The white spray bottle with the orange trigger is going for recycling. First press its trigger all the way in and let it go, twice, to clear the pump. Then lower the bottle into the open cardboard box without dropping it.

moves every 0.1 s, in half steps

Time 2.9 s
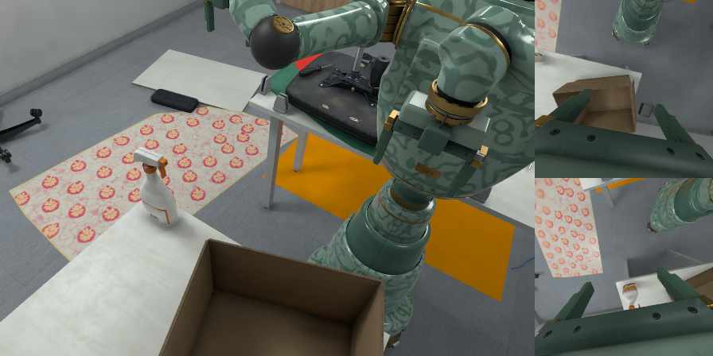C548 R483615471501600500585500447110e508583408 L564605350500600500584500446110e634555330

hold
R497500500502496501500
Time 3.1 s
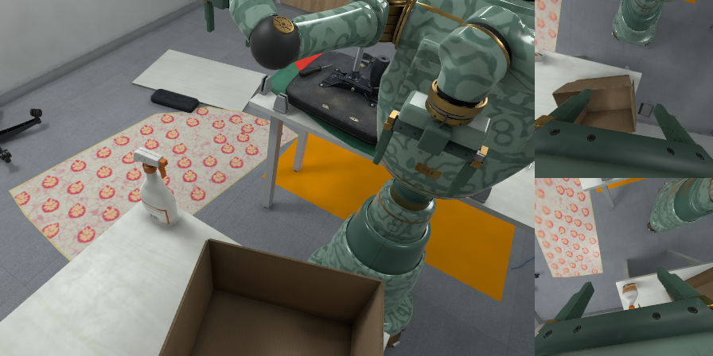C548 R482615471500600500585500447110e508583408 L564605350500600500584500446110e634555330

R481504495507482501500
R451510484514460498500e509518489 L502498501
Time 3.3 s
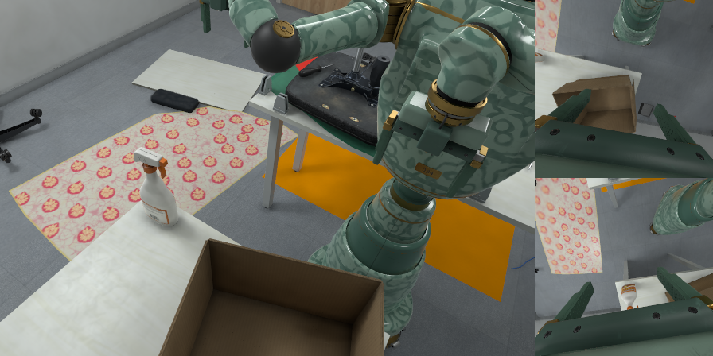C548 R479616470500600504590502456110e508584407 L564605350500600500584500446110e634555330

R418520468524436499500e517528478
R391534444530416501500e525544472
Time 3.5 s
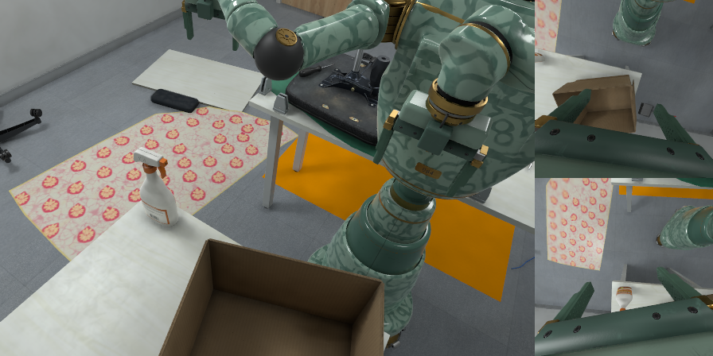C548 R469618466499599513598504482110e510587405 L564605350500600500584500446110e634555330

R373554412531400499500e532556469
R369576375528392500500e536562470
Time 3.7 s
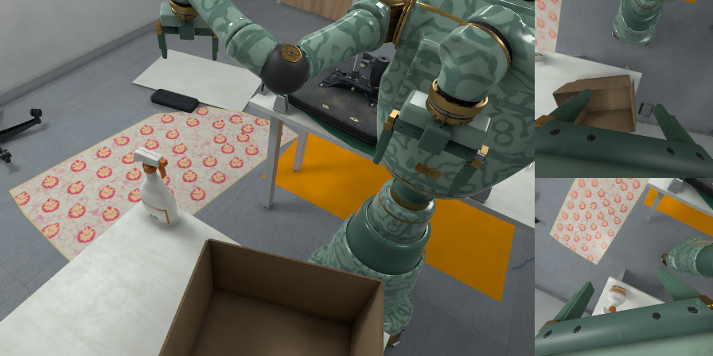C548 R459623458495598521599503511110e513593402 L564605350499600500584500446110e634555330

R381598344522390502500e540566473
R409612325513396503500e544562474
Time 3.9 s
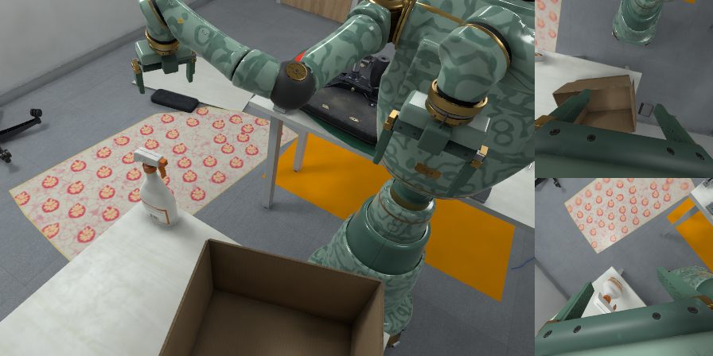C548 R445633442486596525587500550110e517599400 L564605350500600500584500446110e634555330

R443614327505410504500e543556478
R473602351500430503500e538546484 L502500501
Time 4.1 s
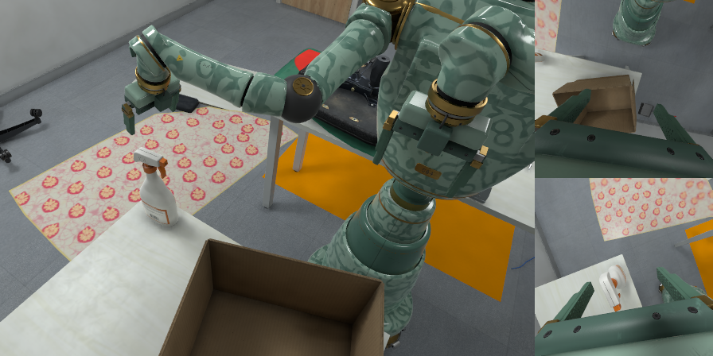C548 R438649419476595520560498580110e521605398 L564605350500600500584500446110e634555330

R492574391498452503500
R499540440496474502500
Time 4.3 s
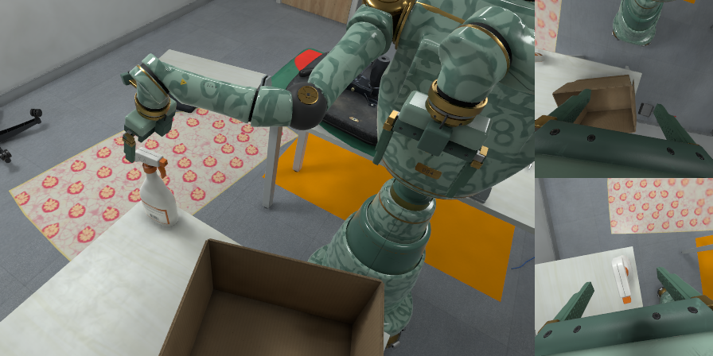C548 R438655411474595517550498587110e524609397 L564605350500600500584500446110e634555330

R501514480
hold
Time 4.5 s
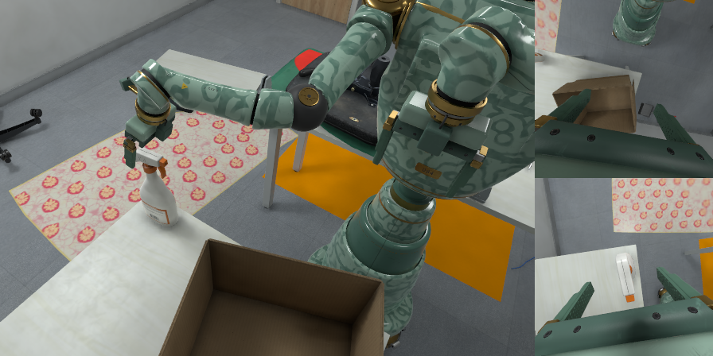C548 R438657408473595515546499589110e524609397 L564605350500600500584500446110e634555330

hold
hold
hold
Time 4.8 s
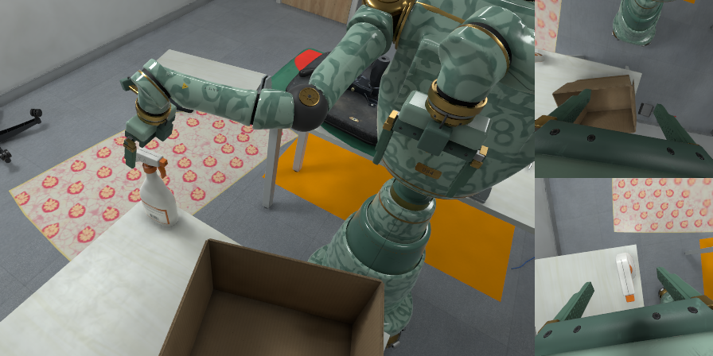C548 R438657408473595514546500589110e525610396 L564605350500600500584500446110e634555330

hold
R502498501
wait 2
R499510504500500500471
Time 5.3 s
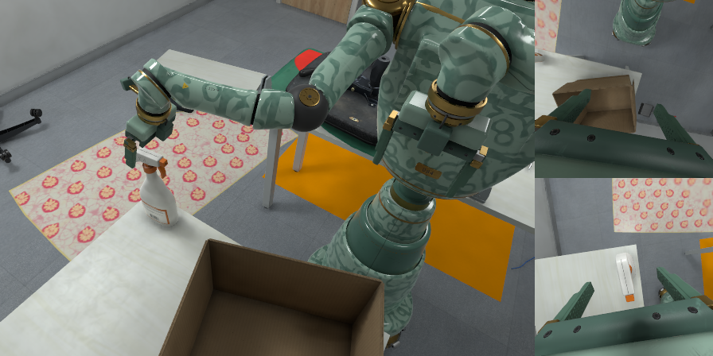C548 R438656408473595514546500589110e525610396 L564605350500600500584500446110e634555330

R495524506500500500460
R494538508500500500460
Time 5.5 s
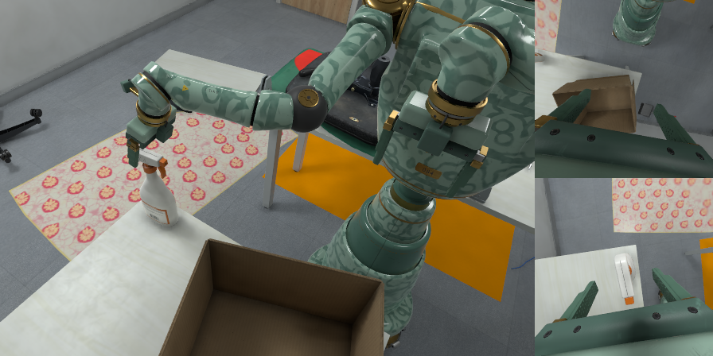C548 R438659409473595514546500589080e524611397 L564605350500600500584500446110e634555330

R491544508499502502466
R488542508
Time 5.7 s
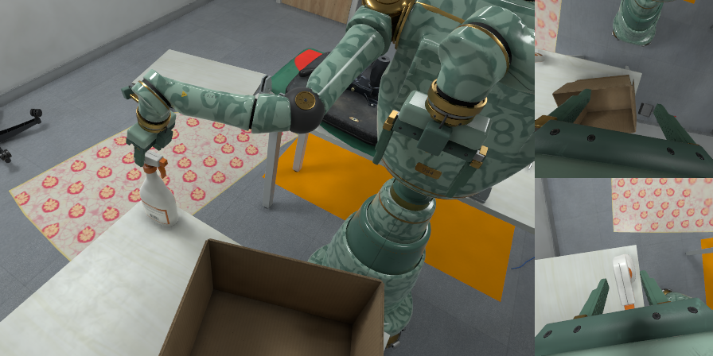C548 R436664409473595514547500588046e523613399 L564605350500600500584500446110e634555330

R491534505500500500500
R496520505
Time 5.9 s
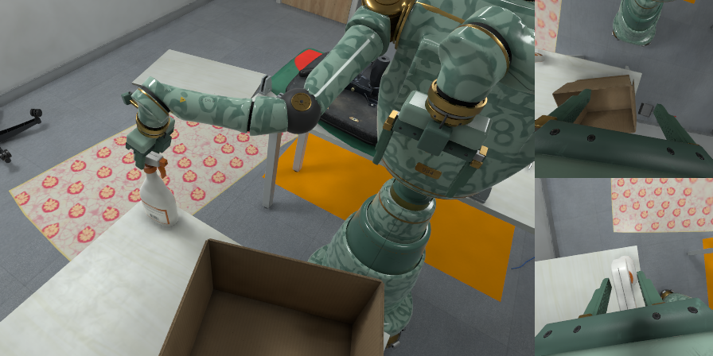C548 R435668410473595514547500588046e522615401 L564605350500600500584500446110e634555330

hold
hold
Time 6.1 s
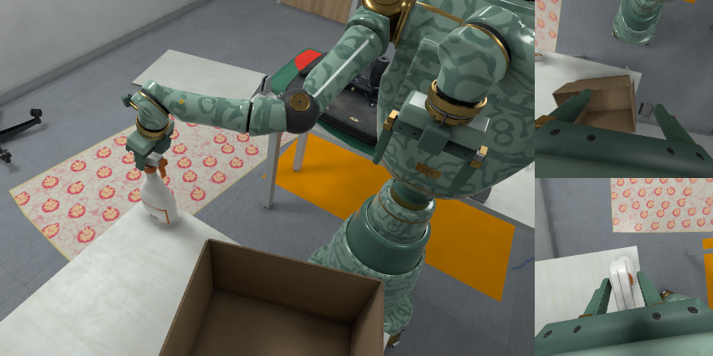C548 R435669410473595515547500588046e522616401 L564605350500600500584500446110e634555330

R501498498500500500460
R500498500500500500460
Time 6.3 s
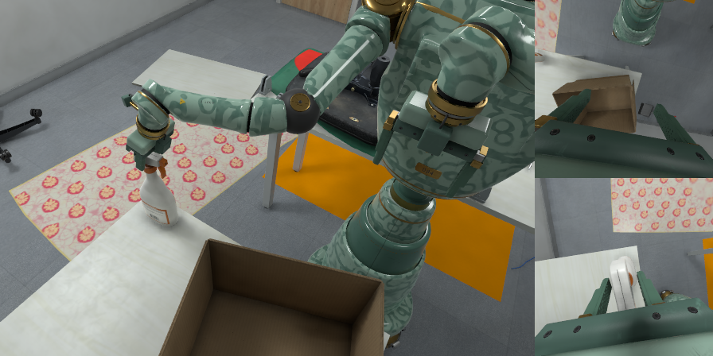C548 R435669410473595515547500588037e522616401 L564605350500600500584500446110e634555330

R500498500500500500463
hold
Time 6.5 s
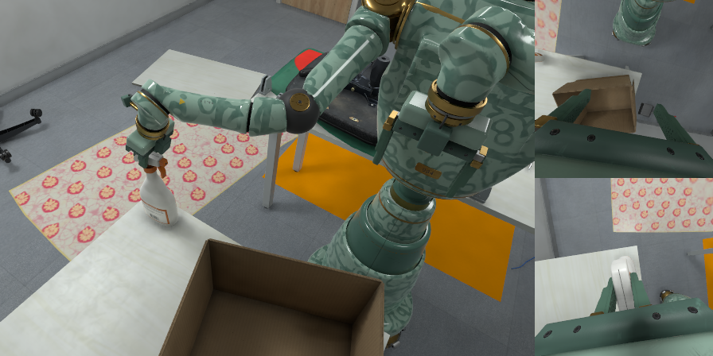C548 R435669410473595514547500588024e522616401 L564605350500600500584500446110e634555330

hold
hold
R502492501 L493504492495500503500
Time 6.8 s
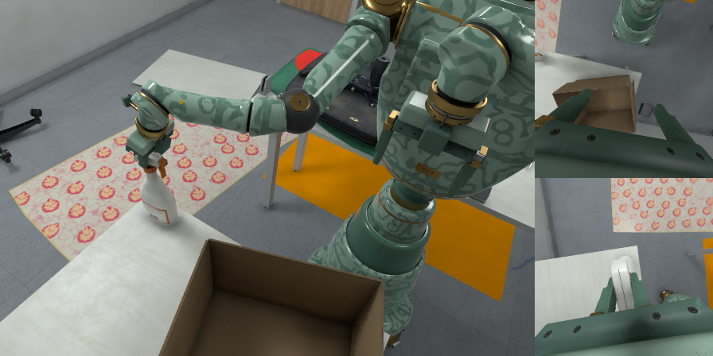C548 R435669410473595514547500588024e522616401 L564605350500600500584500446110e634555330

R502484501 L483512479490498510500
R502462501 L471524462483496515500
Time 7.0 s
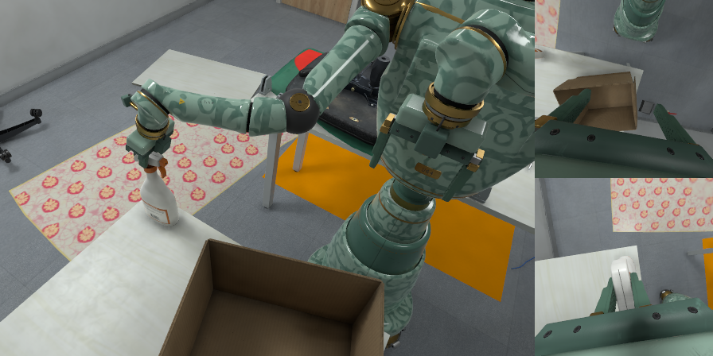C548 R435669410474595515547499588024e522615401 L562607348497600496585501447110e634556330

R503440500500498503500 L463530450477494520500
R505430494499492504500 L457532445471496523500
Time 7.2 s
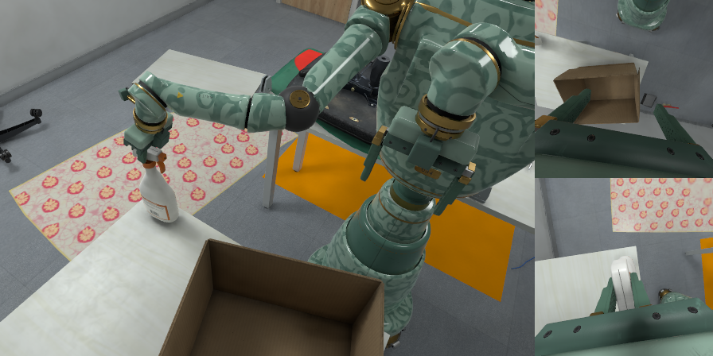C548 R435663410474595515546499589024e522613400 L558610342490599488586502449110e633559329

R509422489499486504500 L455530444470496525500
R512428484500478503500 L453526447470498528500
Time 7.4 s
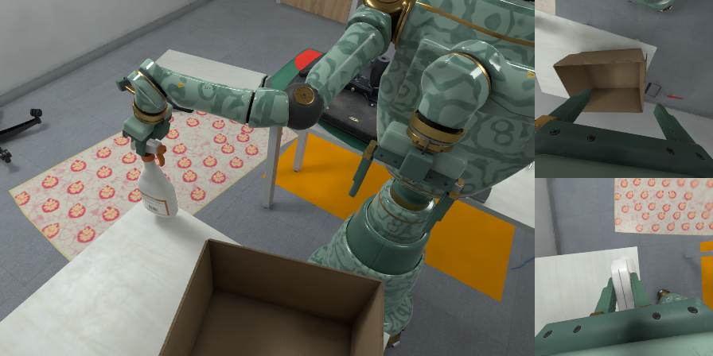C548 R436656409473595513542500591024e523609397 L553613336482596477586504449110e632562328

R515440478500472503500 L453522450470500528500
R517448475499468502500 L453516453470504528500
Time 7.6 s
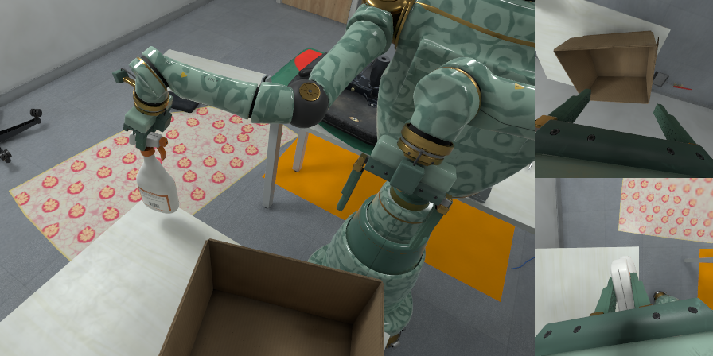C548 R437650407471595510532499595024e525606395 L547616331473590467586507449110e632565327

R518452474499464502500 L452510457472506529500
R521454473500464503500 L455506464472506529500
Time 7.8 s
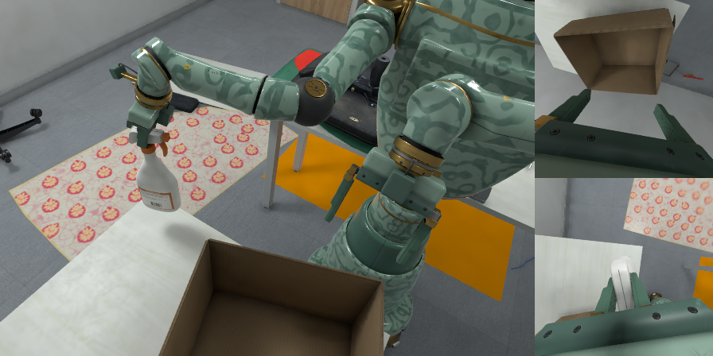C548 R439645404471595506519500598024e527602393 L542617326463584459584510446110e631568327

R521454473500464503500 L456504472472508529500
R521454473499464502500 L456500478473510527500
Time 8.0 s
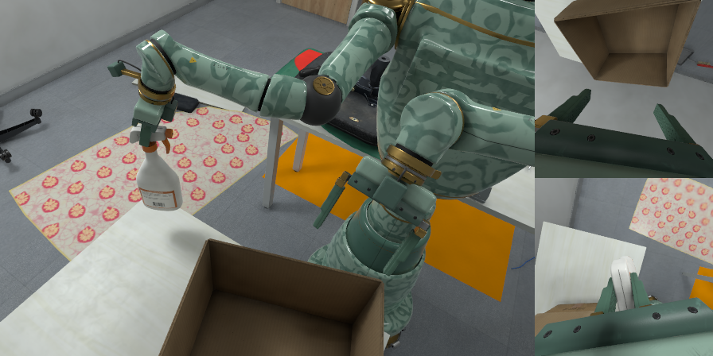C548 R442641401470595502505499600024e529600390 L536618323454575452581513443110e631571326

R521456473499464502500 L458496482473510527500
R522456472499464502500 L460492489473512527500
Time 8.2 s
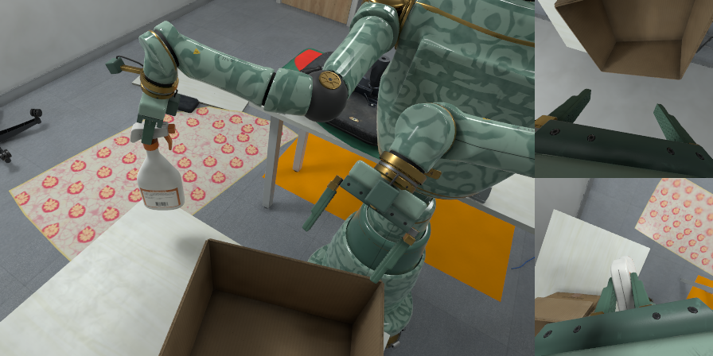C548 R444637398470595498491500600024e531596389 L532618320446565447578514439110e630574326

R521454473499464502500 L463490496473516527500
R523454475499464502500 L465488503474516526500
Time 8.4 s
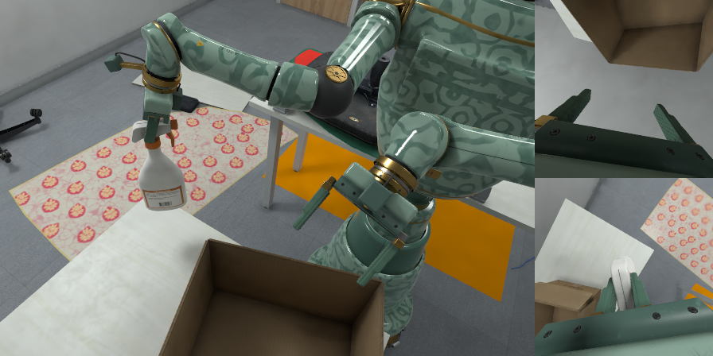C548 R445634396470595495481500598024e532592387 L528617320439557445574515434110e630577326

R523454475499464502500 L467488509473518524500
R521456473500464503500 L469486516473518524500
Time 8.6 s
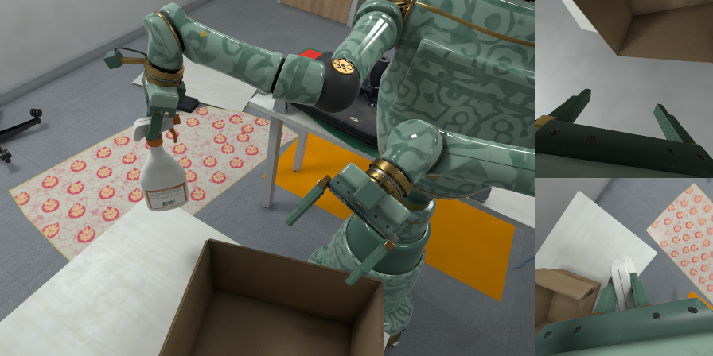C548 R448628392472595489464500593024e534588386 L523616320429543444567515427110e629580326

R521456473499464502500 L471484520474520523500
R523454475499464502500 L473486527475520521500
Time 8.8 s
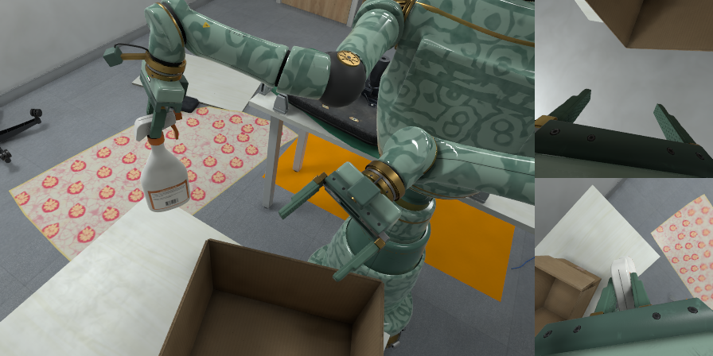C548 R450625390473595487455499589024e535584385 L520615322424534445562513423110e629583326

R524454473499464502500 L478486534475522521500
R523456475498464503500 L482486542475522521500
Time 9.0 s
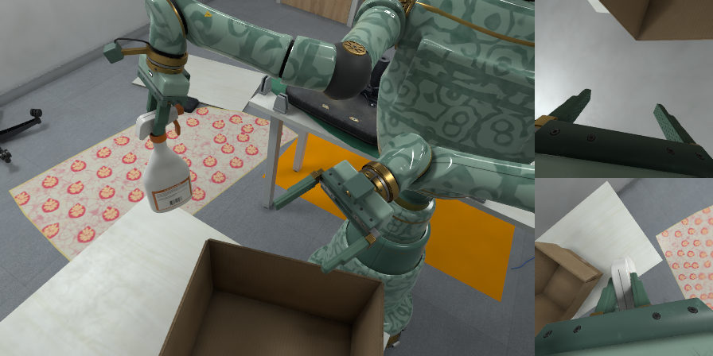C548 R453620386475595482440499580024e536580385 L517613326416521450553509416110e628586326

R523456475499464502500 L485486542475522521500e495518503
R523454475499464502500 L488488541478520518500
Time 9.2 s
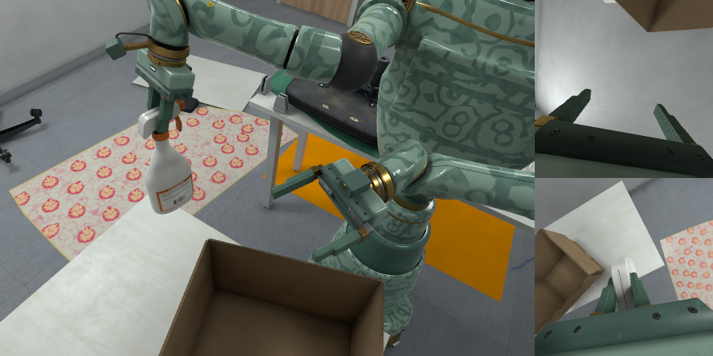C548 R455616383478595479430500571024e537576385 L515612330411509455545505411110e628588326

R524454473499464502500 L491490537482518513500
R524454473498464503500 L495494522489510507500
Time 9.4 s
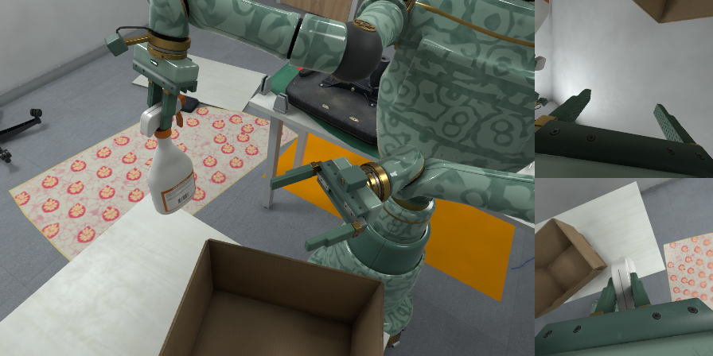C548 R457613381481595477422500563024e538572385 L514611334409503459541502409110e628589327

R526456474499464502500
R526458474499466502500
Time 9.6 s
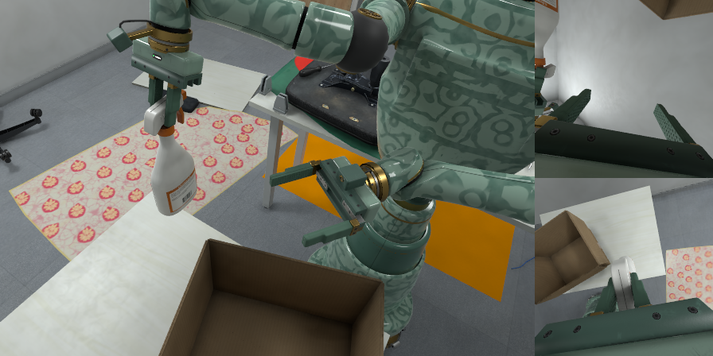C548 R460607377485595474413499549024e539567386 L513610335408501462538500408110e627590327

R528462468499466502500
R538468456497464500500
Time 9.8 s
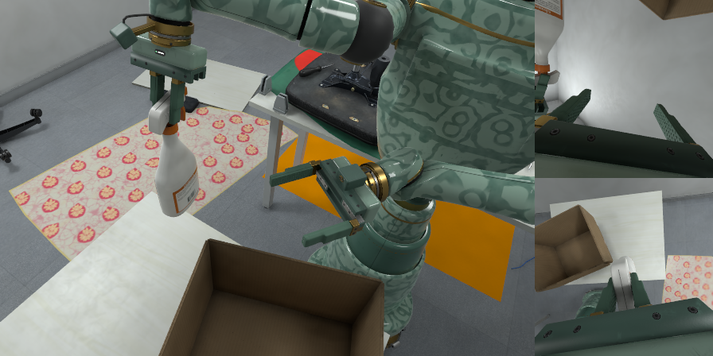C548 R463604374488595472407499537024e540564386 L513610335408501462538500408110e627590327

R549474445497464500500 L504498501
R559482432499466502500
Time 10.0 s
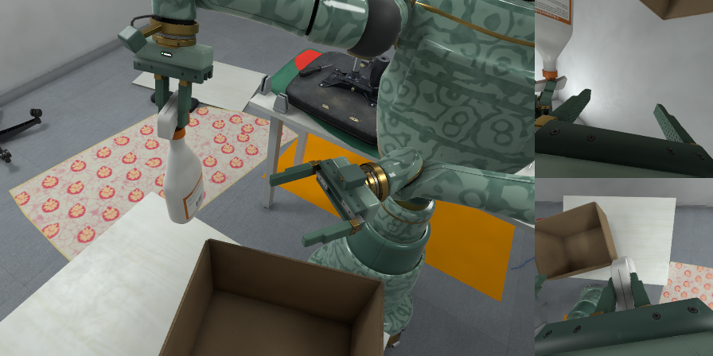C548 R468602368493595470403500524024e543562386 L513610335408501462538500408110e627590327

R565488424499466502500
R569494420500466500500
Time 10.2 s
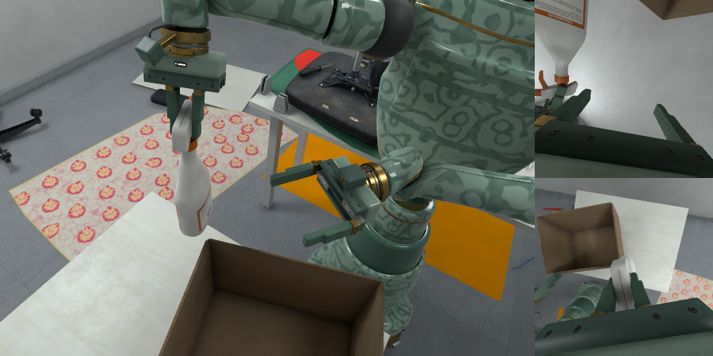C548 R475601360496595470401499511024e548561385 L513610335408501462538500408110e627590327

R568494421500466500500
R563494427498468499500e529474502
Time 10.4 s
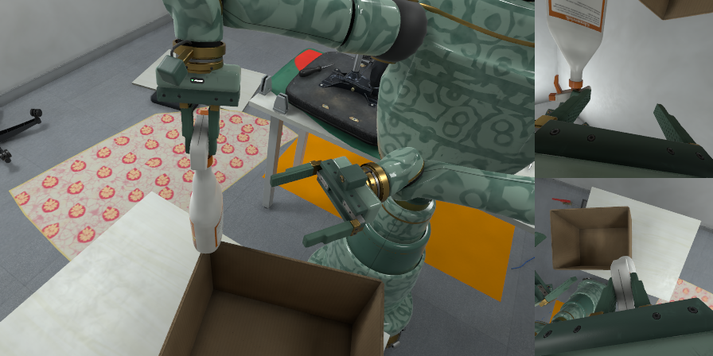C548 R480601353499595470400499501024e551562383 L513610335408501462538500408110e627590327

R559492432498470499500e520452513
R559490432499470502500e514456514
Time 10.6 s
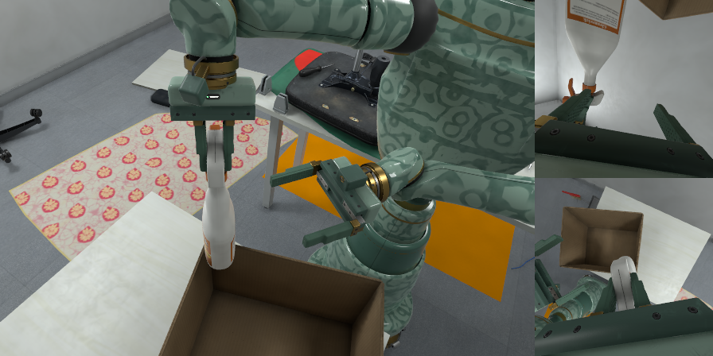C548 R488602343504595470401500486024e554557385 L513610335408501462538500408110e627590327

R564490429497470500500e508472509
R560492430498472499500e502492504
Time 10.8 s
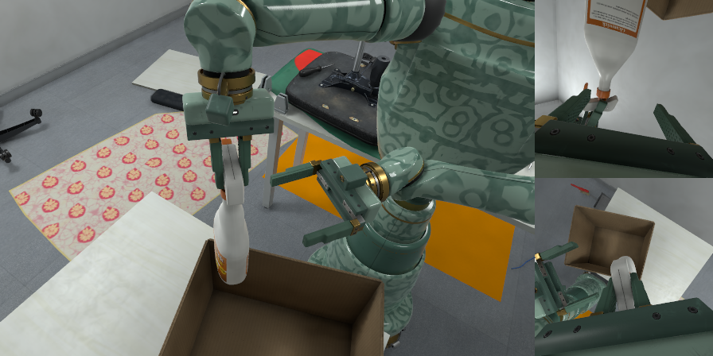C548 R493602337506595471403499478024e555554385 L513610335408501462538500408110e627590327

R553492440498474499500e497508498
R534494463498482499500e494508498
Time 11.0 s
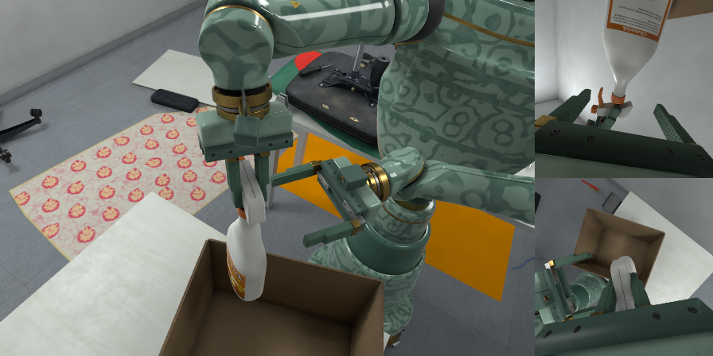C548 R500601329510595472405500467024e555555385 L513610335408501462538500408110e627590327

R516494487e497500500
Re499498502
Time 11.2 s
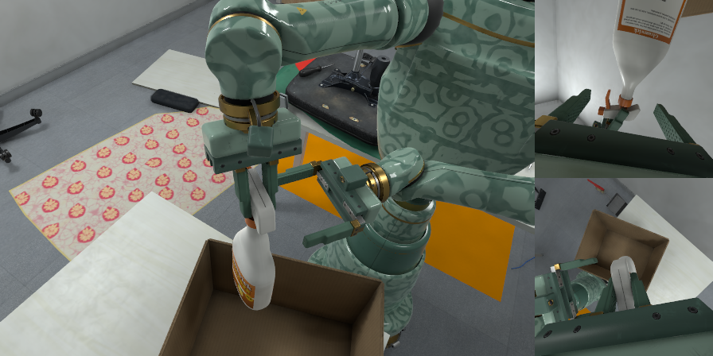C548 R503601326512595472407500462024e554556385 L513610335408501462538500408110e627590327

R499494504499500502500
R500492503
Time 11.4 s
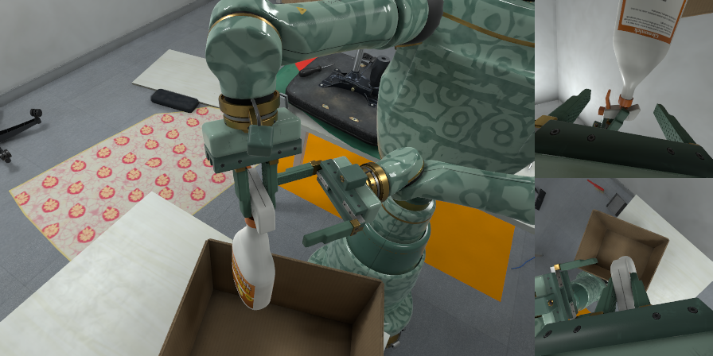C548 R503602326511595471407500462024e554556385 L513611335408501462538500408110e627590327

hold
hold
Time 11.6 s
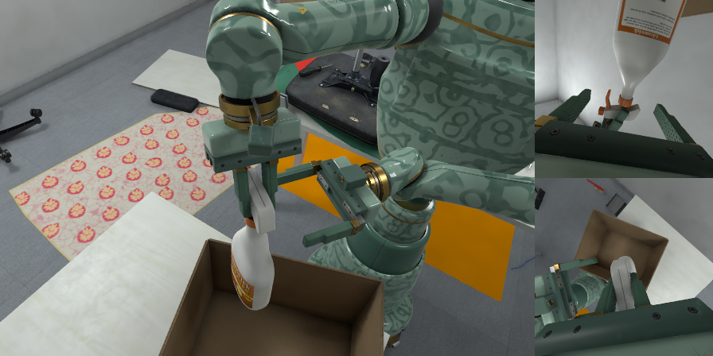C548 R503601326511595471408499462024e554556385 L513610335408501462538500408110e627590327

hold
L503496502
R502494504
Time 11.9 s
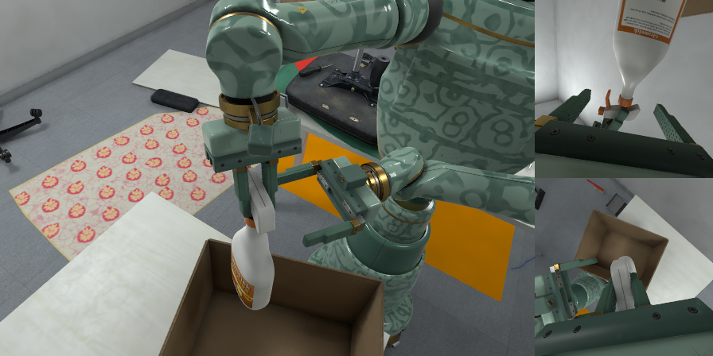C548 R503601326511595471407499462024e554556385 L513610335408501462538500408110e628590327

hold
R503492502
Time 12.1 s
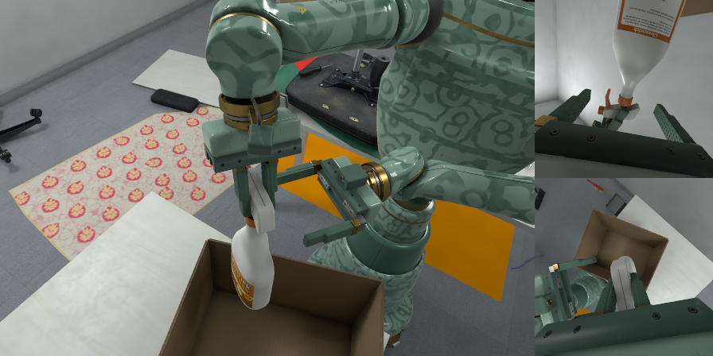C548 R503601326511595471407499462024e555555385 L513610335408501462538500408110e628590327

hold
L500498503499500502489
L493494499499502502500
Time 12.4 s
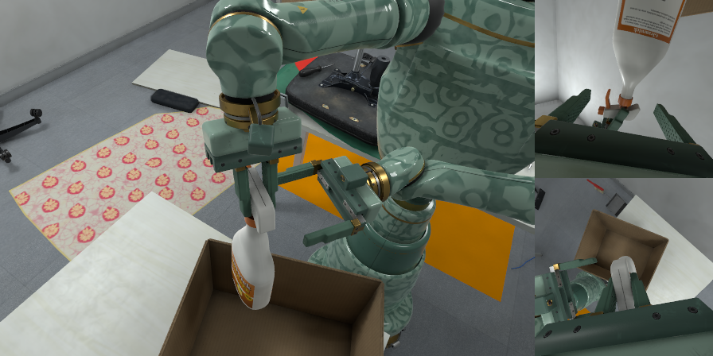C548 R503601326511595471407499462024e555555385 L513610335408500462538500408104e627590327

L482490496500504500477
L469488494498506499500
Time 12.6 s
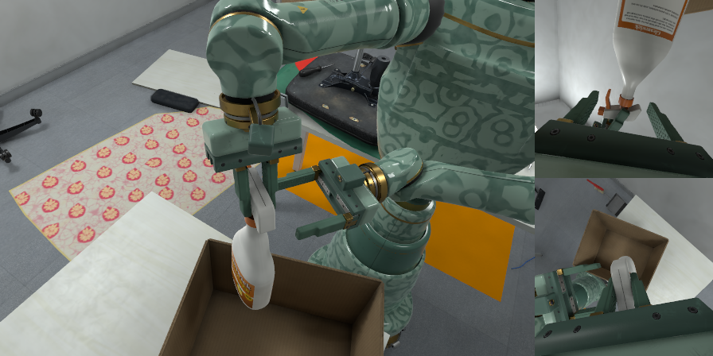C548 R503601326511595471407499462024e555555385 L512610335407500463537500407085e627589327

L462488493497506500500
L462490490499504502500e474490520
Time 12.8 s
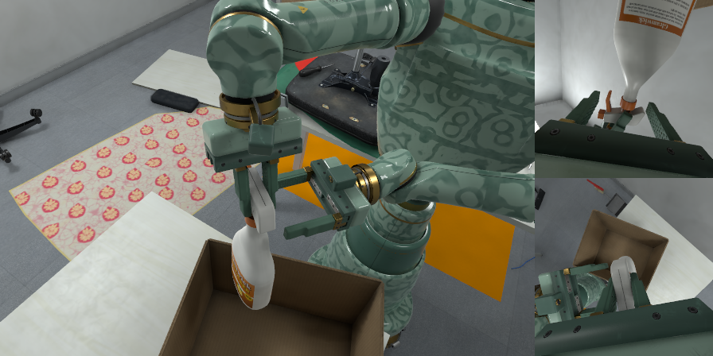C548 R503601326511595471407499462024e555555385 L508609334406500465535499406081e624588329

L463494489
L465494490
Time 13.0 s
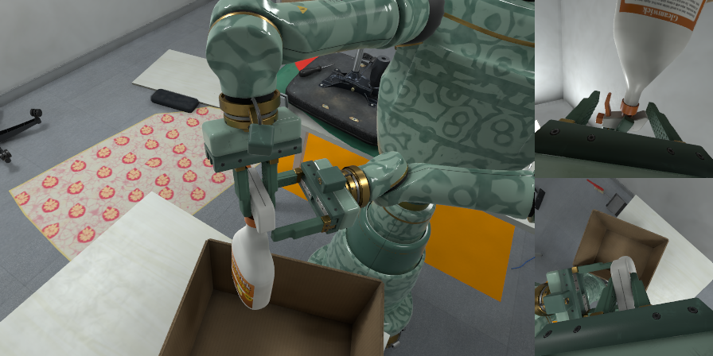C548 R503601326511595471407499462024e555555385 L502608332406499466534499406081e621588332

L466498491
L469498491
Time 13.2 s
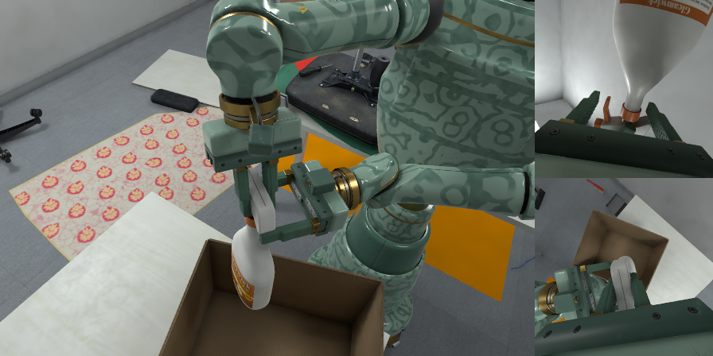C548 R503601326511595471407499462024e555555385 L498608331406499466534499406081e618588334

L475498493
L487498497
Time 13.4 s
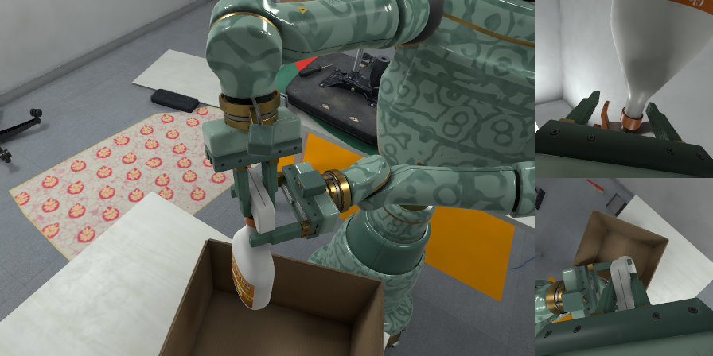C548 R503601326511595471407499462024e555555385 L495608330406499466534499406081e616589336

hold
hold
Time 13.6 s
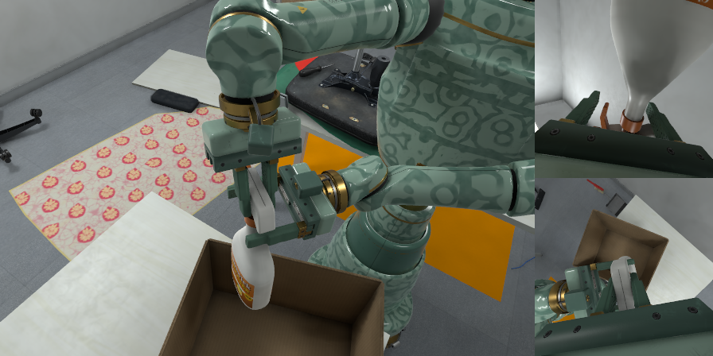C548 R503601326511595471407499462024e555555385 L495608329406500466534499406081e616589337

L503496502500500500486
hold
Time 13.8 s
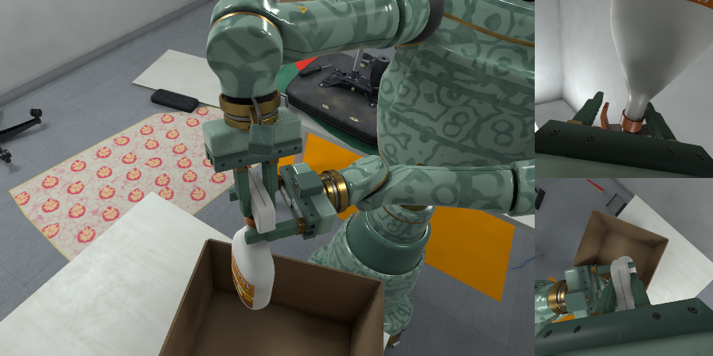C548 R503601326511595471407499462024e555555385 L495608329406500466534499406067e616589337

L502498501
hold
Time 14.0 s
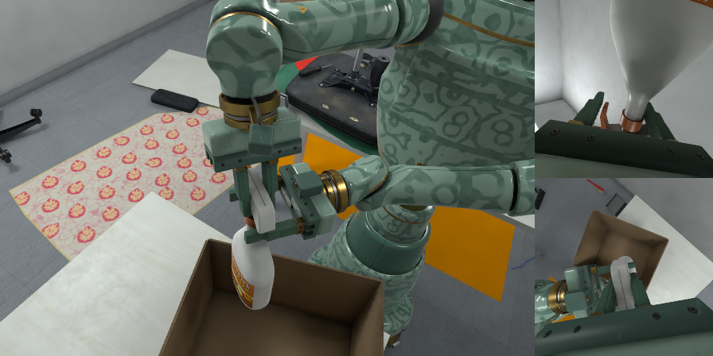C548 R503601326511595471407499462024e555555385 L495608329406500466534499406067e616589337

L503498502500500500485
L504498498
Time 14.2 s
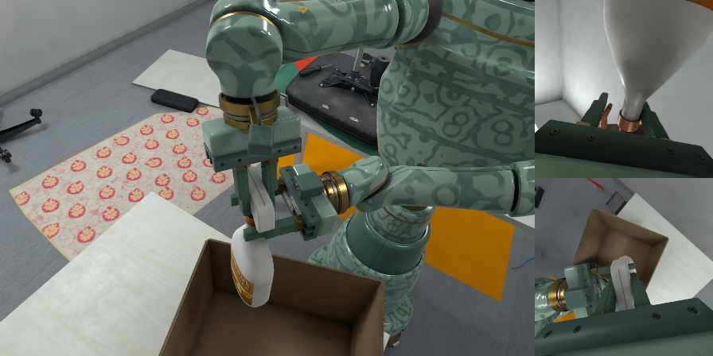C548 R503601326511596473407500462024e554555385 L495608329406500466534499406055e616589337

L503498500500502500490
L504498498500500500490
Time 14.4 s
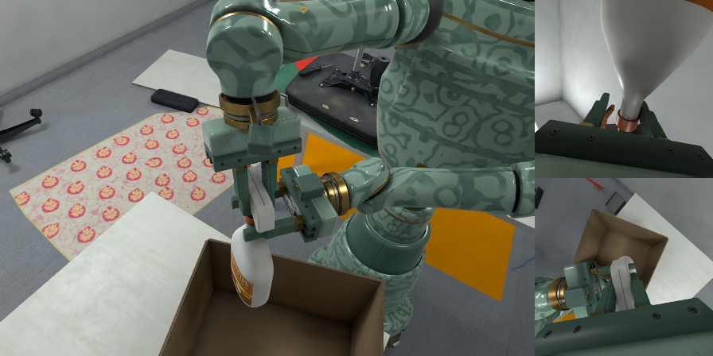C548 R503601326511595472407499463024e554555385 L495608328406500466534498406050e616589336

L504496498500500500490
L503496500502500501490
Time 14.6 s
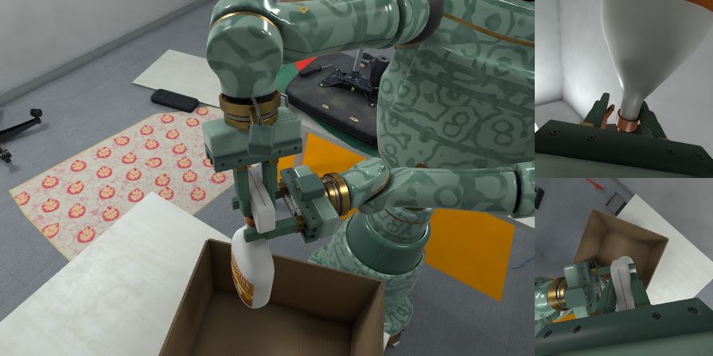C548 R503601326511595472407499462024e555555385 L495608328406500466534498406050e616589336

L503496500502500501490
hold
hold
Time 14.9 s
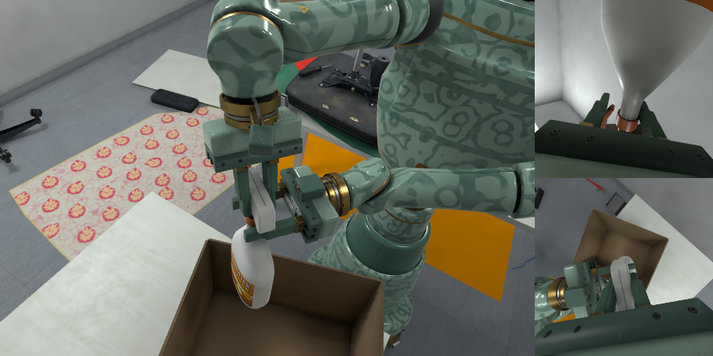C548 R503601326511595472407499462024e555555385 L495608328406500466534498406050e616589336

hold
L502498501502502501510
L501498506502502501503
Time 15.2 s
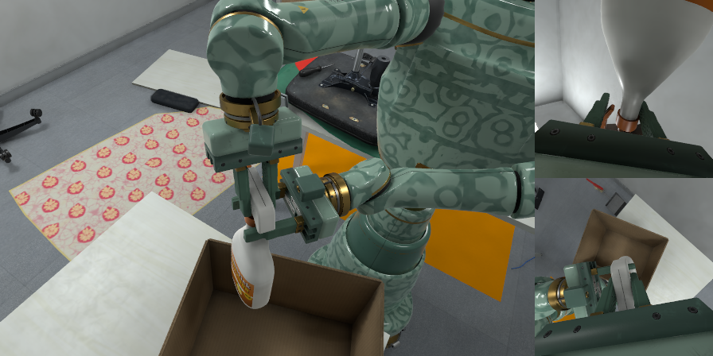C548 R503601326511595472407499462024e555555385 L495608328406500467533498406056e616589336

L499498507502500501512
L500496510
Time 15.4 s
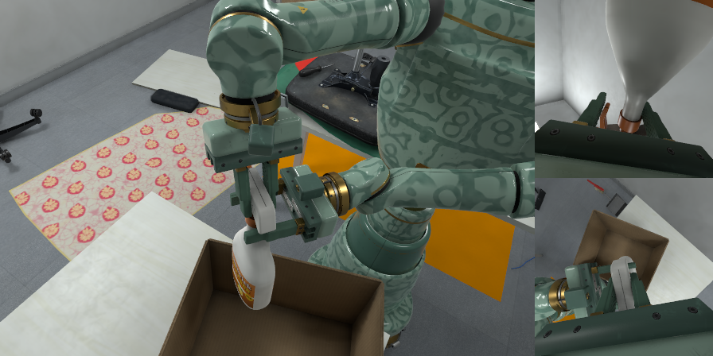C548 R503601326511595471407500462024e555555385 L495608329406500467533499406068e616589336

L502498507
hold
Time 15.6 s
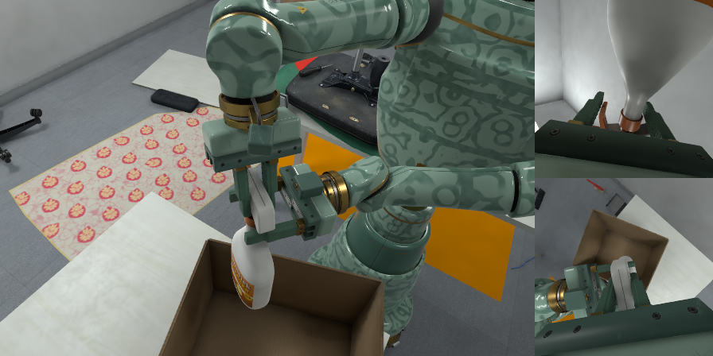C548 R503601326511595471407499462024e555555385 L495608329406500466534499406068e616589336

hold
hold
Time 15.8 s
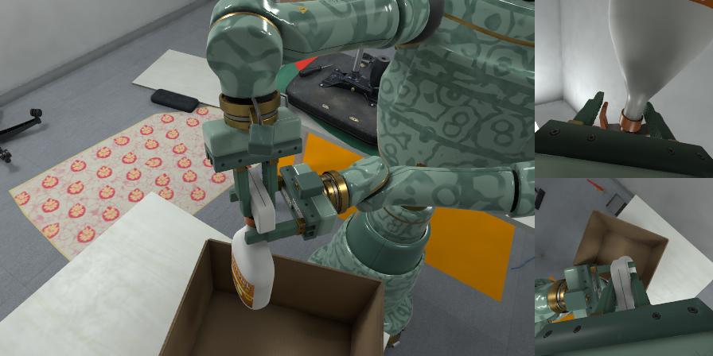C548 R503601326511595471407499462024e555555385 L495608329406500466534499406068e616589336

L502498501500500500484
L502498497500500500468
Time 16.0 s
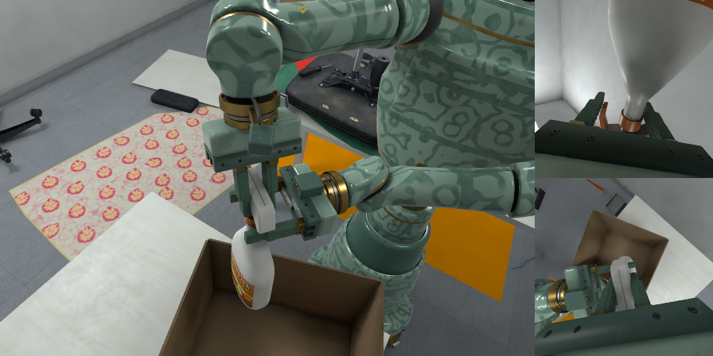C548 R503601326511595472407499462024e555555385 L495608328406500466534499406053e616589336

L505498494
L504498498e504492498
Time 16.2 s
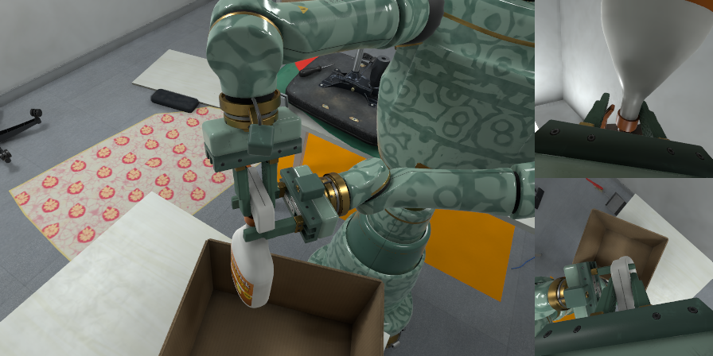C548 R503601326511595472407499462024e555555385 L495608328406500466534498406050e616589336

hold
hold
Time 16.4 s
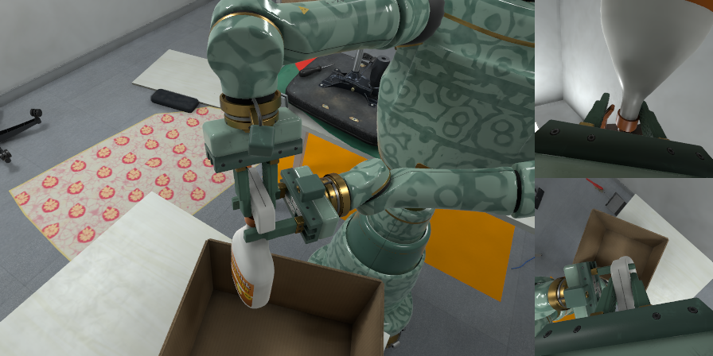C548 R503601326511595472407499462024e555556385 L495608328406500466534498406050e616588336

L502496501
hold
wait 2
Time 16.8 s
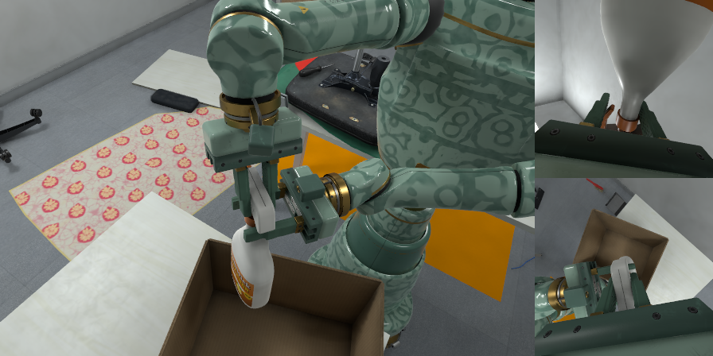C548 R503601326511595472407499462024e555555385 L495608328406500466534498406050e616588336

L502498504502500501510
L501498508502500501528
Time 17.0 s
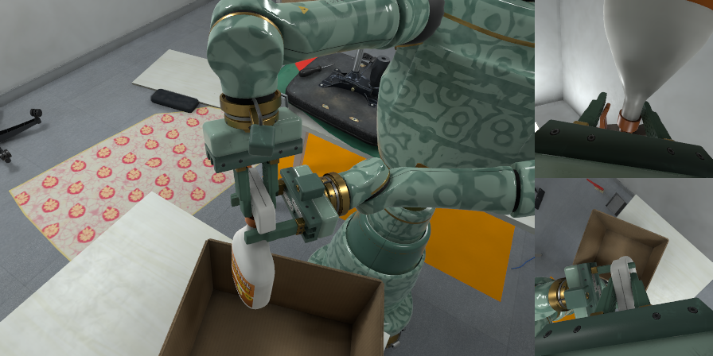C548 R503601326511595471408499462024e555555385 L495608328406499466534498406074e616588336

L499498507
L500498510
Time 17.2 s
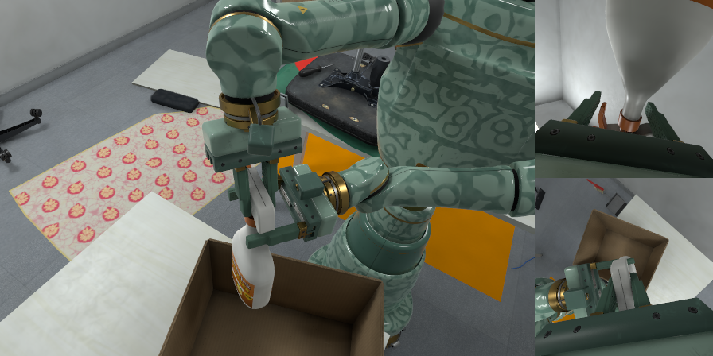C548 R503601326511595472408499462024e555555385 L495608329406499466534499406078e616589337

hold
L502498504
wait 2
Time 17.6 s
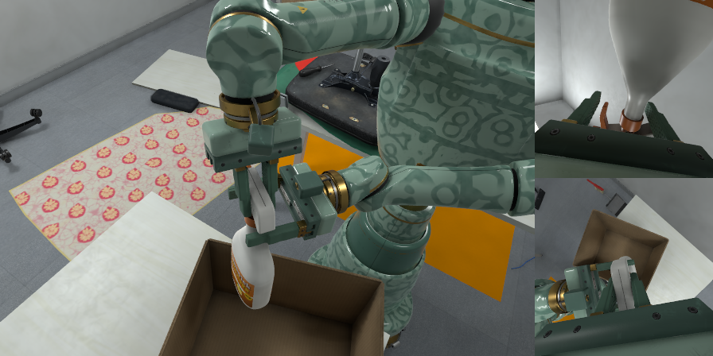C548 R503601326511595471407499462024e555555385 L495608329406499466534499406078e616589337

L511498506500500500503
L523498510
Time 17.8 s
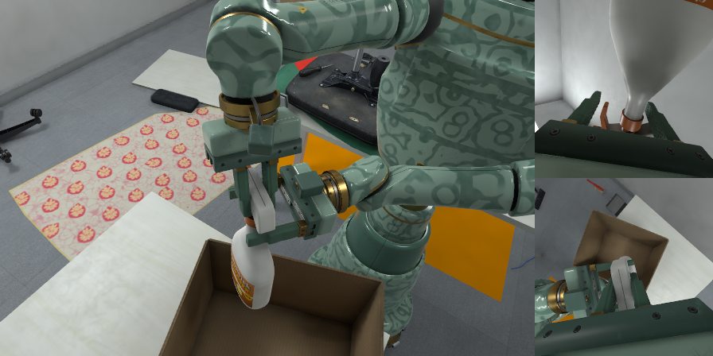C548 R503601326511595471407499462024e555555385 L495608330406500466534499406079e616589336

L538498513
R502498501 L551498513e536492467
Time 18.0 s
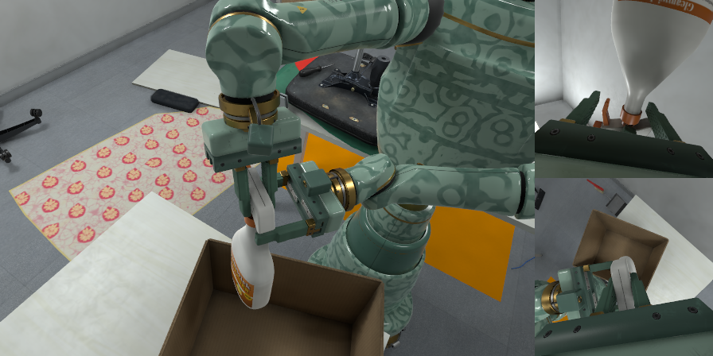C548 R503601326511595471407499462024e555555385 L499608331406500466534499406081e619588333

R500516500 L562498509e545488462
R497538498 L568498501
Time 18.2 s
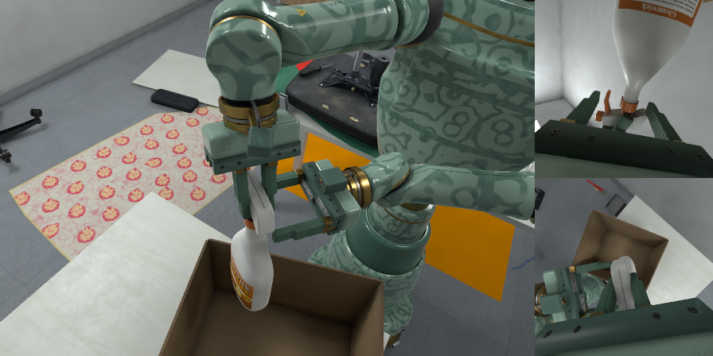C548 R503603326511595471407499462024e555556385 L506608332406500466534499406081e624587329

R494564495 L572500490
R491584493 L573498479e562494460
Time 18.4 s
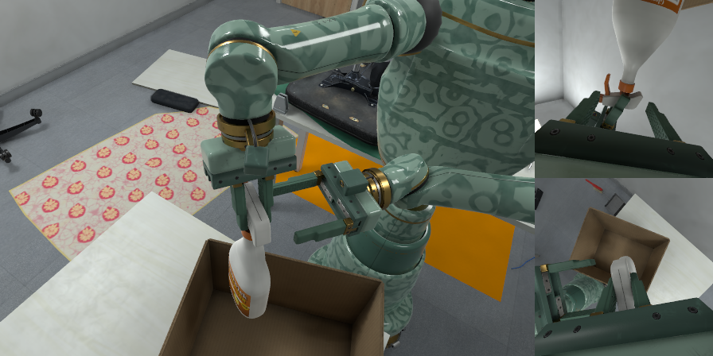C548 R502610325511595470407498462024e554560383 L514608331406500466534499406081e630587325

R491598493 L574498474e568490462
R491600493 L574498474e567494467
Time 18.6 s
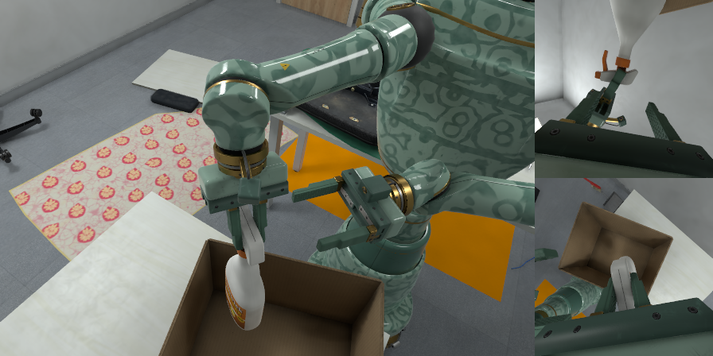C548 R500622323510595470407498462024e553565382 L522608328406500466534499406081e638586321

R491600493 L566498478e562496473
R491602493 L553498481e552498480
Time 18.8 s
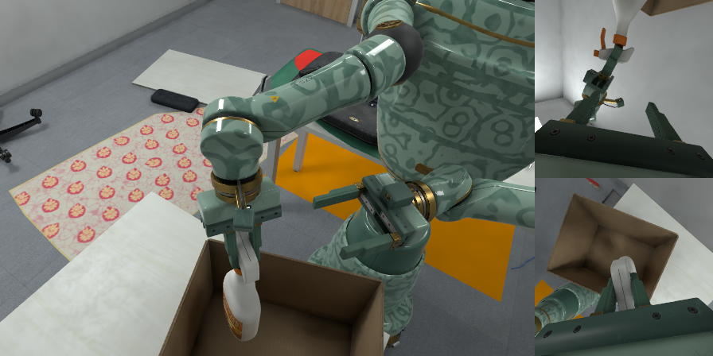C548 R499630322511595470407498462024e551571381 L527608326406500466534499406081e644586318

R492600497502500497500 L532498489
R496600499
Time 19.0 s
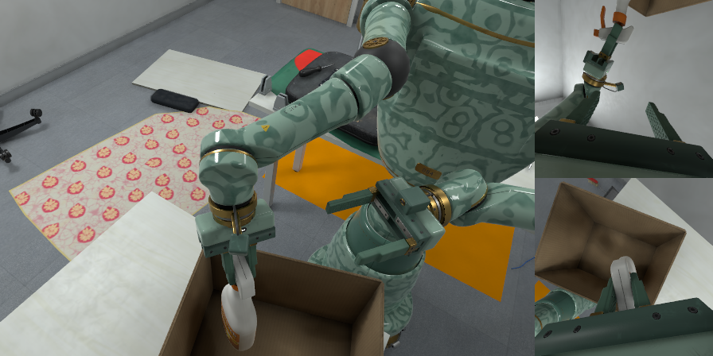C548 R498645321511595471407499462024e548578381 L533608324406500466534499406081e648586316

R496590502
R499578504
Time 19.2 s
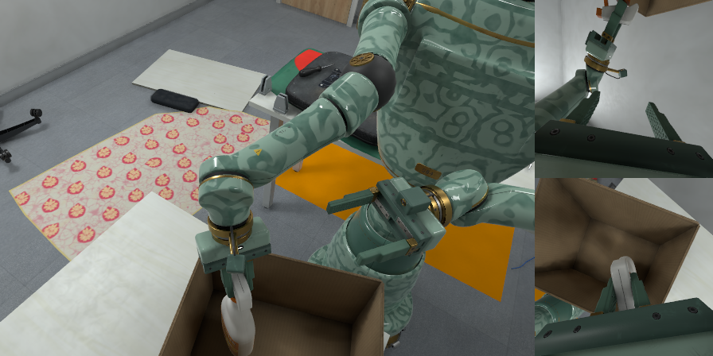C548 R498654320511595471407500462024e545585381 L533608324406500466534499406081e648586316

R502558504
R505538504
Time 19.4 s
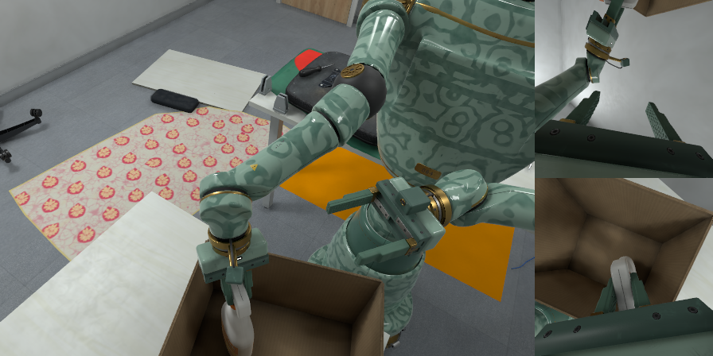C548 R498662320512595471407500462024e544590382 L533608324406499466534499406081e648586316

R502522504
R500514503
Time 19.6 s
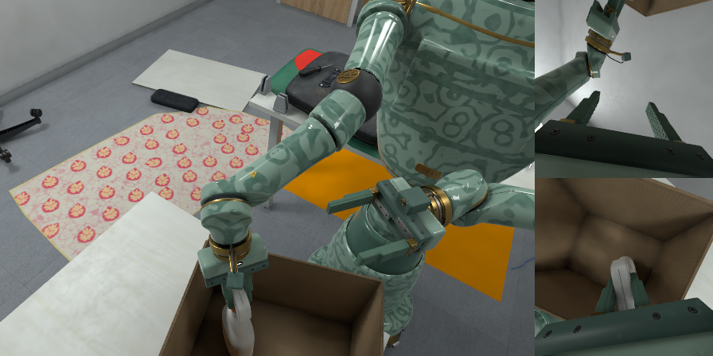C548 R498667321512595471407500462024e543592382 L533608324406499466534499406081e648586316

hold
hold
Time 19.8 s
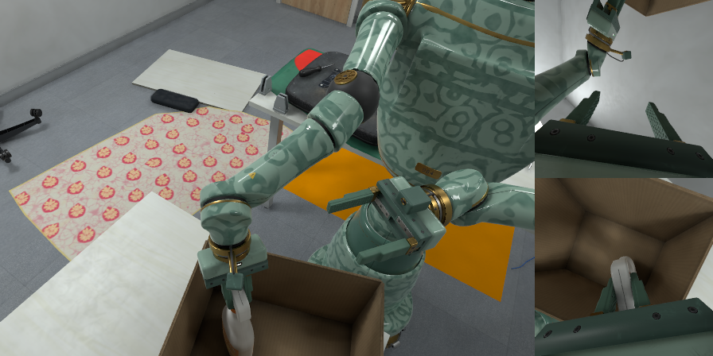C548 R498667321512595471407500462024e542593383 L533608324406499466534499406081e648586316

hold
hold
hold
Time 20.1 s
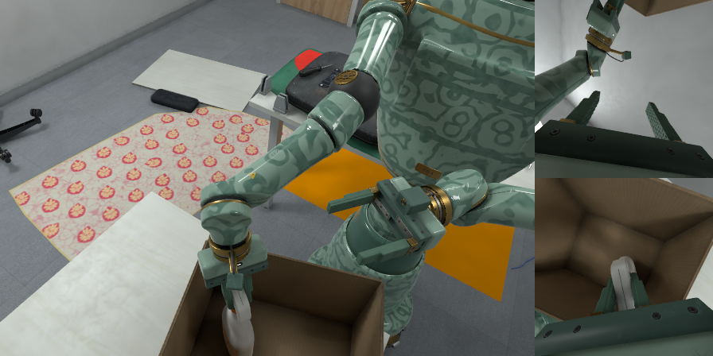C548 R498667321512595471407500462024e542592383 L533608324406499466534499406081e648586316

hold
L500498500
L498498499
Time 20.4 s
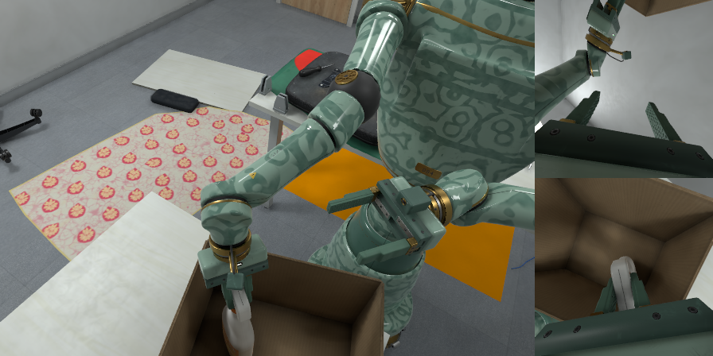C548 R498667321512595471407500462024e542592383 L533608324406499466534499406081e648586316

hold
hold
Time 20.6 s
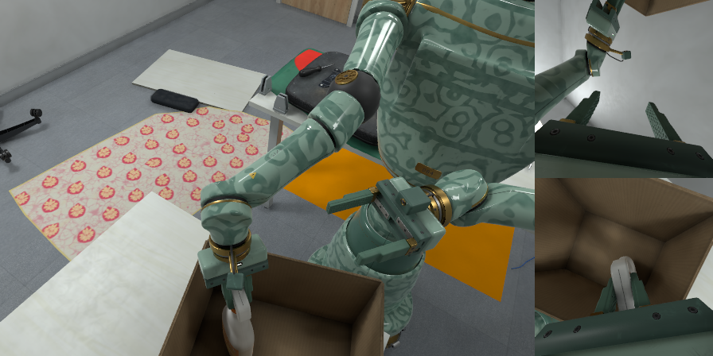C548 R498667321512595471407500462024e542592383 L533608324406499466534499406081e648586316

hold
R502502501502500501512
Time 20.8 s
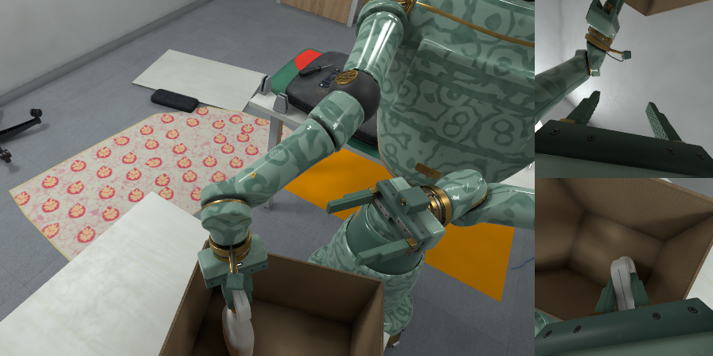C548 R498667321512595471407500462027e542592383 L533608324406499466534499406081e648586316

R502498501502500501540
hold
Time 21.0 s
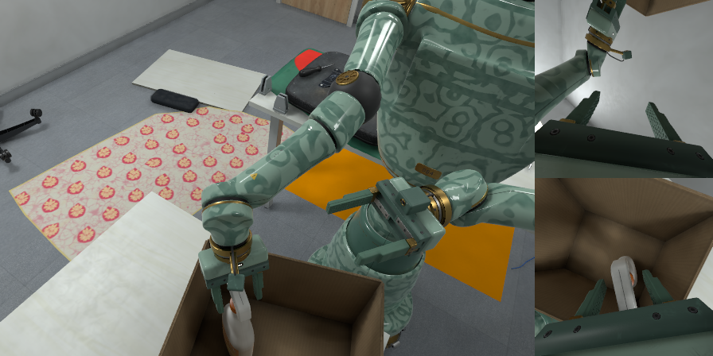C548 R498667321511595472407500462064e543593382 L532608324406499466534499406081e648586316

R500496503
hold
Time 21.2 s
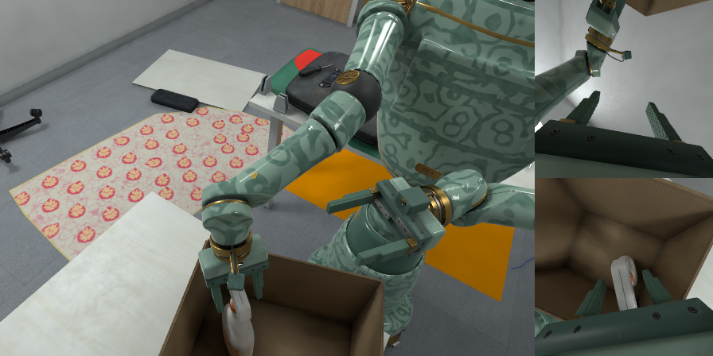C548 R498667321511595472407500462064e543592382 L533608324406499466534499406081e648586316

R499496502
R499486504
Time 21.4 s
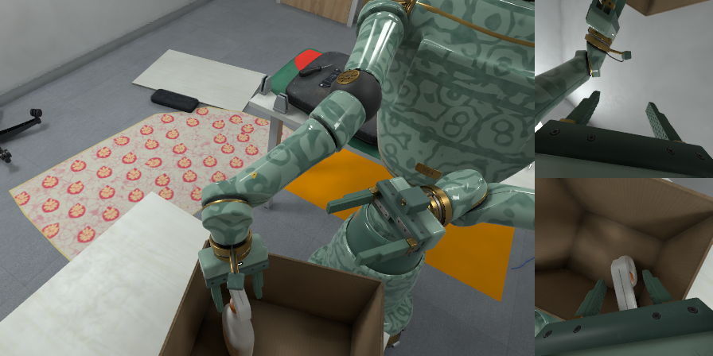C548 R498667321511595472407500462064e543592382 L533608324406499466534499406081e648586316

R498470509e507470495
R499448514
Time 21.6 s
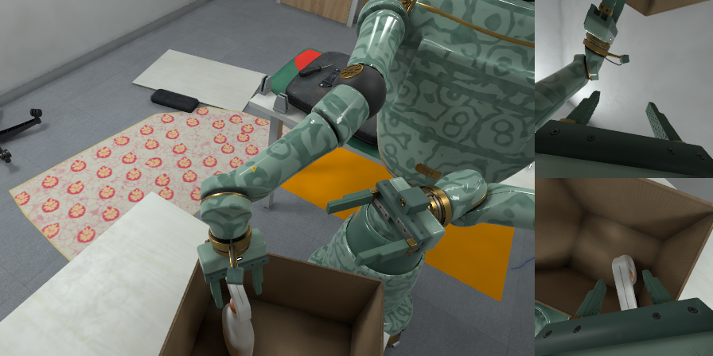C548 R497663322511595472407500462064e544589382 L532608324406499466534499406081e648586316

R500428523
R504412527500500500500
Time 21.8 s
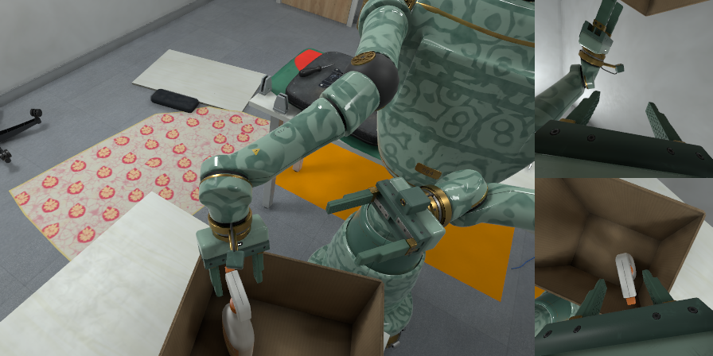C548 R497654325511595471407499462064e547583381 L532608324406499466534499406081e648586316

R509404527
R512410527e527430504 Le500498500
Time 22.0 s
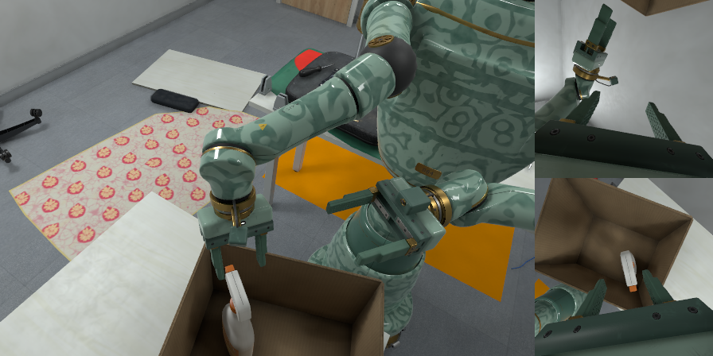C548 R498644328511595471407499462064e551575380 L533608324406499466534499406081e648586316

R513426523e515434507
R507458513e507460508
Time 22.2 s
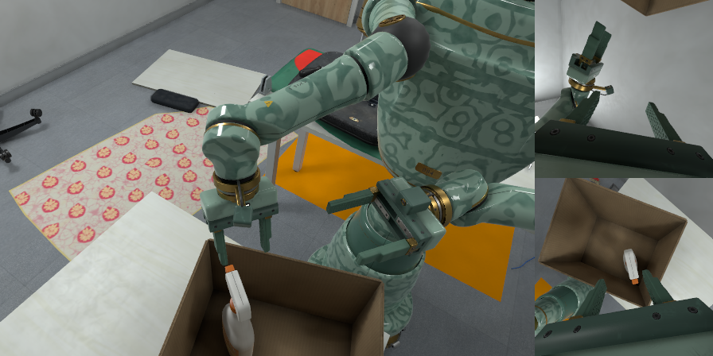C548 R499637330511595471407499462064e553568381 L533607324406499466534499406081e648585316

R503484505
hold
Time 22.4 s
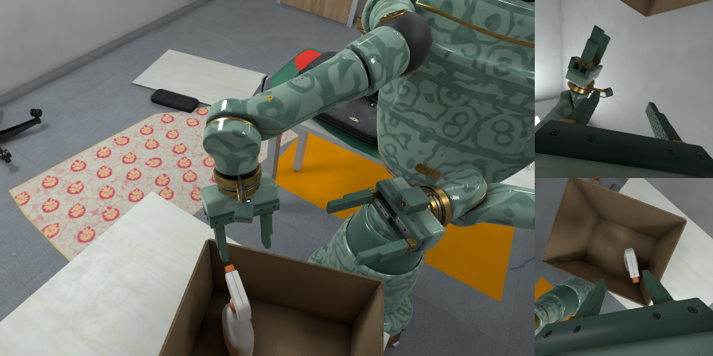C548 R500637330511595471407499462064e553566382 L533608324406499466534499406081e648586316

hold
hold
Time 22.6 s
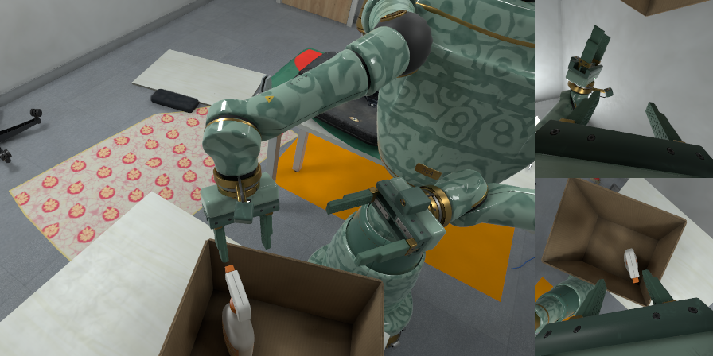C548 R500637330511595472407500462064e554566382 L532608324406499466534499406081e648585316

hold
R499500502
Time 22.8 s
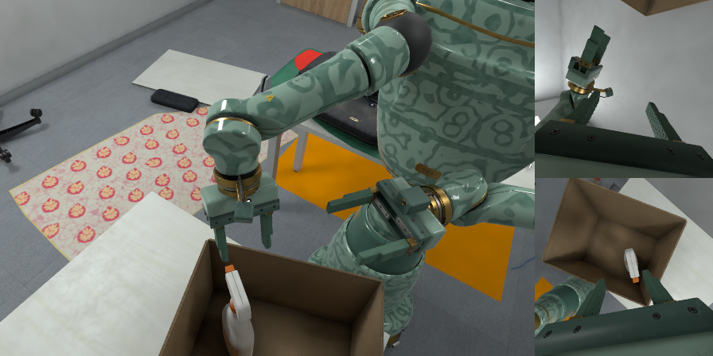C548 R500636330511595472407500462064e553566382 L533608324406499466534499406081e648585316

R497500500
hold
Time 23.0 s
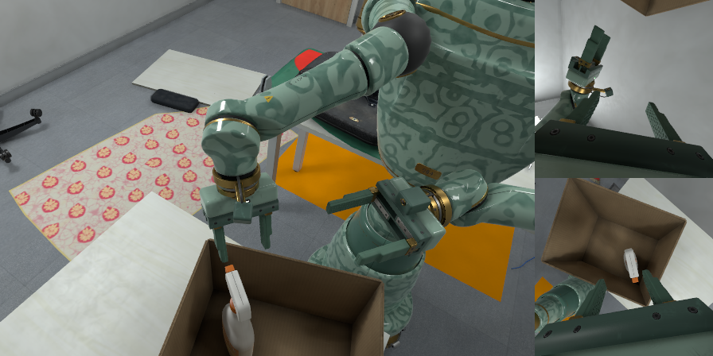C548 R499637330511595472407500462064e553566382 L532608324406499466534499406081e648585316

hold
hold
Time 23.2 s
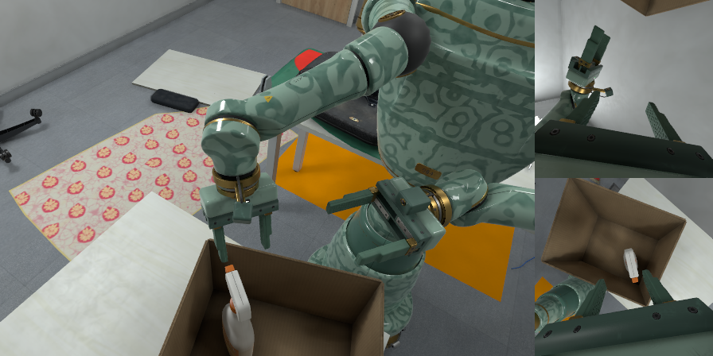C548 R499637330511595472407500462064e553566382 L533608324406499466534499406081e648585316

hold
hold
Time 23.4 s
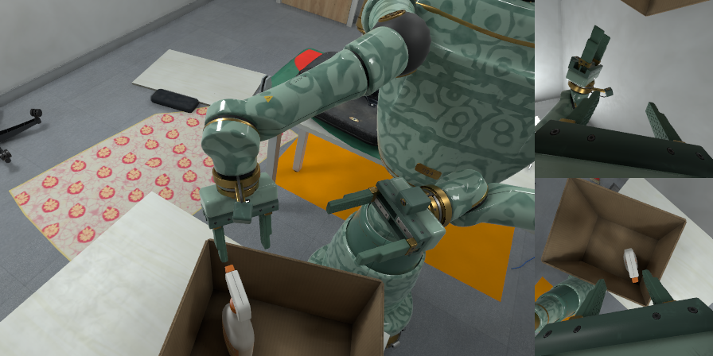C548 R499637330511595472407500462064e553566382 L533608324406499466534499406081e648585316

hold
hold
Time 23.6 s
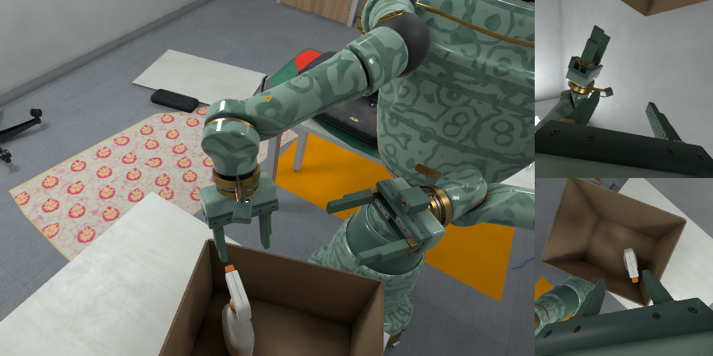C548 R499637330511595472407500462064e553566382 L533608324406499466534499406081e648585316

hold
hold
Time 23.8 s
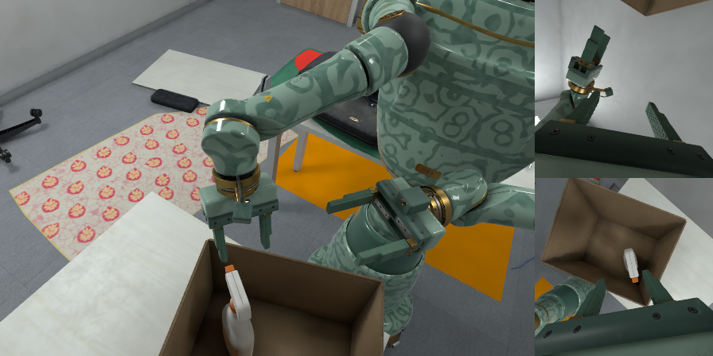C548 R499637330511595472407500462064e553566382 L533608324406499466534499406081e648585316

done
